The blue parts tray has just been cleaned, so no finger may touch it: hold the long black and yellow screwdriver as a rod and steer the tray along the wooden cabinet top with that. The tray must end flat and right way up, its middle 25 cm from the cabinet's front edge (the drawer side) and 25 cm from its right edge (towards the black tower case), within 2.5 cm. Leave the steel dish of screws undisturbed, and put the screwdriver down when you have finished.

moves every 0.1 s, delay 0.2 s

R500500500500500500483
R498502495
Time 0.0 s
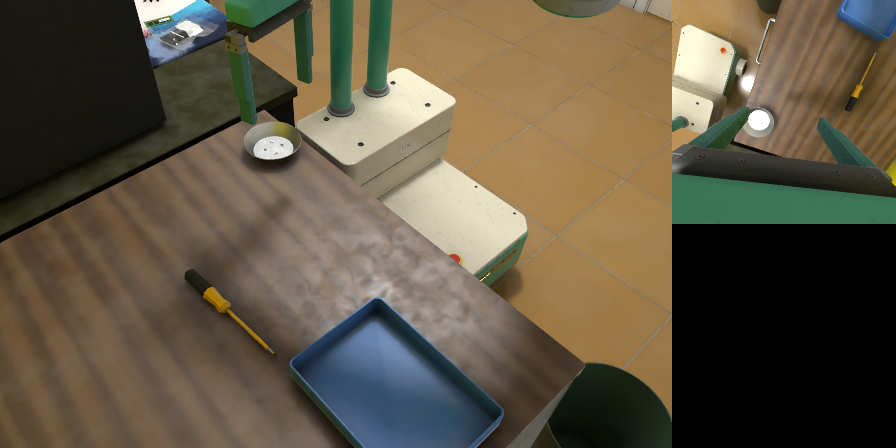C548 R476639441502600492444495417128e565568411

R495506486500500501470
R491511475501500502500
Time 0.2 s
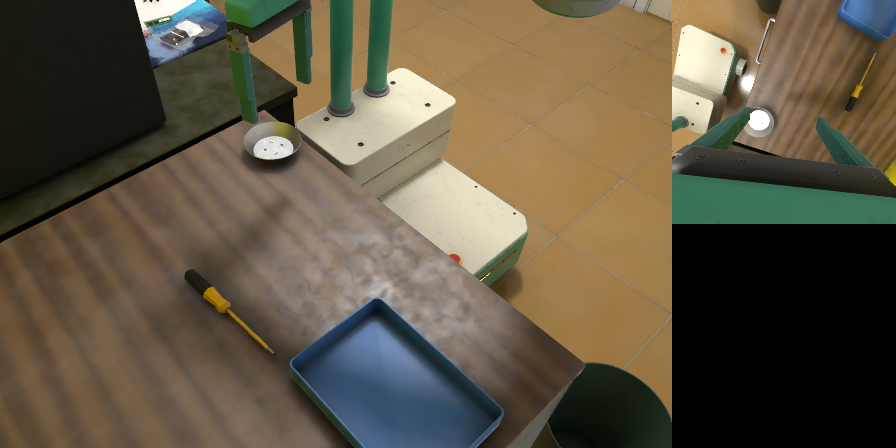C548 R475639441502600492444495417111e565568411

R487514466502501504482
R484517459502501506500e509511499
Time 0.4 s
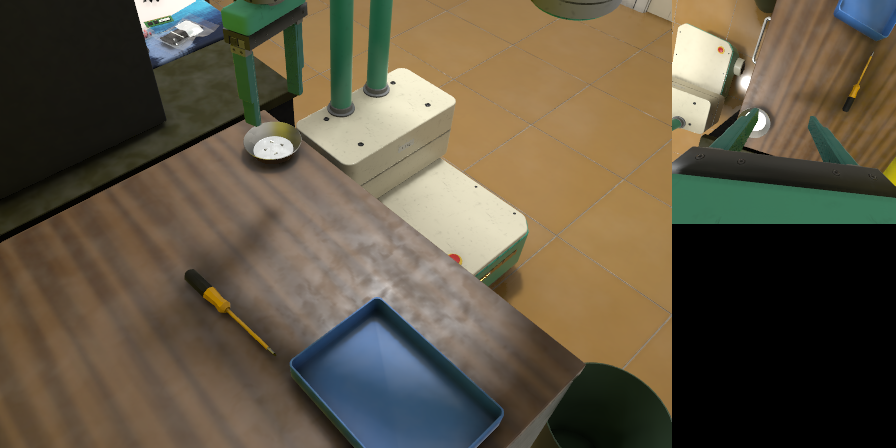C548 R474641437501600493444494417093e565569411

R483518457502501507483e508511499
R482518456503502507500e506513501
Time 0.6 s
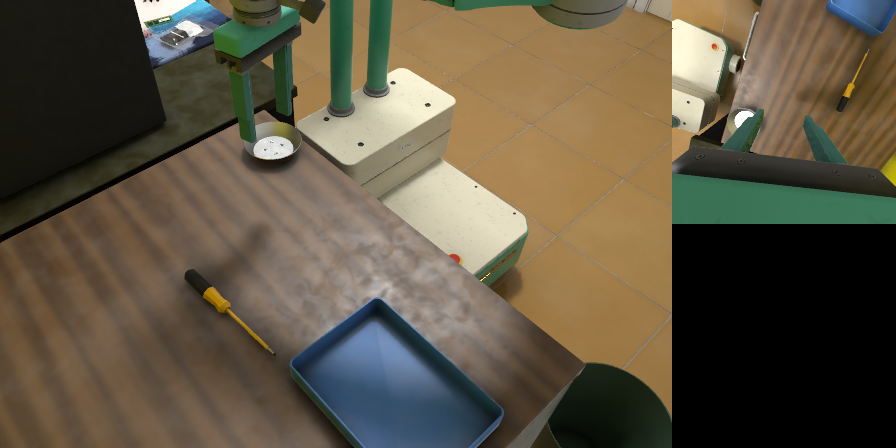C548 R471644429498600495444494417075e566572411

R481518456503502508482e503515502
R481519456502501508500e501515503
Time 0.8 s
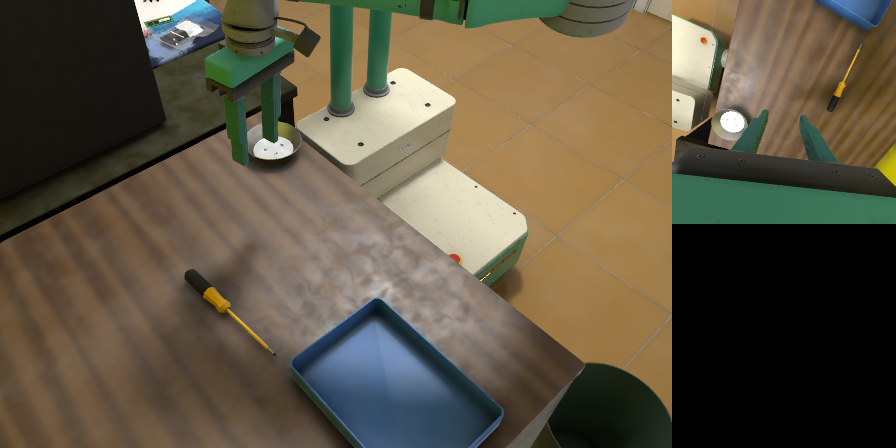C548 R467648419493600497443493418058e568574411

R482519456502501508500e497515504
R482521458502501508500e493515505
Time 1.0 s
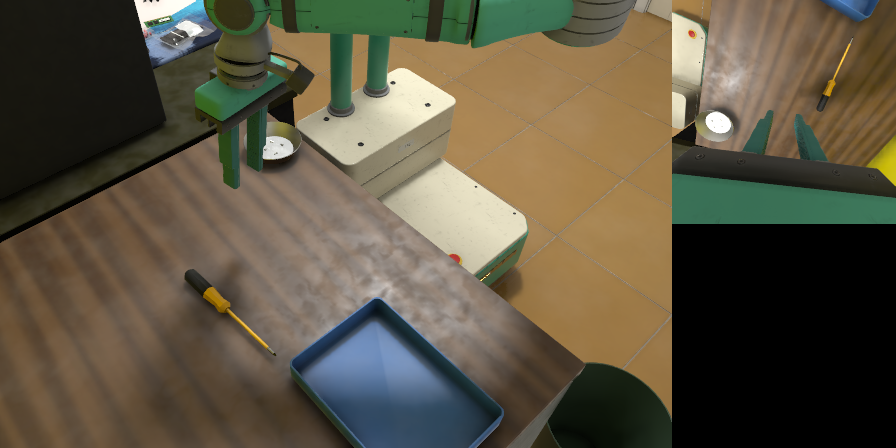C548 R463653409487599500443492418040e568577411

R481524460502501508500
R481527466501501507500
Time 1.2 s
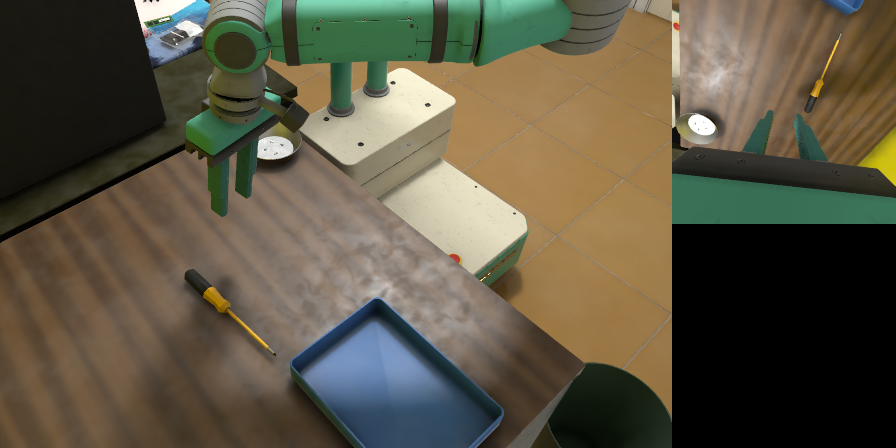C548 R459657400482598502442491419040e568581412

R484528473501501506500
R487526482501501504500
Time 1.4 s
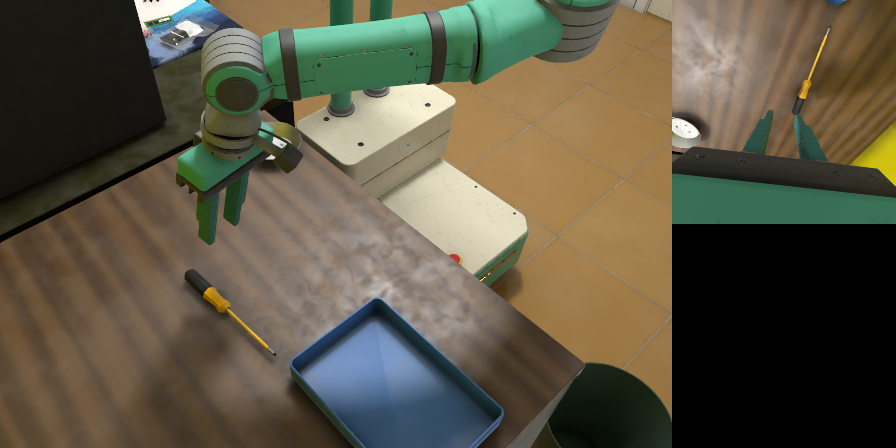C548 R455663391477597504442490419040e565584414

R490523490500500503500
R492518496
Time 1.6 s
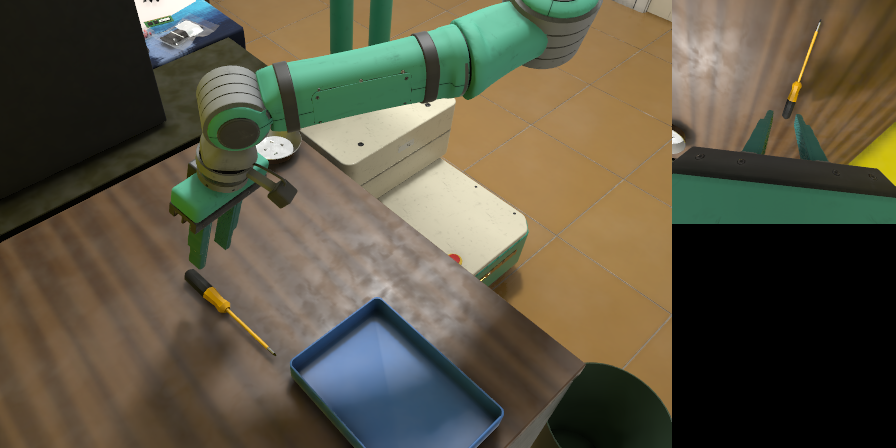C548 R452669386474596506442489419040e561588416

R496514499
R498508499
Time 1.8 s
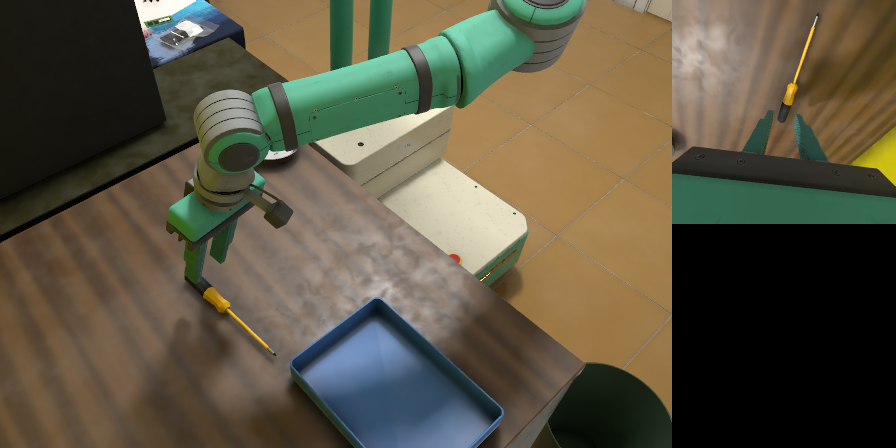C548 R450674385472596506442488419040e558591418

hold
hold
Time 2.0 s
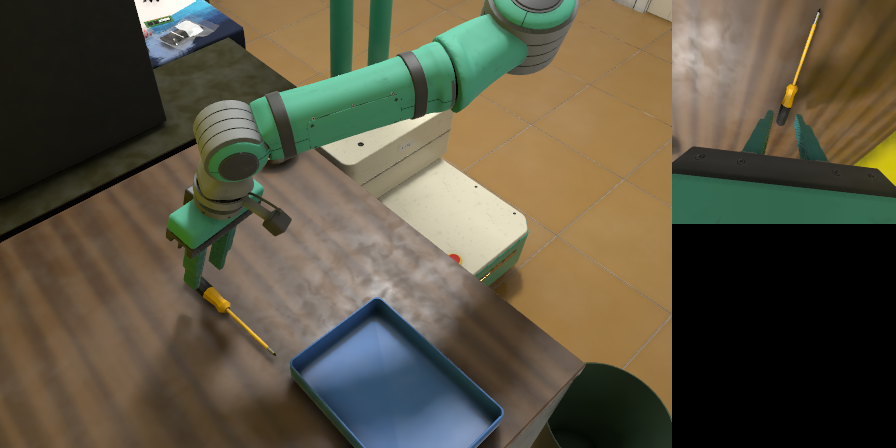C548 R449676384472596506442488419040e556592420

R500500500
hold
R500502500
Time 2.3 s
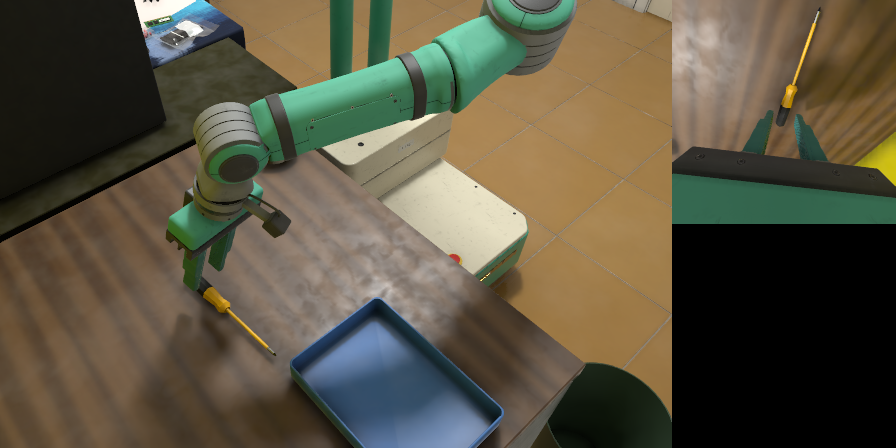C548 R449677384472596505442488419040e556593420

R499504500
R499505500
R500505500
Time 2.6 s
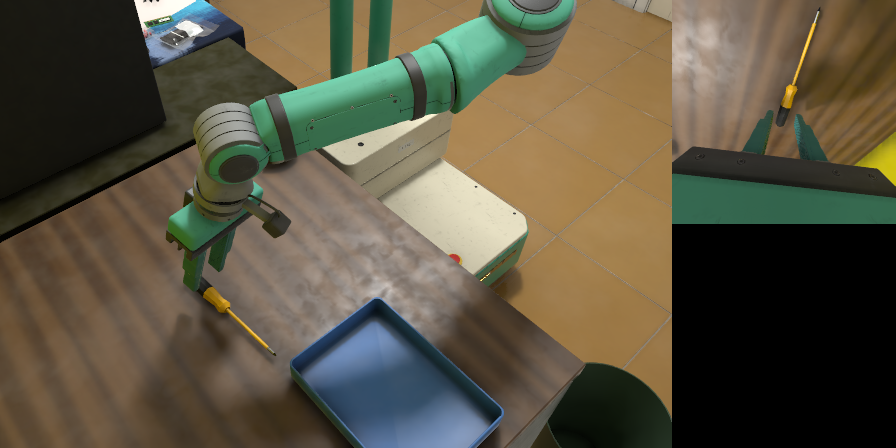C548 R449677384472596505442488419040e556593420

R500505499
R499505499
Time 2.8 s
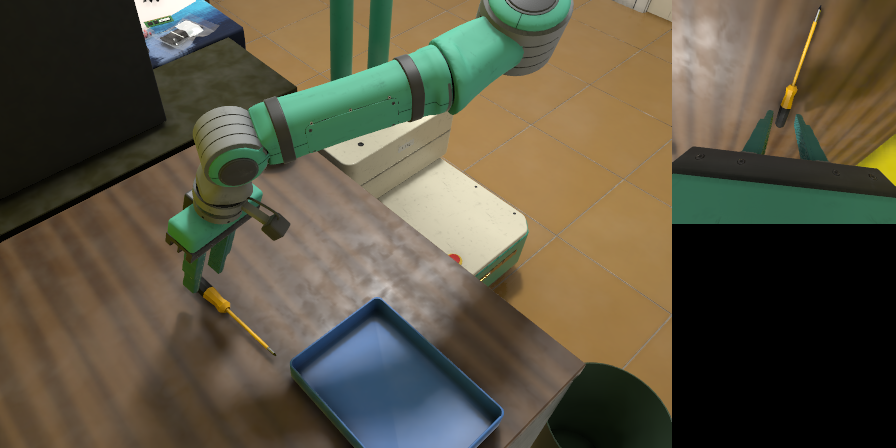C548 R448678384472596506442488419040e555593421

R500505499e497498501
R500505499
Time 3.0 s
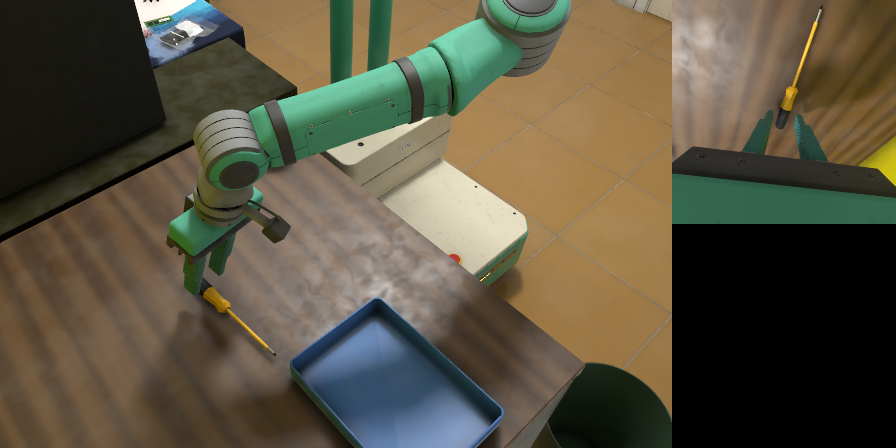C548 R448680384472596506442488419040e555594421

R500505499
R500505500
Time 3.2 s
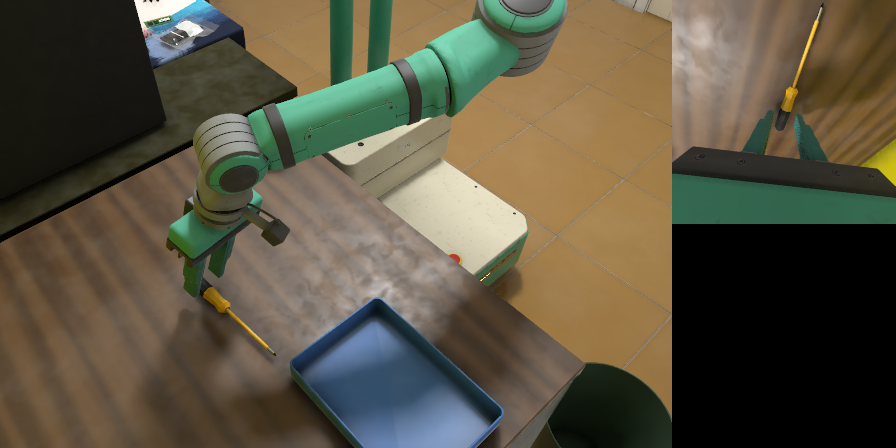C548 R448681384472596506442488419040e554594421

R500505499
R499505499
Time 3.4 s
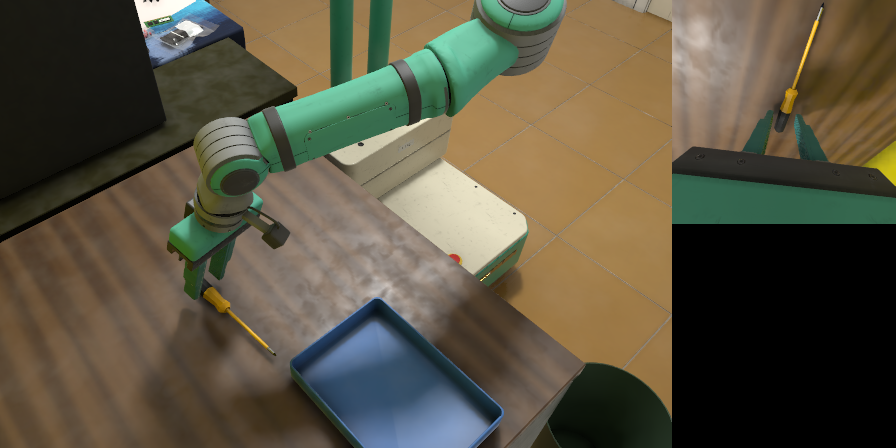C548 R448682384472596506442488419040e554594421

R499505500
R500505500
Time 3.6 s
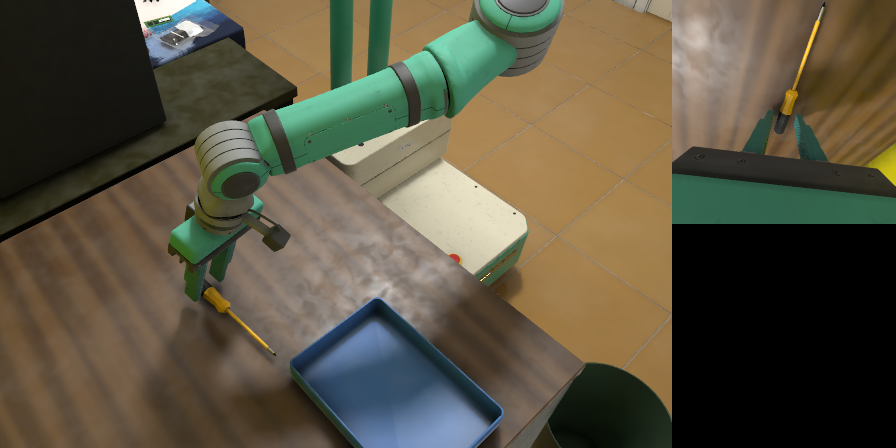C548 R448683383472596506442488419040e553595422

R500505499
R500505499
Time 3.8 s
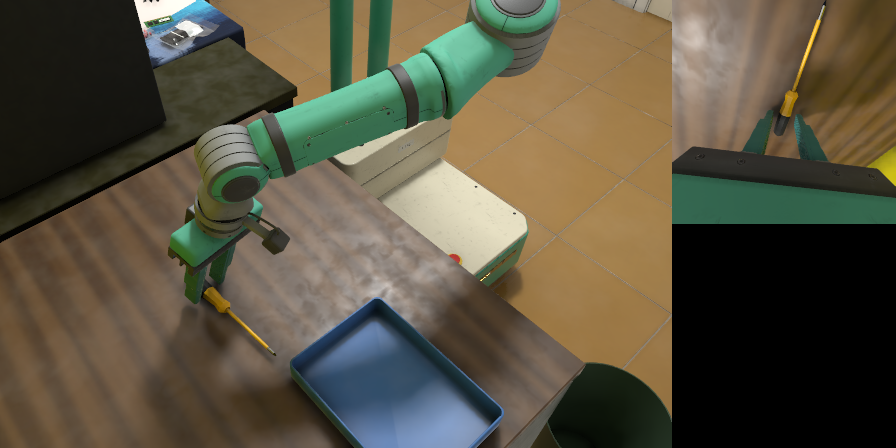C548 R448684384472596506442488419040e552595422

R500505499
R500507499
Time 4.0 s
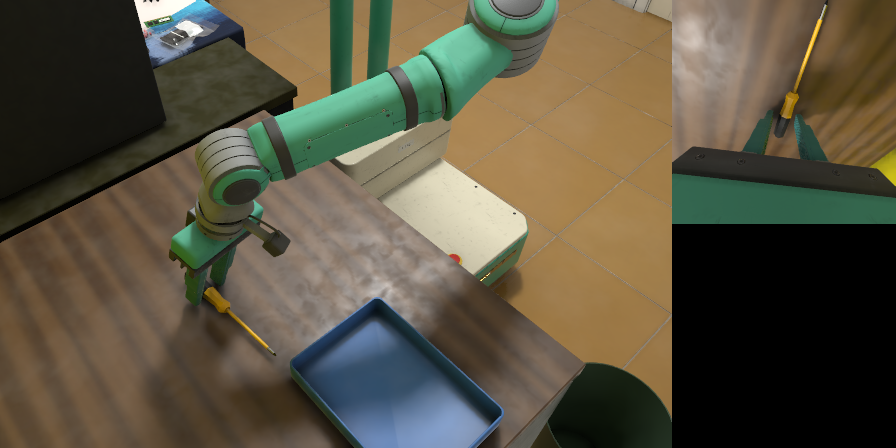C548 R448686383472596506442488419040e552596423

R500500500
hold
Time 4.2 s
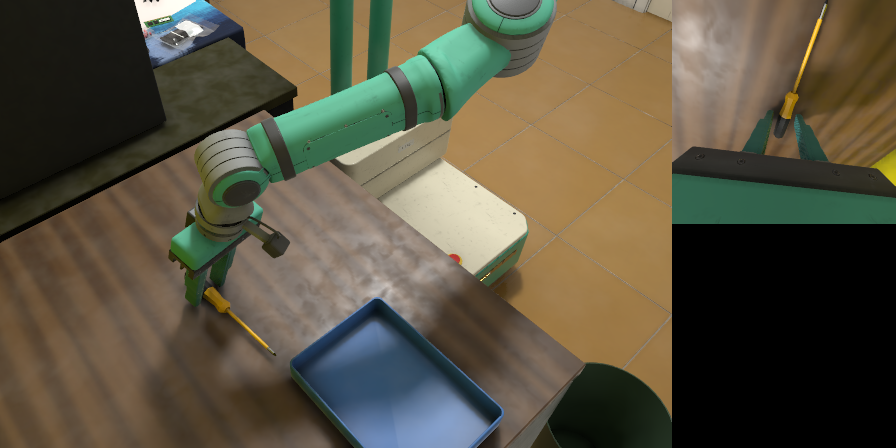C548 R448686383472596506442488419040e551596423

hold
hold
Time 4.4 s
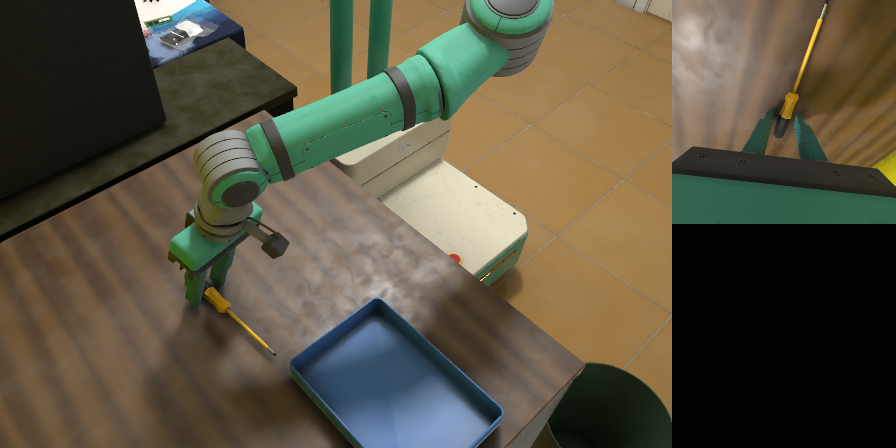C548 R448686383472596506442489419040e551596423

hold
hold
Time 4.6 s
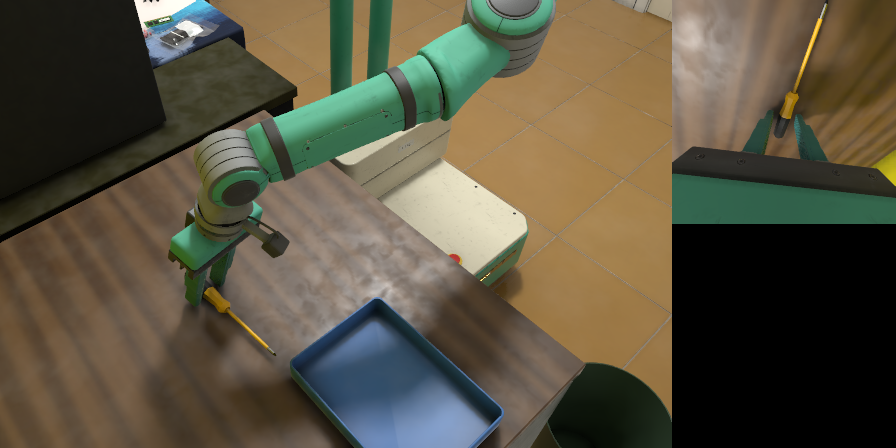C548 R448686383472596506442488419040e552596423

R500500500500500500460
hold
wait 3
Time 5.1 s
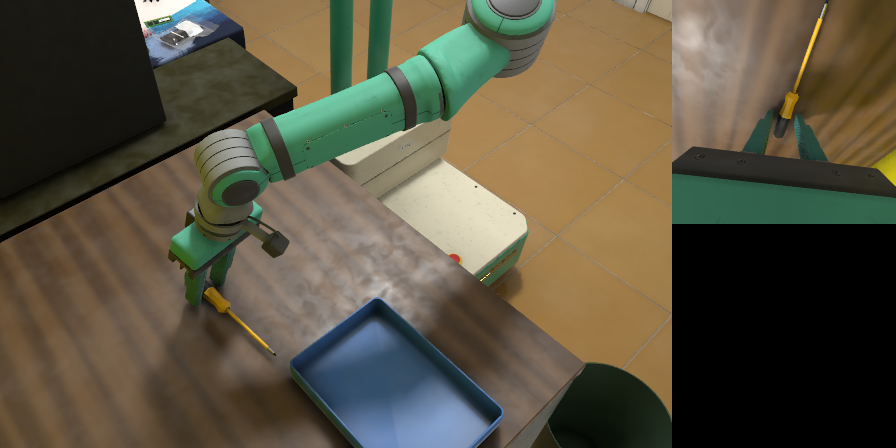C548 R448686383472596506442488419040e552596423

hold
hold
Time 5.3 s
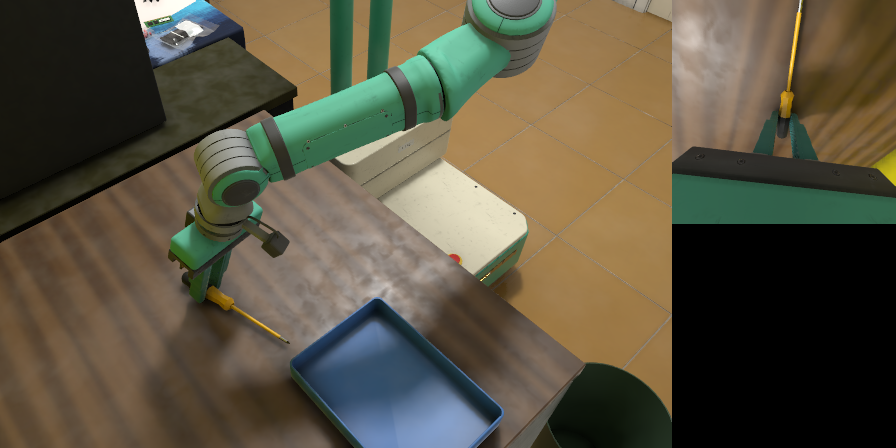C548 R448686383472596506442488419022e552596423

hold
R503490497
R507479494
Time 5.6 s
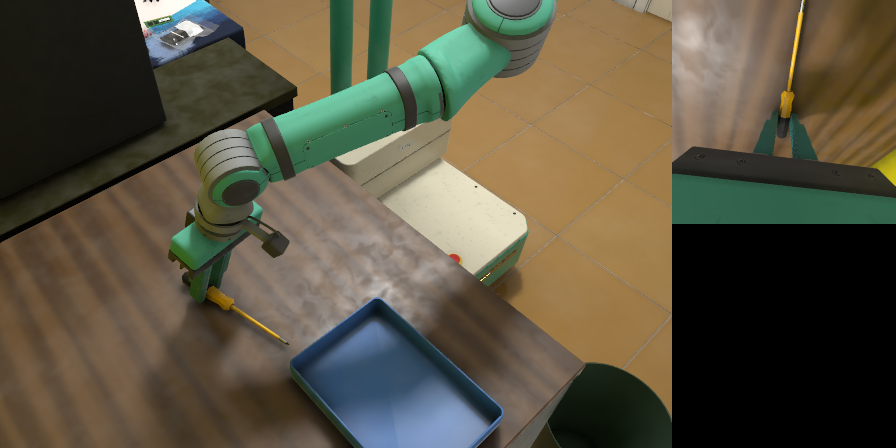C548 R448686383472596506442488419022e552596423

R512467490
R516460487
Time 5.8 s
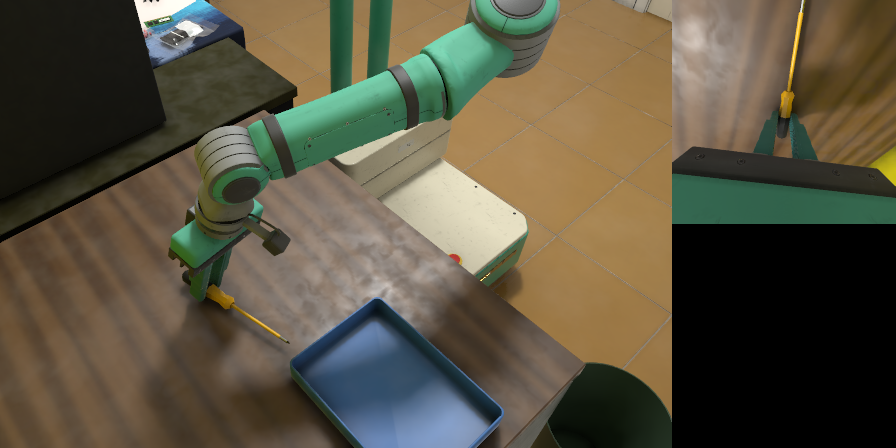C548 R449683382472596505442488419022e552595422

R523461480500498500500e524480485
R527468476500495500500e525482486
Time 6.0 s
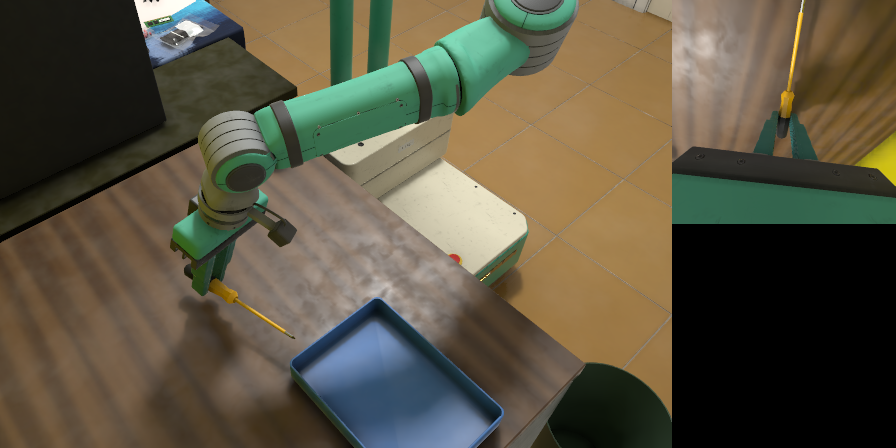C548 R452675380472596505442487419022e556593420

R525479477501489500500
R519489481500484500500
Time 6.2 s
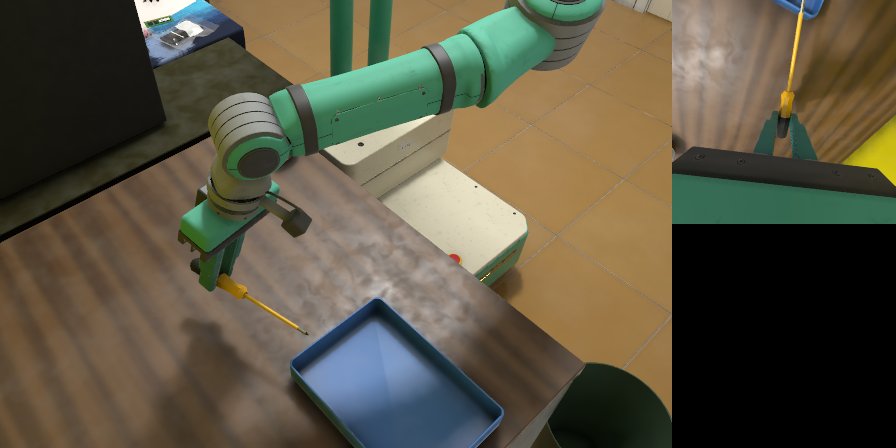C548 R457667375472596504444487418022e562588416

R515495484500483499500
R513497486500482500500
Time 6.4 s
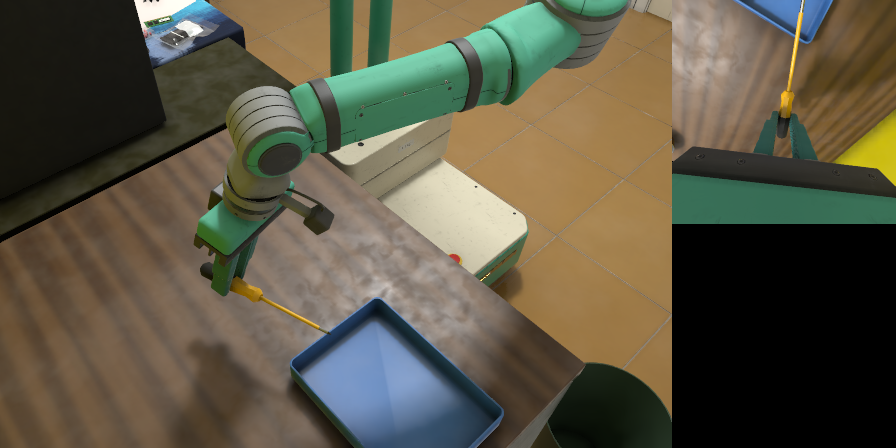C548 R462663370471596502453488413022e567586414

R512497486499482501500
R513497486499482501500e514497496
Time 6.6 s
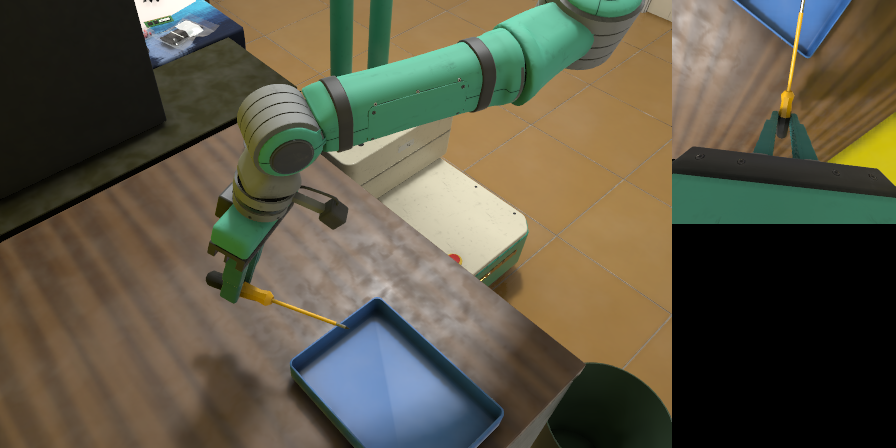C548 R465662367472596498465488407022e571586413

R513497486500482501500
R513497486500483502500
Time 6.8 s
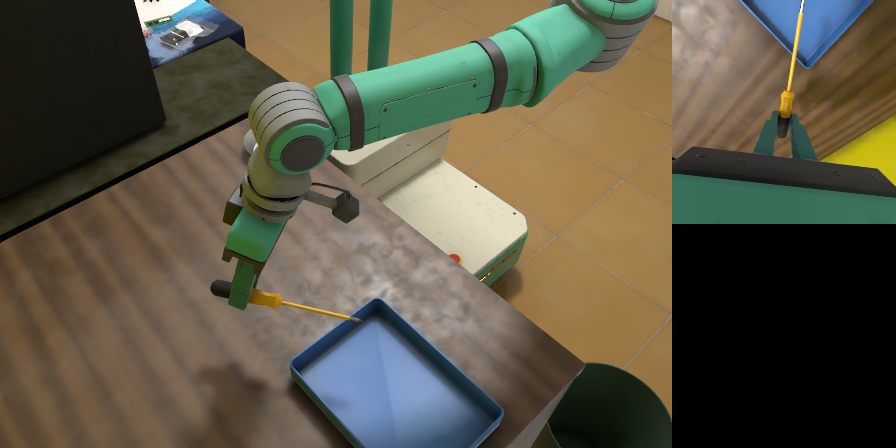C548 R468662364472596493478487403022e574586412

R514497486500483502500
R514496486499482502500
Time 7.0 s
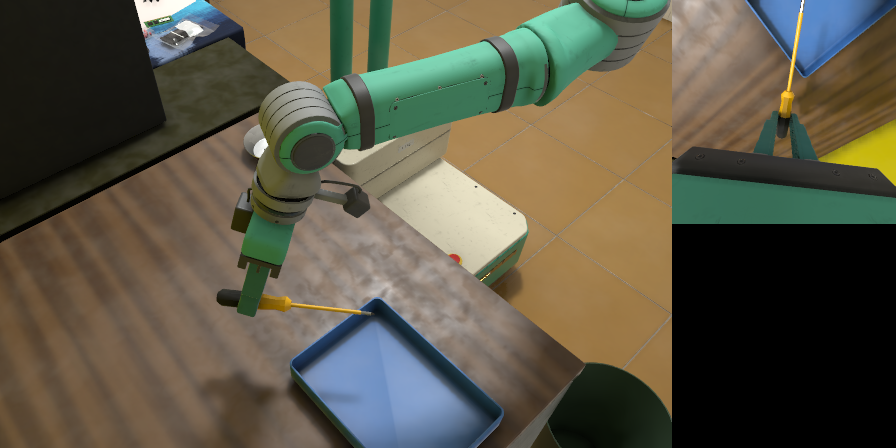C548 R471661361472595489492487401022e577585411

R514496486499482503500
R513497486500483503500e513500498
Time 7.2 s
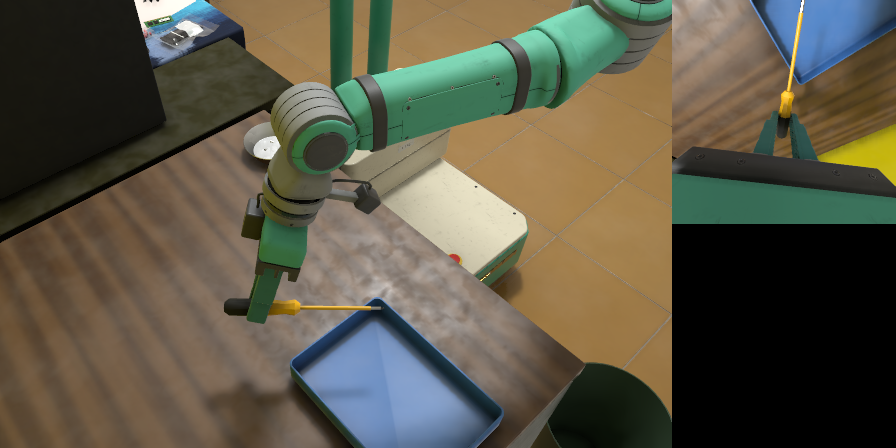C548 R474660358472595485505486401022e580586411

R514497486500483504500e513500499
R514496486499482504500e514502499
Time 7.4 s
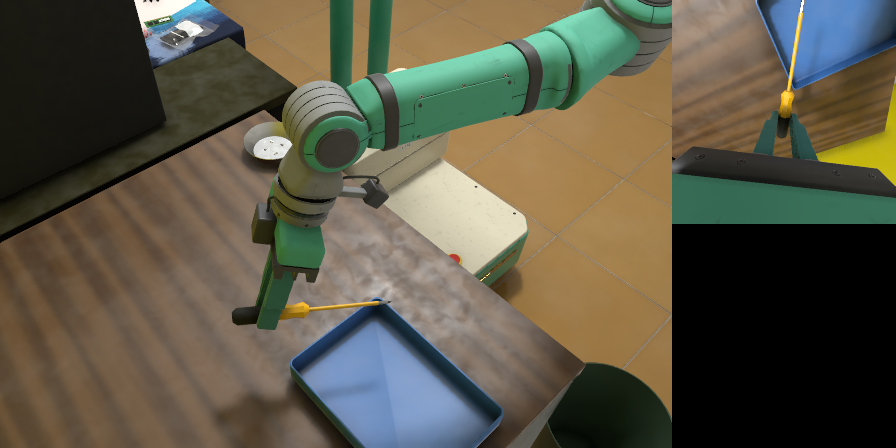C548 R477660355472594481519486403022e583586411

R515497486499482504500e514503500
R514497487500483504500
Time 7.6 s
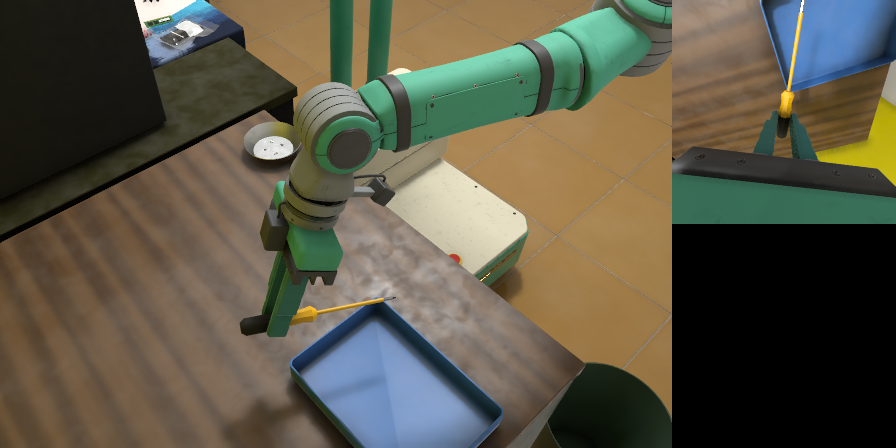C548 R480659351472593477533487406022e586586410

R515497486500483505500
R515497487499483506500
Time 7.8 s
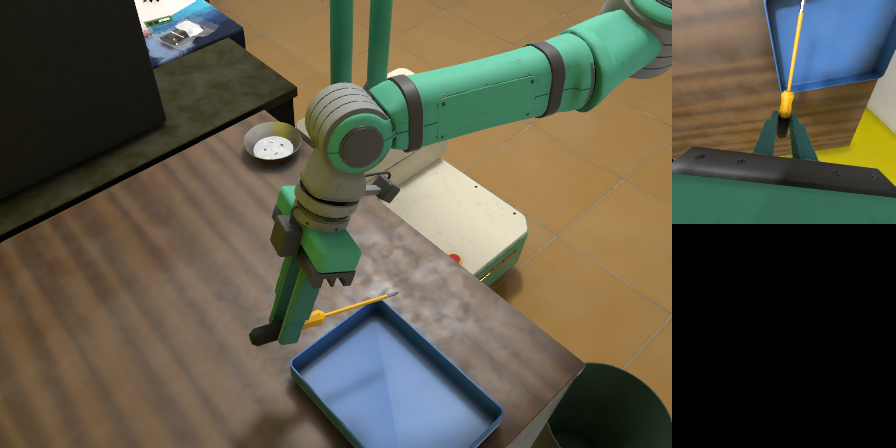C548 R483658348473592473546487412022e589587410

R515498487499483506500
R515499486499483506500
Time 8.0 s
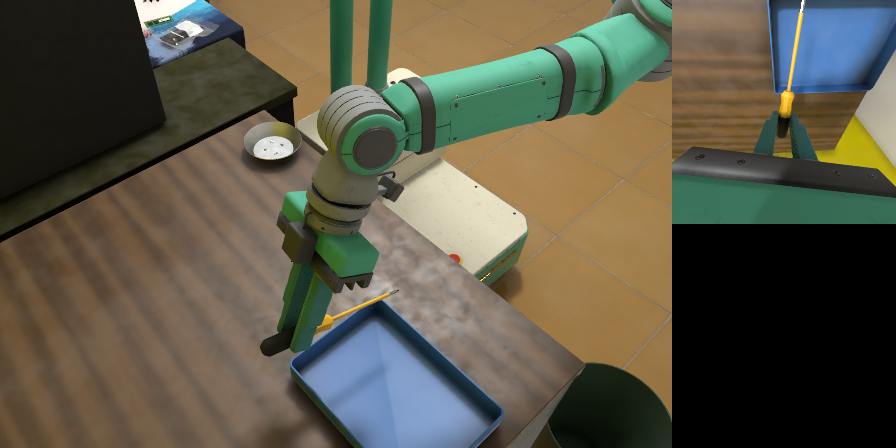C548 R486658345473591469557490419022e592588411

R515499486499484506500e511505502
R516499487499484506500e512505502
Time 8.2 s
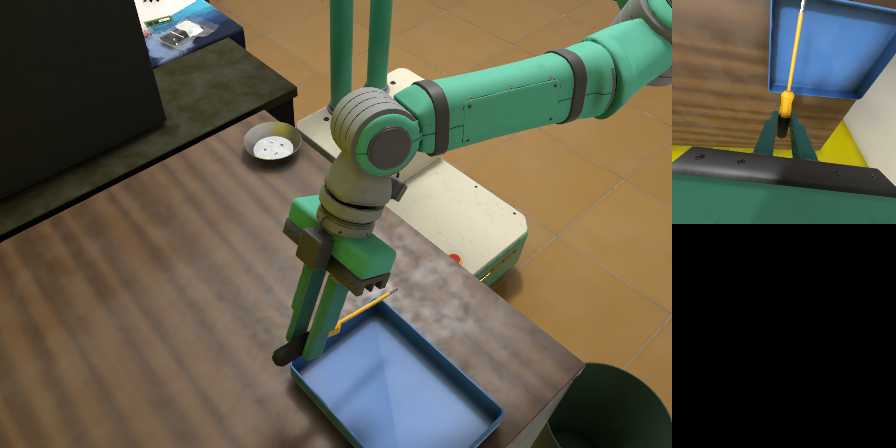C548 R490657342473590465568492427022e595590411

R515499487499484507500e511508503
R516500487499483507500e511510504
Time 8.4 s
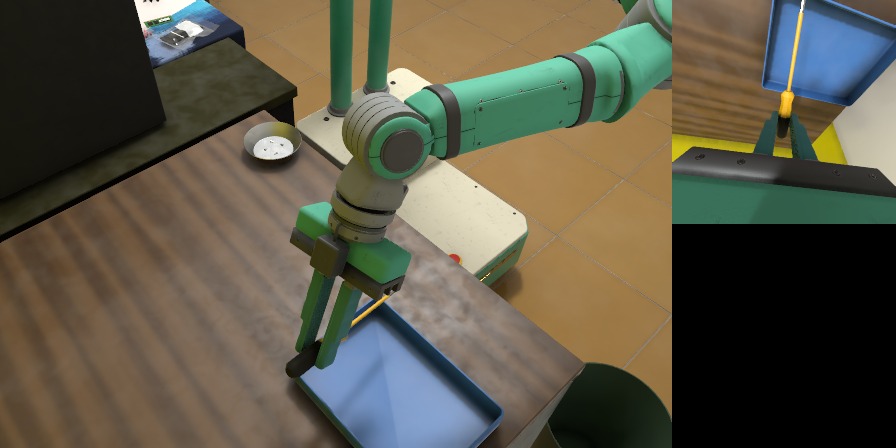C548 R493657339473588461577495436022e598592412

R516501488499484508500e511511505
R515502488499484508500
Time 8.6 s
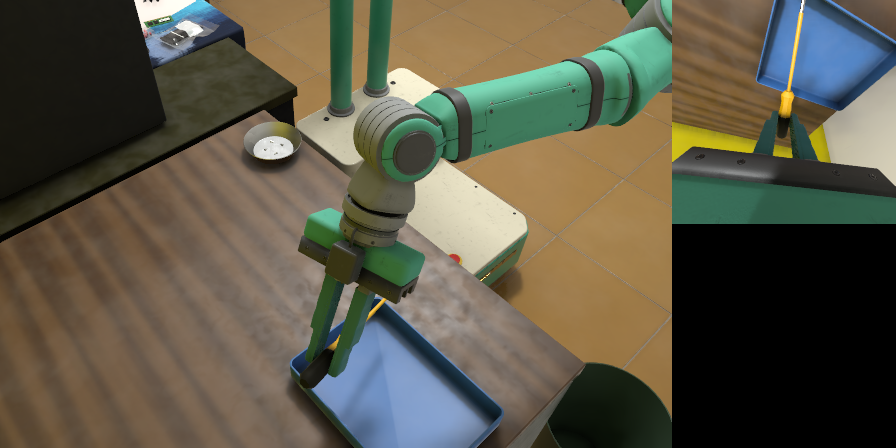C548 R497657336474586457584499446022e600593412

R516502487499484508500
R516503488499485508500
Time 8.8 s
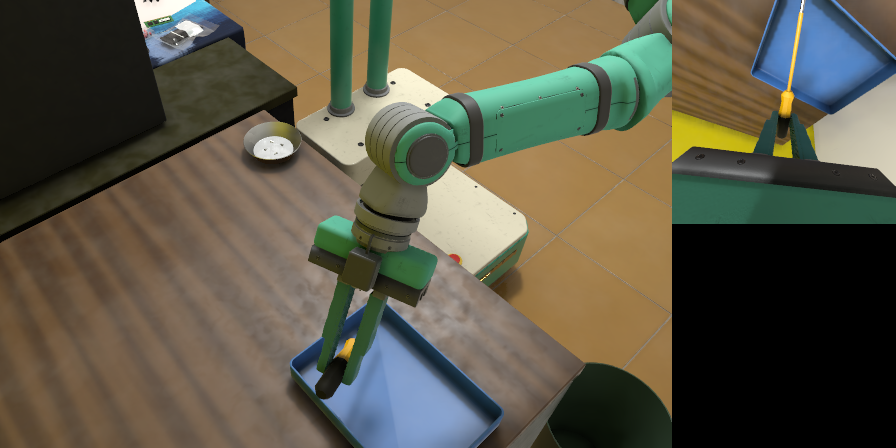C548 R500658334474585453590504457022e603596413

R518503486499486508500
R518504486499487508500
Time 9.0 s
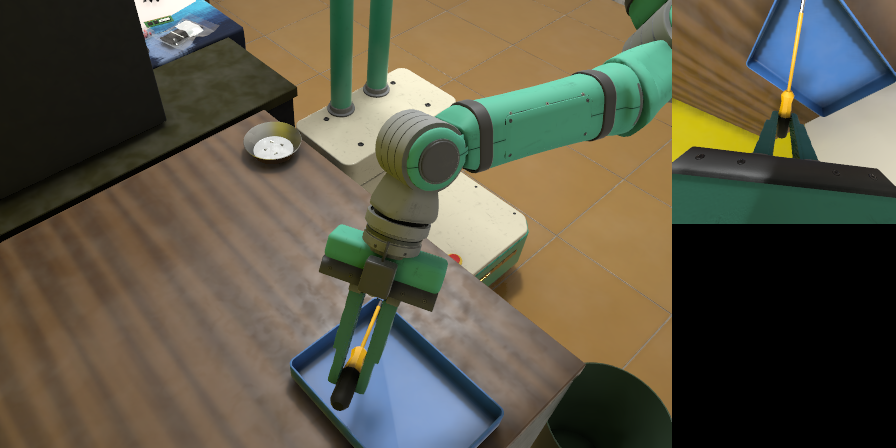C548 R504658331475583450595509469022e605599415

R516504487499491505500e508507504
R513504490499495503500e506502502
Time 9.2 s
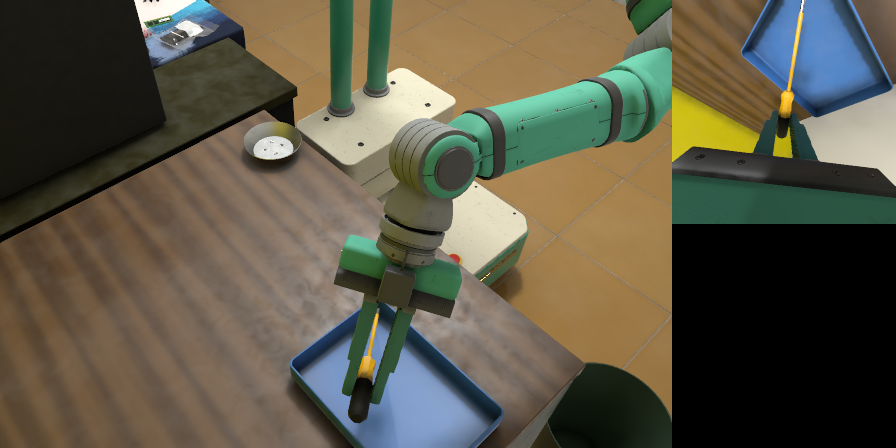C548 R507659328475581447597515479022e607602416

R507502494
hold
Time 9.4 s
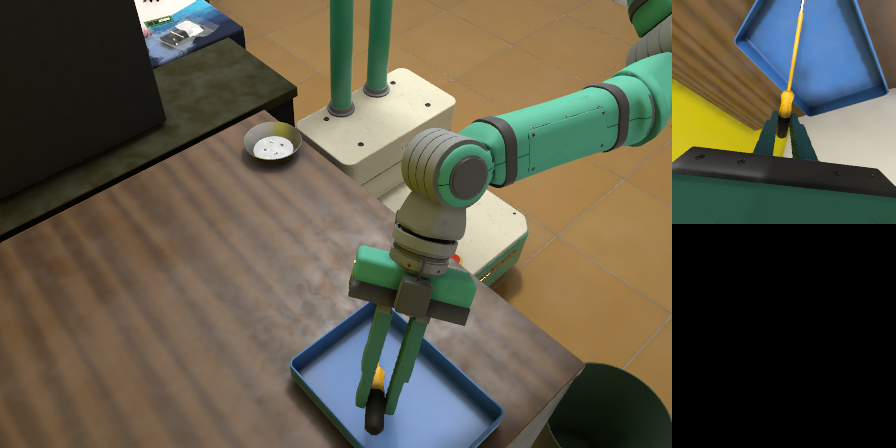C548 R511660325476580445597518484022e609604417

hold
hold
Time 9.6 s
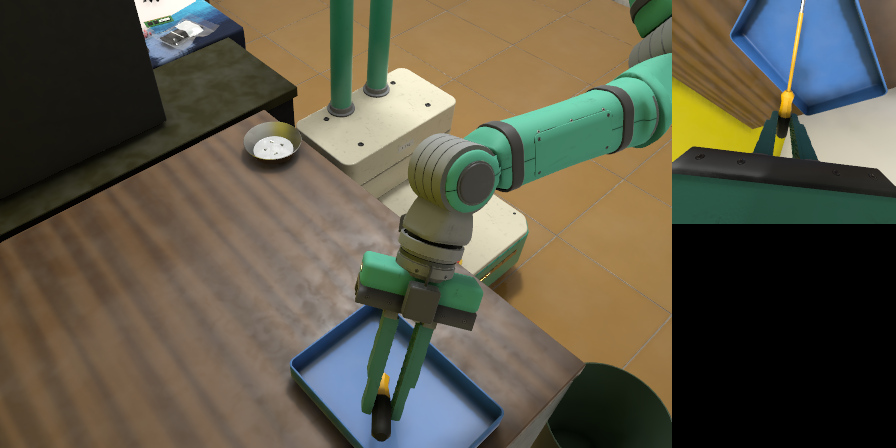C548 R512661324476579444597519485022e610604418

R500505505
R499512511
R499518515
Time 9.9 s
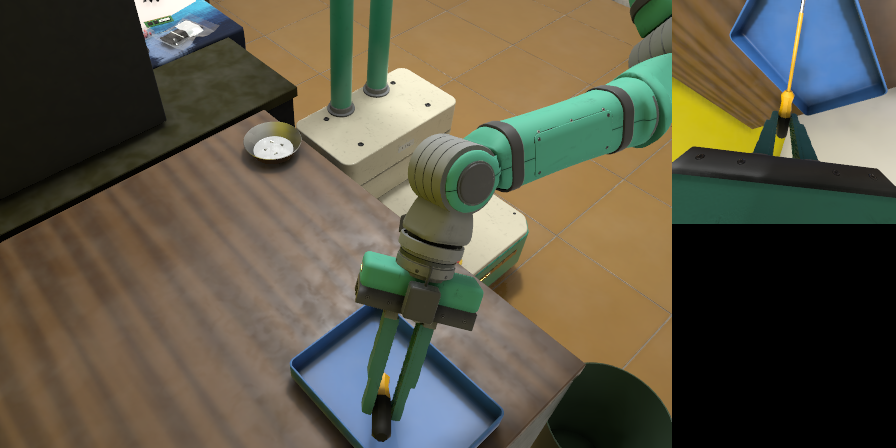C548 R512661324476579444597519485022e610604418

R498519518
R499515520
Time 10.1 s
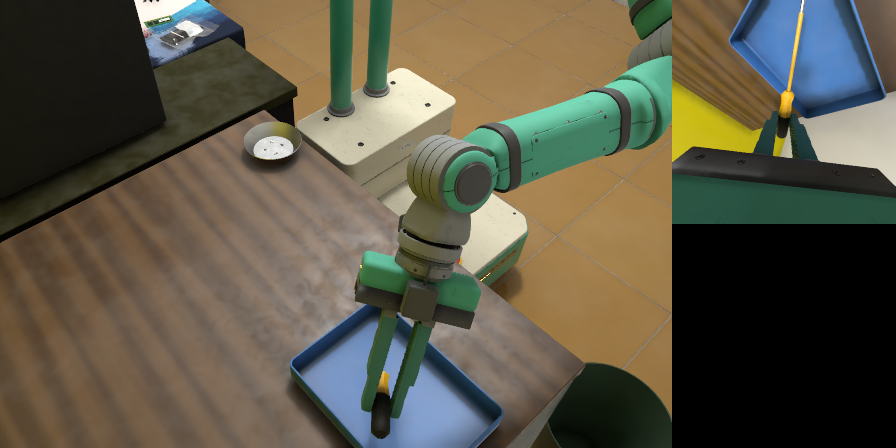C548 R512663326476579444597519485022e610606419

R498509520
R497503517501500500500e504504503
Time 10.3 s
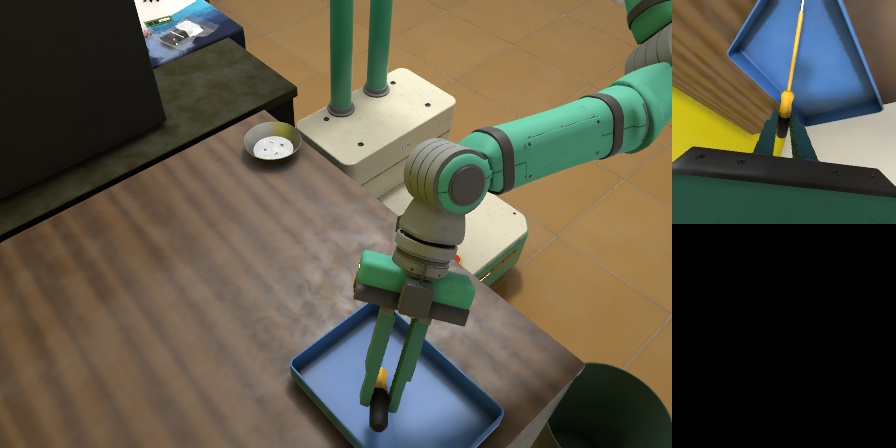C548 R512667330476579444597519485022e611610421

R493501515e500501501
R488500514e495501500
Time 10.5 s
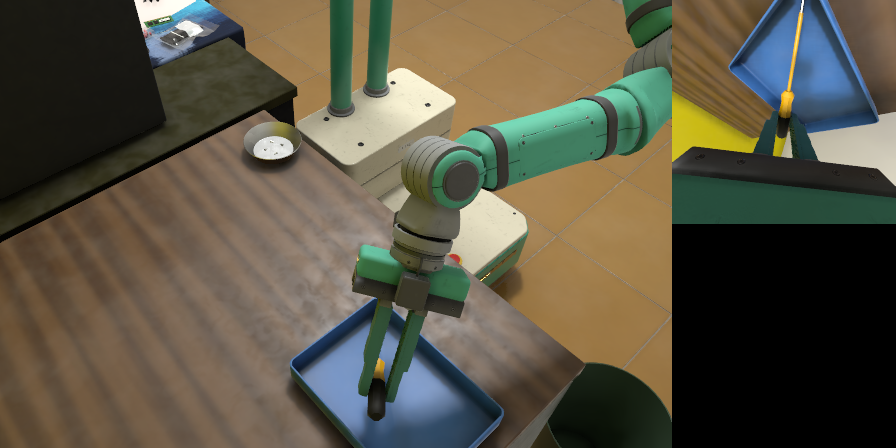C548 R511670335476579444597519485022e613613423

R483500514
R480499515500499500500
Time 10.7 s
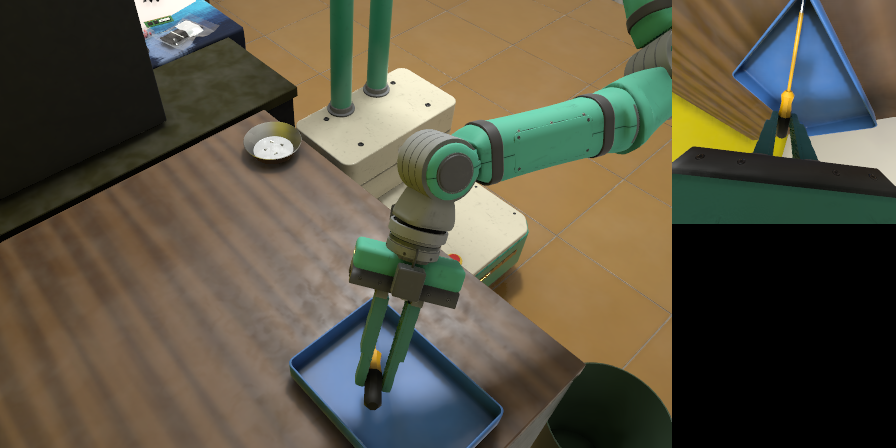C548 R510670338476580445597519485022e613613423

R477499517
R473500520500498501500e482504500
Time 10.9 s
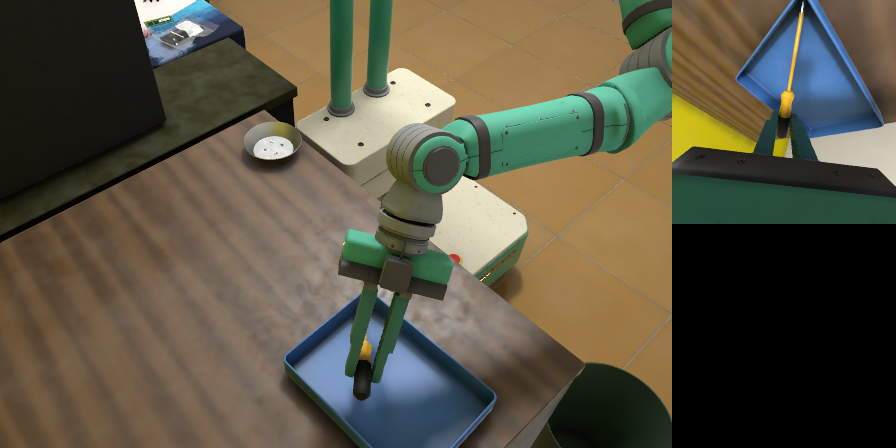C548 R506670341476580445597519485022e611613423

R470500523500497502500e479504500
R468500526500497502500e477505501
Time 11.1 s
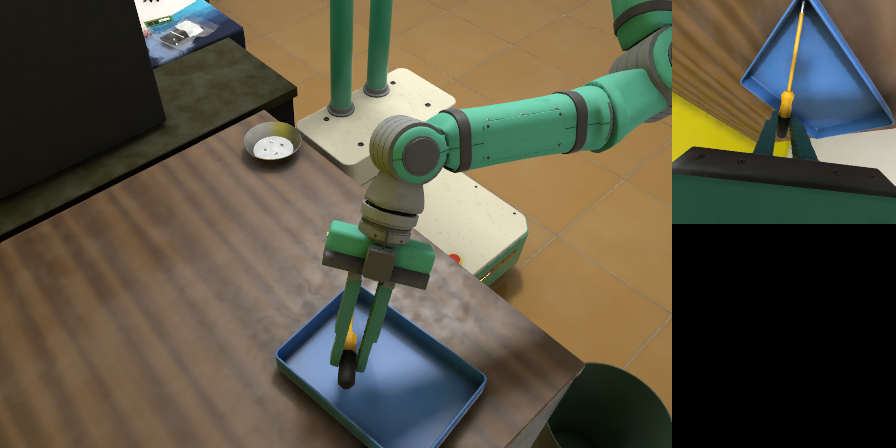C548 R501670345476580445597519486022e607614423

R469499526500497501500e475505502
R469499526500497501500e474504502
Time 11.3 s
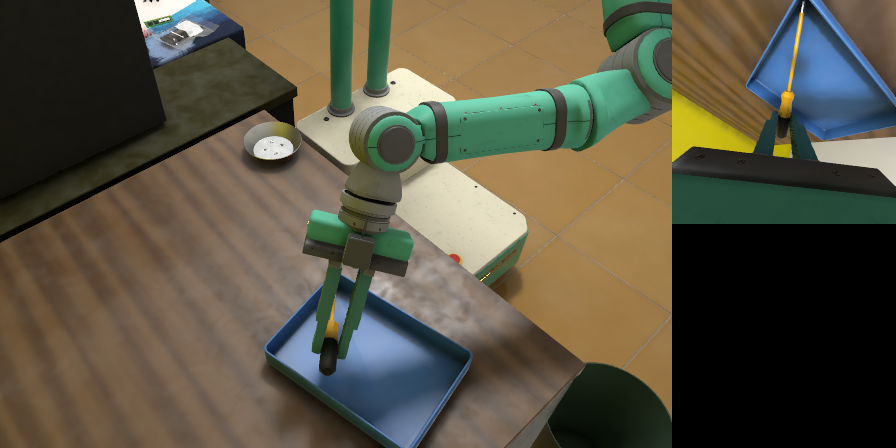C548 R495670350476579444597520488022e602615423

R468499526500497502500e473504503
R468500525500497502500e472503504
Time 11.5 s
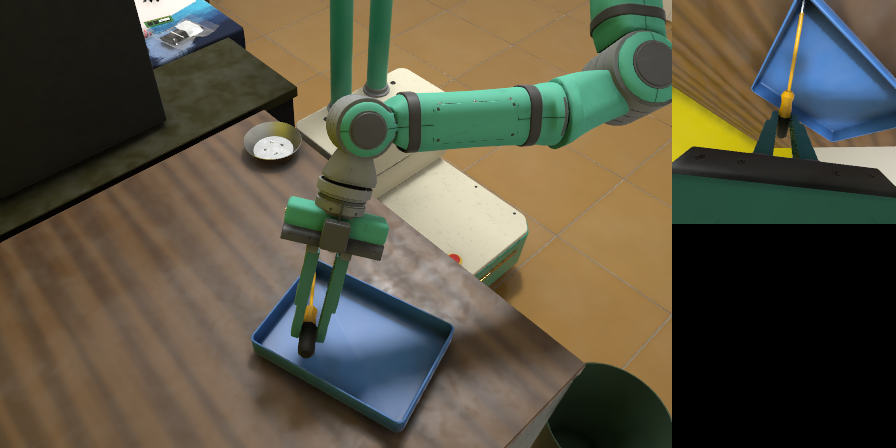C548 R488670355477579444597521490022e597616423

R468500526500497501500e471503504
R468499526499497502500e471502505
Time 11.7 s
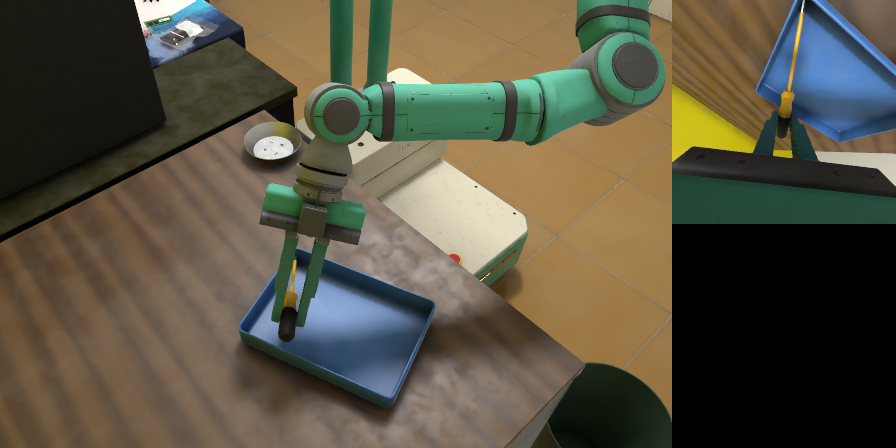C548 R481670361477579443597522493022e591617424

R469500526499497502500e471501506
R469500525500497502500e470501507
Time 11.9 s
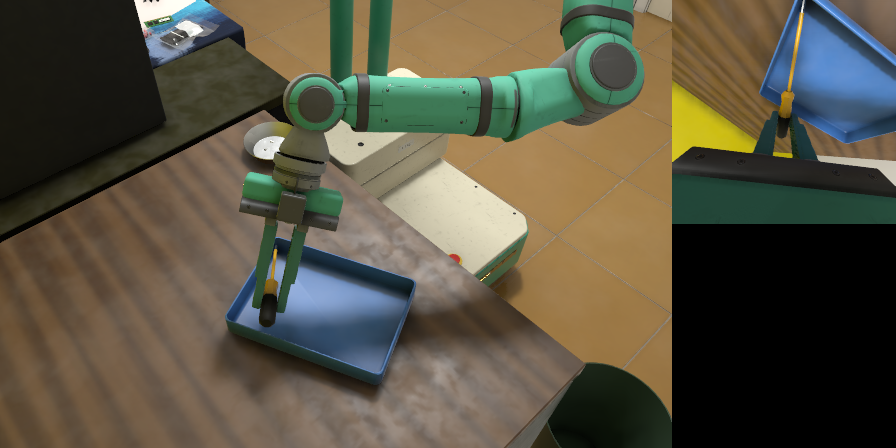C548 R474670367478579442597523495022e584618425

R468500526500497502500e469500508
R468499526500497502500e468499508
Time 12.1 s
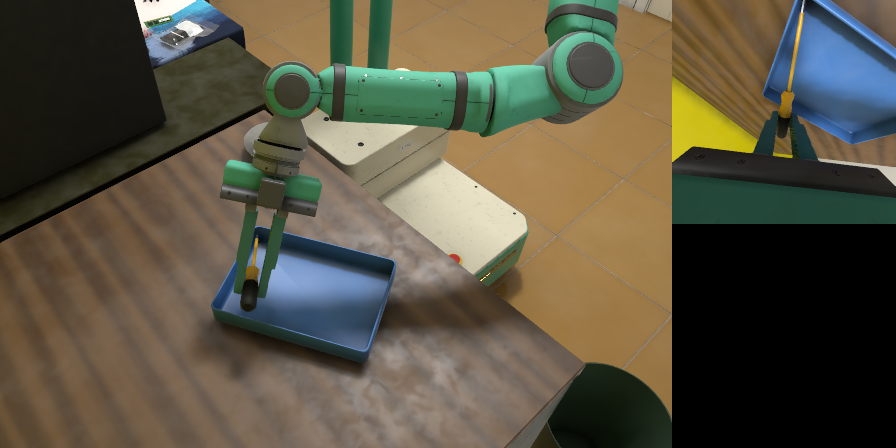C548 R467670373478578441597525497022e578618426

R469499526500497501500e468498509
R469499526500498501500e468498510
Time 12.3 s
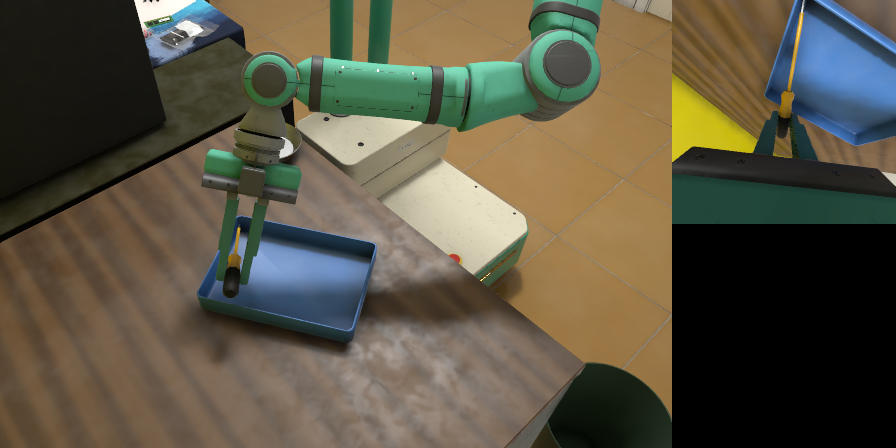C548 R460670378479578441597526500022e571618428

R469499526500498502500e468497511
R471499523500498502500e470496511
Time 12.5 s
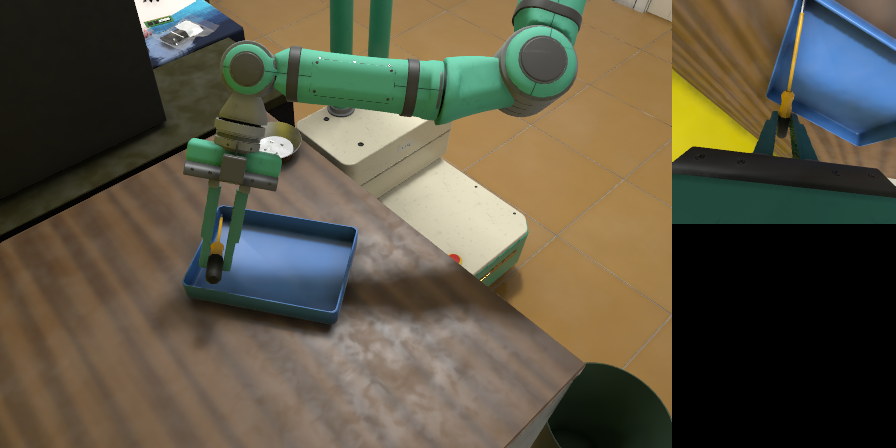C548 R453670384480578441596527502022e564617430

R474500520e473496511
R481500515e480497509
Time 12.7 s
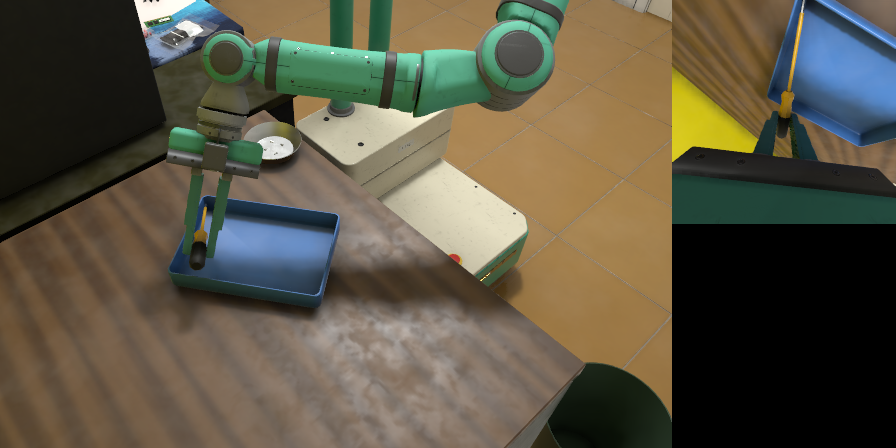C548 R446670390480578440596528504022e557617432

R488499510e487497506
R494499504500500501500
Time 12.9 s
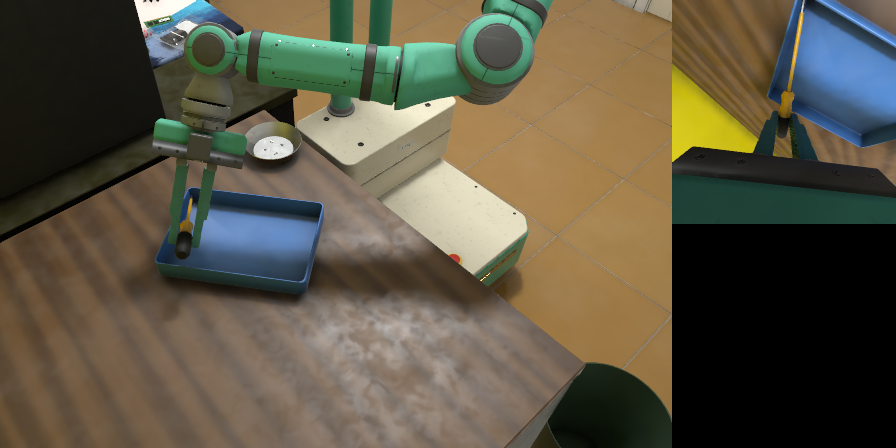C548 R440670394480577440596528505022e551616435

hold
hold
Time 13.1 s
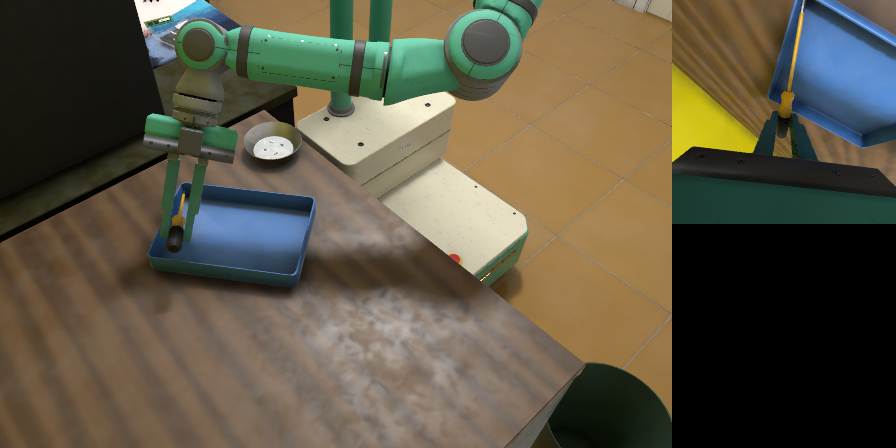C548 R437670397480577440596528505022e548615436

hold
R505493495
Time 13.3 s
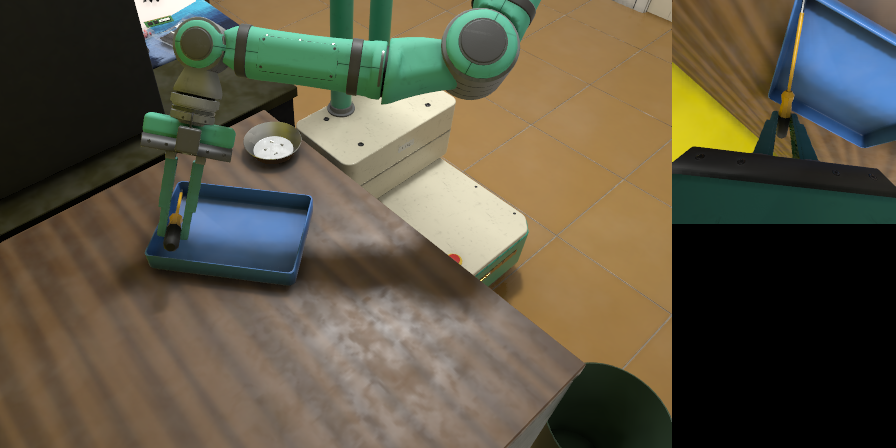C548 R436670397480577440596529505022e548615436

R511486489
R518477484501500499500
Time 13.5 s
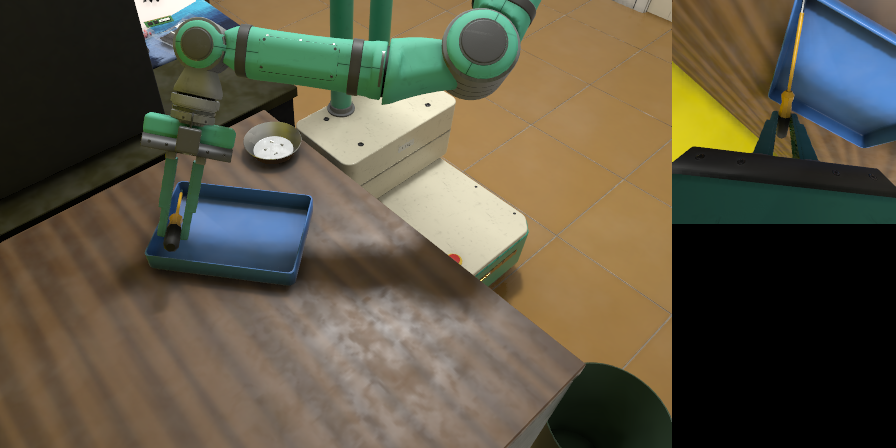C548 R436670397480577440596529505022e548615436

R525473483503500498500e520491483
R536484487506502497500e530496483
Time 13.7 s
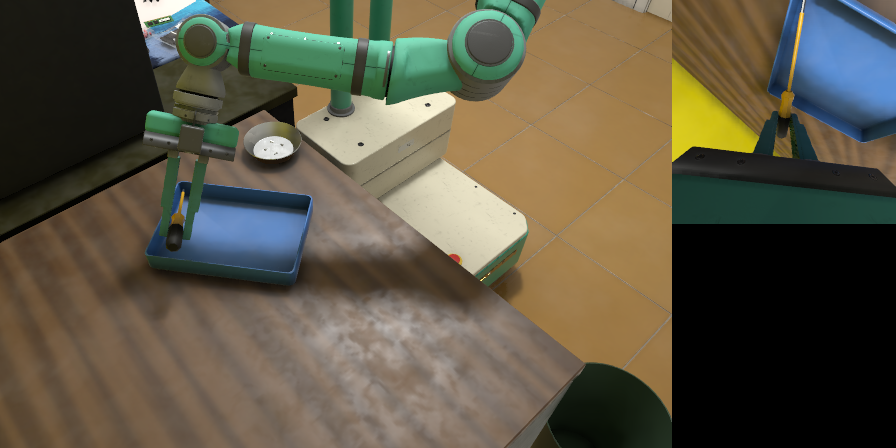C548 R439667395479577440596529505022e550615435

R545500493508503496500e539506487
R549510498510503496500e542511492
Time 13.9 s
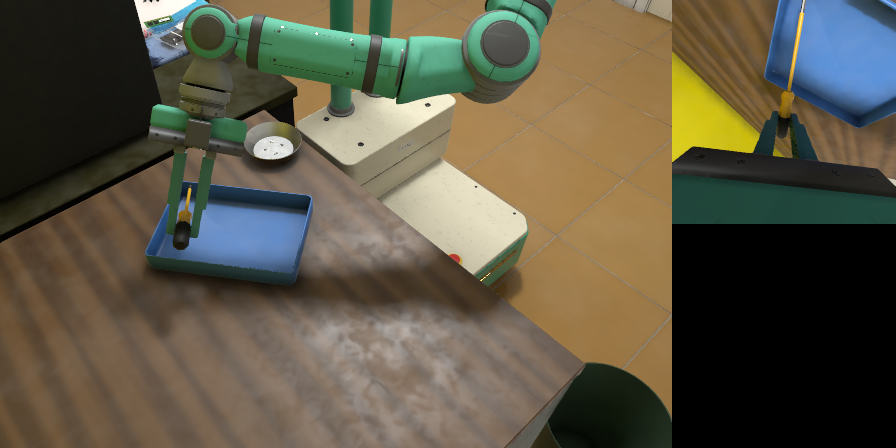C548 R444661391480579441596528505022e554613431

R549514500510503496500e541513496
R549516501510504496500e541513498
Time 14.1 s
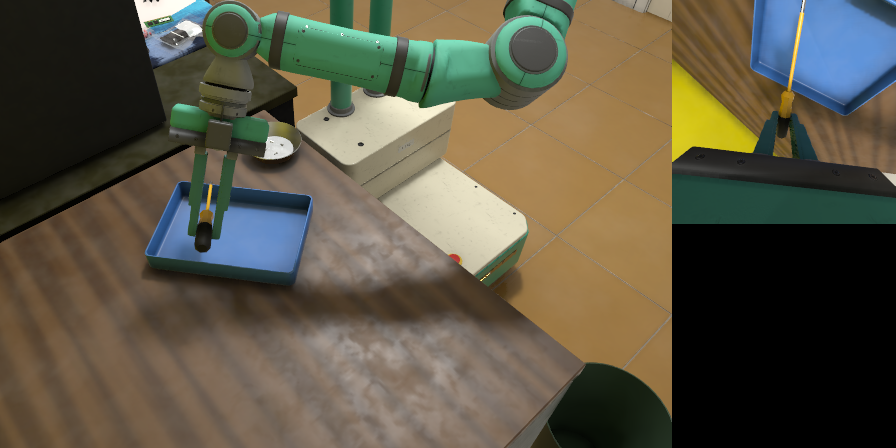C548 R454660389481582446597525504022e563614428

R549517502511504496500e540512500
R549516501511504496500e539510502
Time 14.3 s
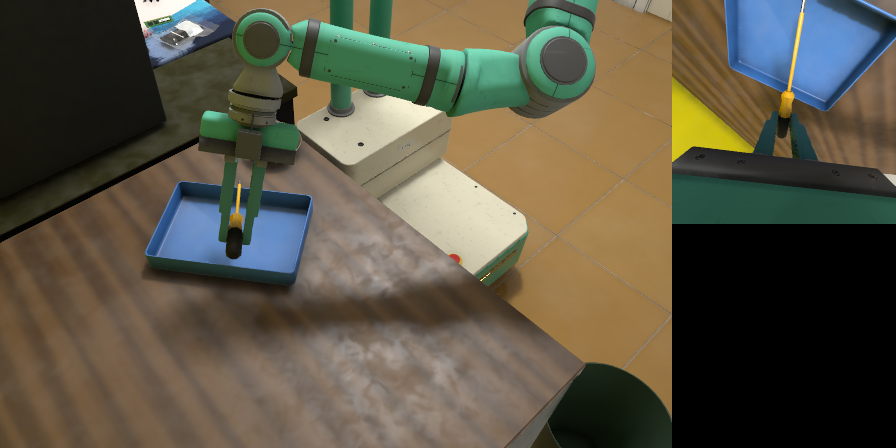C548 R464663389482586453597522503022e573617427

R549517501510504496500e537510504
R547521500509503496500e536512507
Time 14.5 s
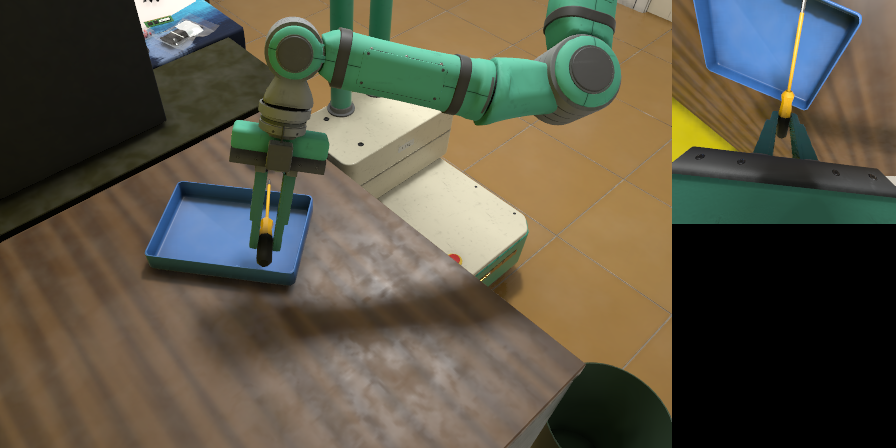C548 R475667389483590461598519502022e582620427

R542526501507502497500e532513510
R531527500e525513511
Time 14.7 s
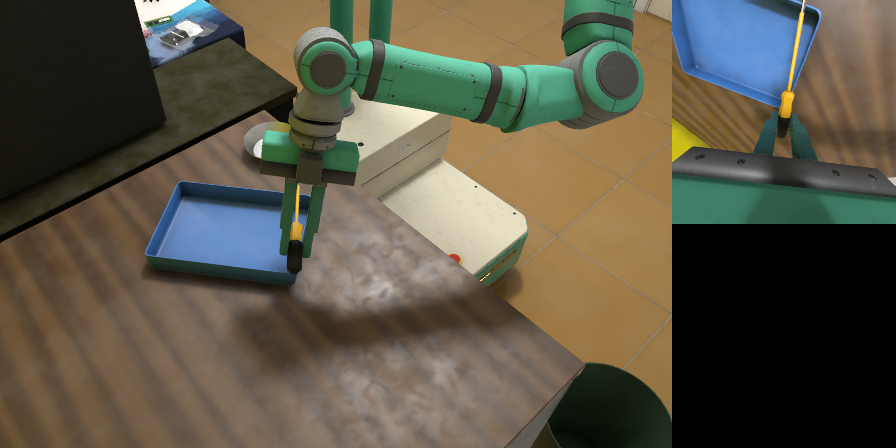C548 R486670389484593468599517500022e591622428

R520525500e516512511
R511520500
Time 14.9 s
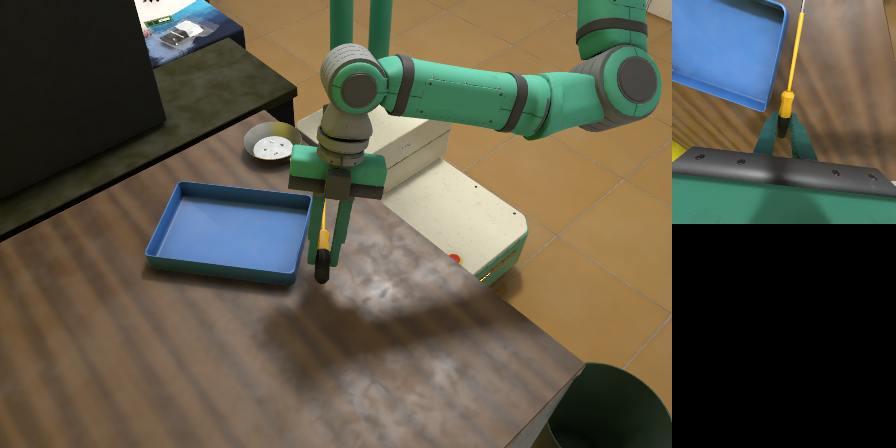C548 R495676389486595473599515499022e598626430

R505513500
R502507500
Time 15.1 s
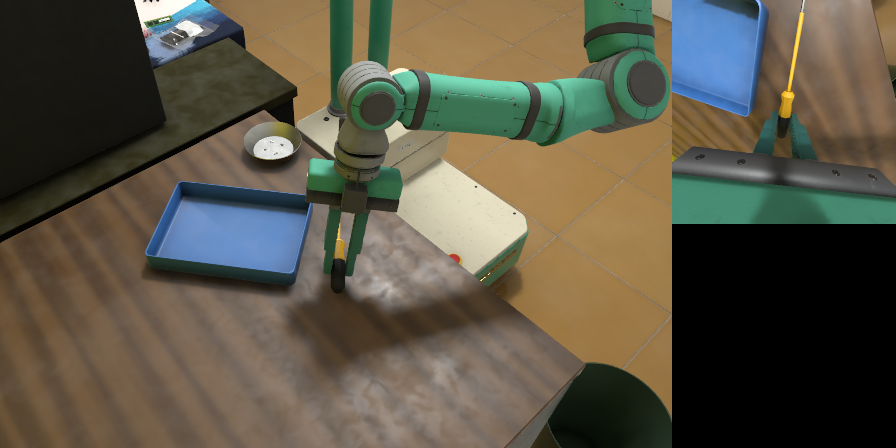C548 R500682389486596474599514499022e602628433

hold
hold
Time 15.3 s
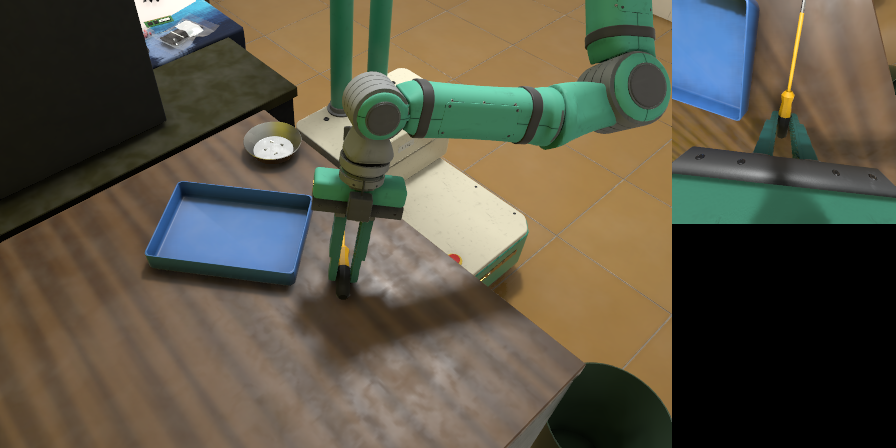C548 R501685389486596474599514499020e604630434

hold
R500500500500500500515
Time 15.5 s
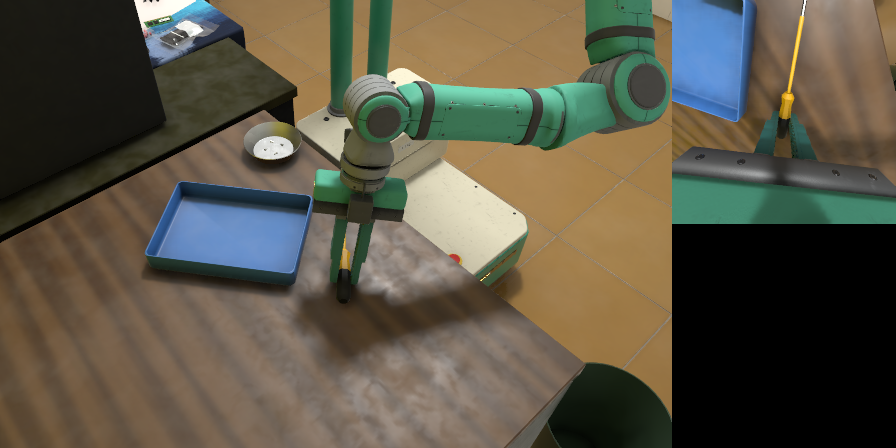C548 R501685389486596474599514499020e604630434

hold
hold
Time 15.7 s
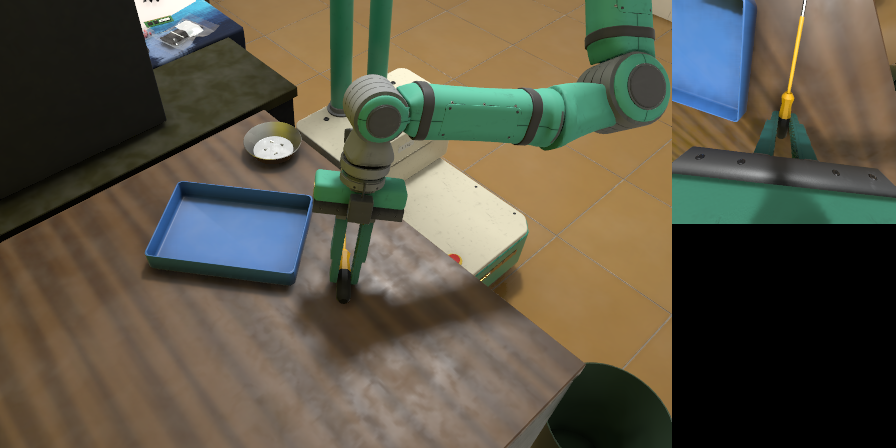C548 R501685389486596474599514499020e604630434

hold
R501495500
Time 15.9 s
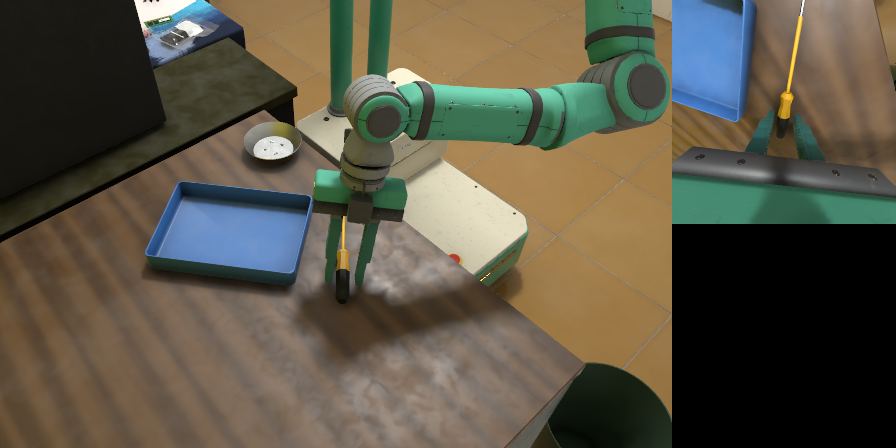C548 R501686389486596474599514499035e604630434

R502488500
R504478500
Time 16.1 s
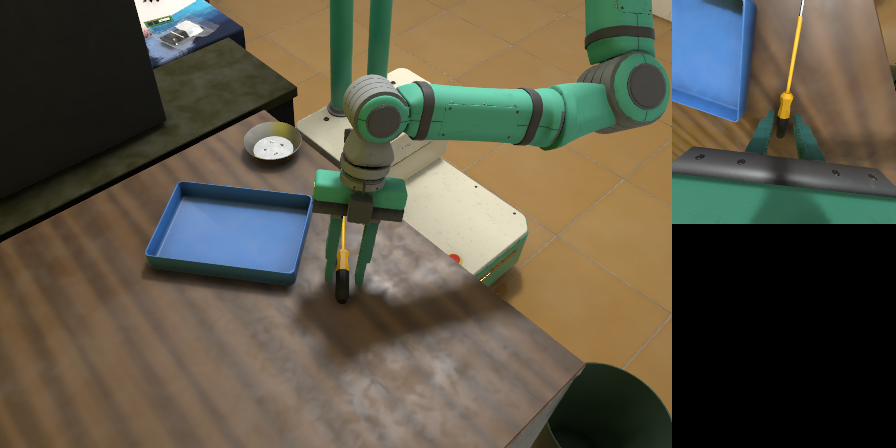C548 R501686389486596474599514499035e604630434

R505468502e503488490
R505461503e503485488
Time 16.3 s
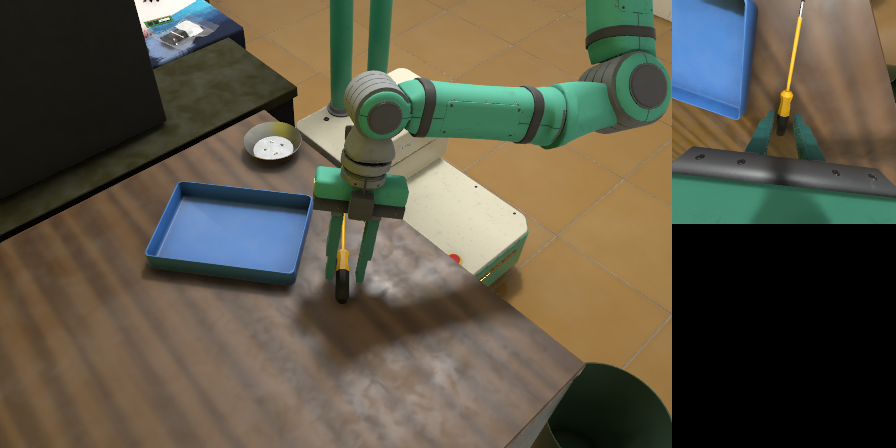C548 R502683389486596474599514499035e604630434

R505459506e502486489
R506460507501500500540e501486490
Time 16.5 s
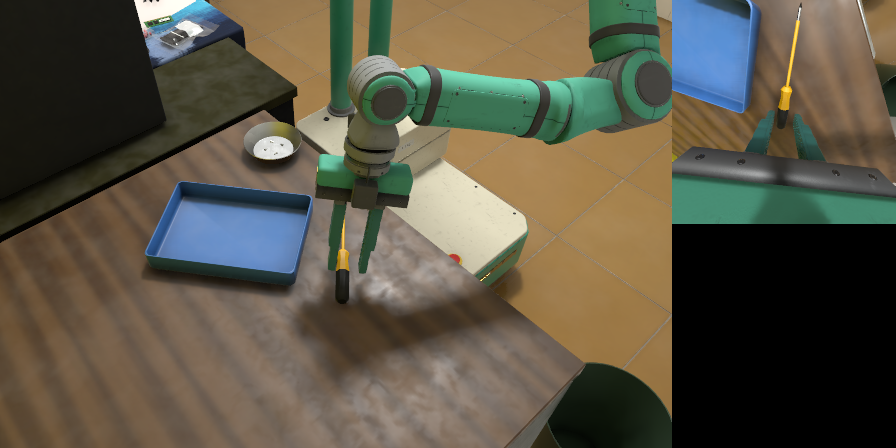C548 R503676390486595474599514499035e605627432

R506462507501500500540e500487490
R504470506500500500540e500487490
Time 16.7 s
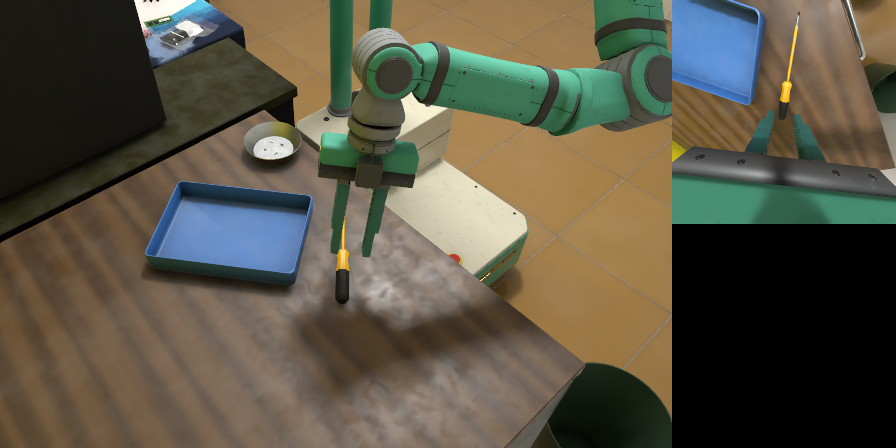C548 R504667391486595474599514499035e605624430

R503480505500500499540e501486491
R502488502500500499540e501489493
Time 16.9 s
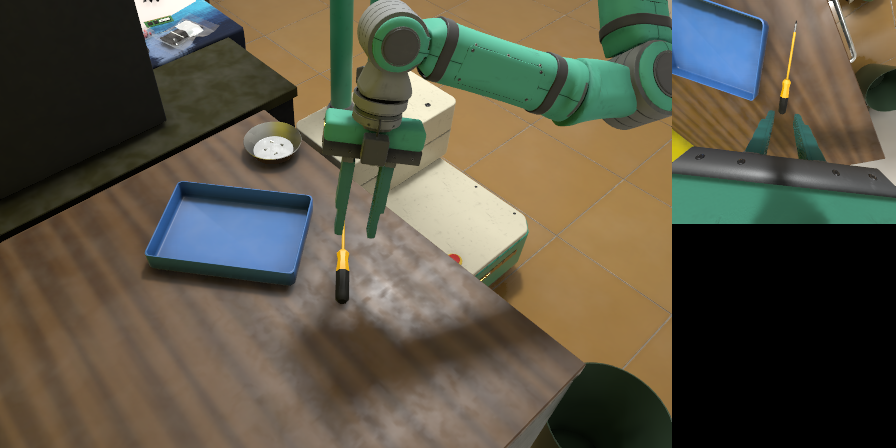C548 R505658392486596474599514499035e606621427

R501496501500500500540e501495497
R500499500500500500540
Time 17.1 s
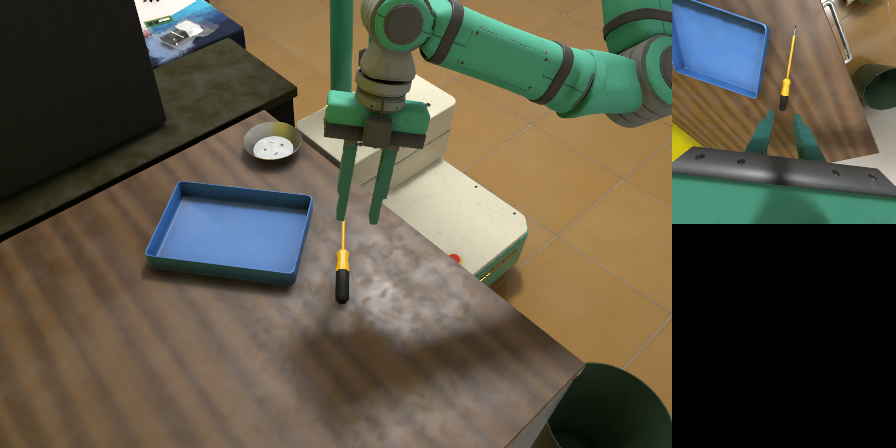C548 R506654394486596474599514499035e606618425

R500500500501500500540
R500500500501500500540
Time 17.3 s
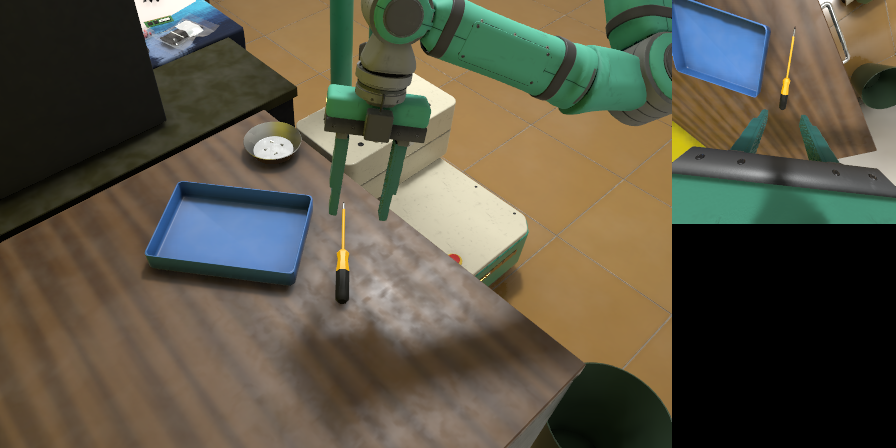C548 R506653394486596474599514499074e606617425

R500500500500500500515
R500500500
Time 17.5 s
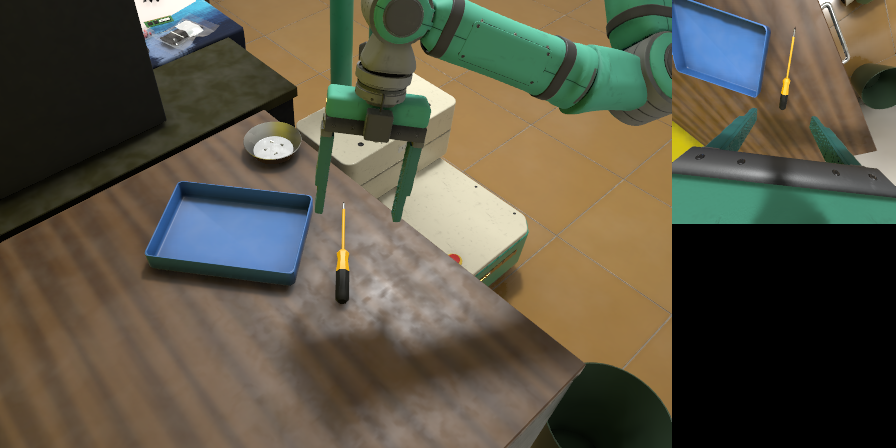C548 R506652394486596474599514499113e606617424

hold
hold
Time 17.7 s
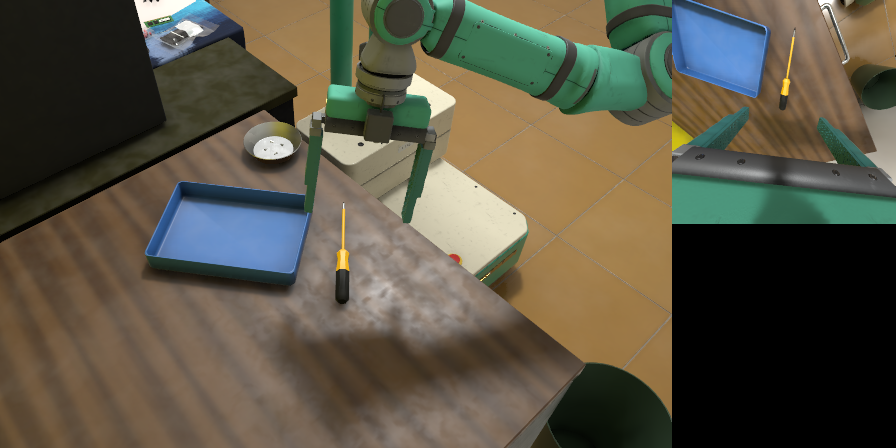C548 R506652394486596474599514499128e606617424

hold
hold
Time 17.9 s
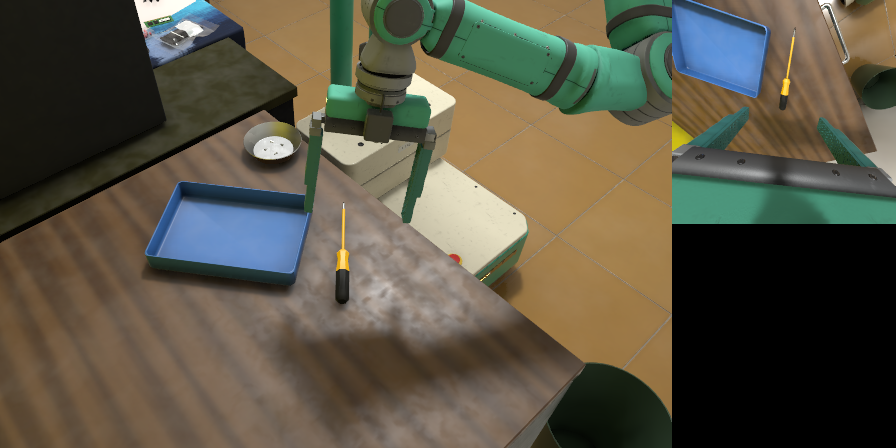C548 R506653394486596474599514499128e606617424

hold
hold
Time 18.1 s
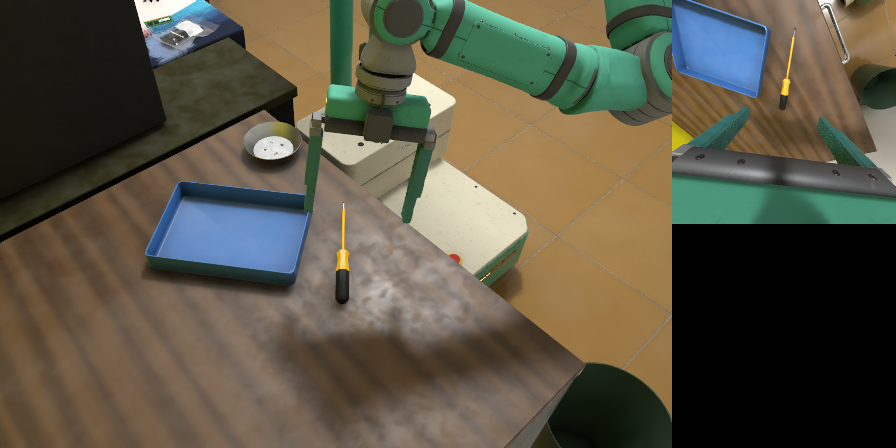C548 R506653394486596474599514499128e606617424

hold
hold
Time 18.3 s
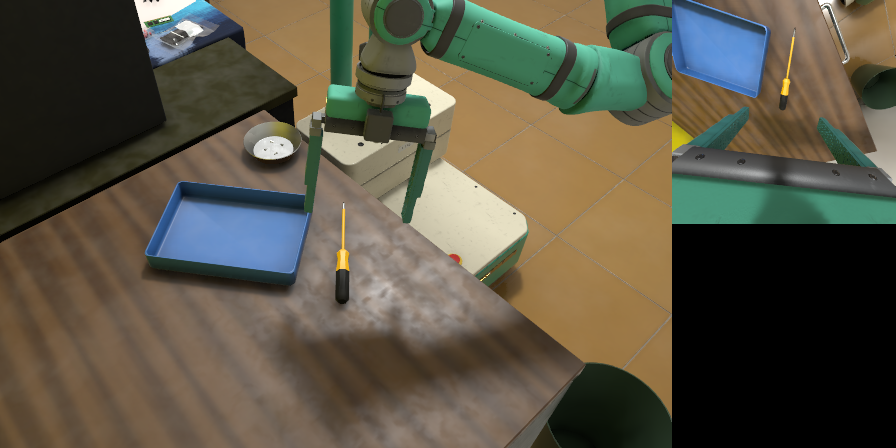C548 R506653394486596474599514499128e606617424

hold
hold
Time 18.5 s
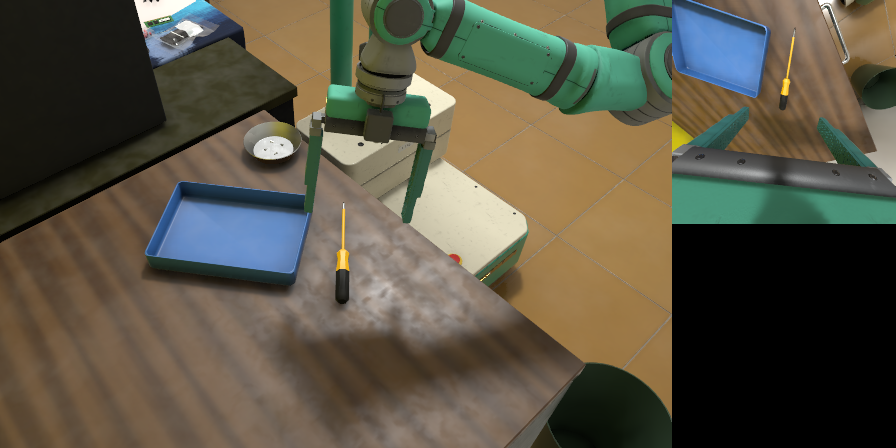C548 R506653394486596474599514499128e606617424

done
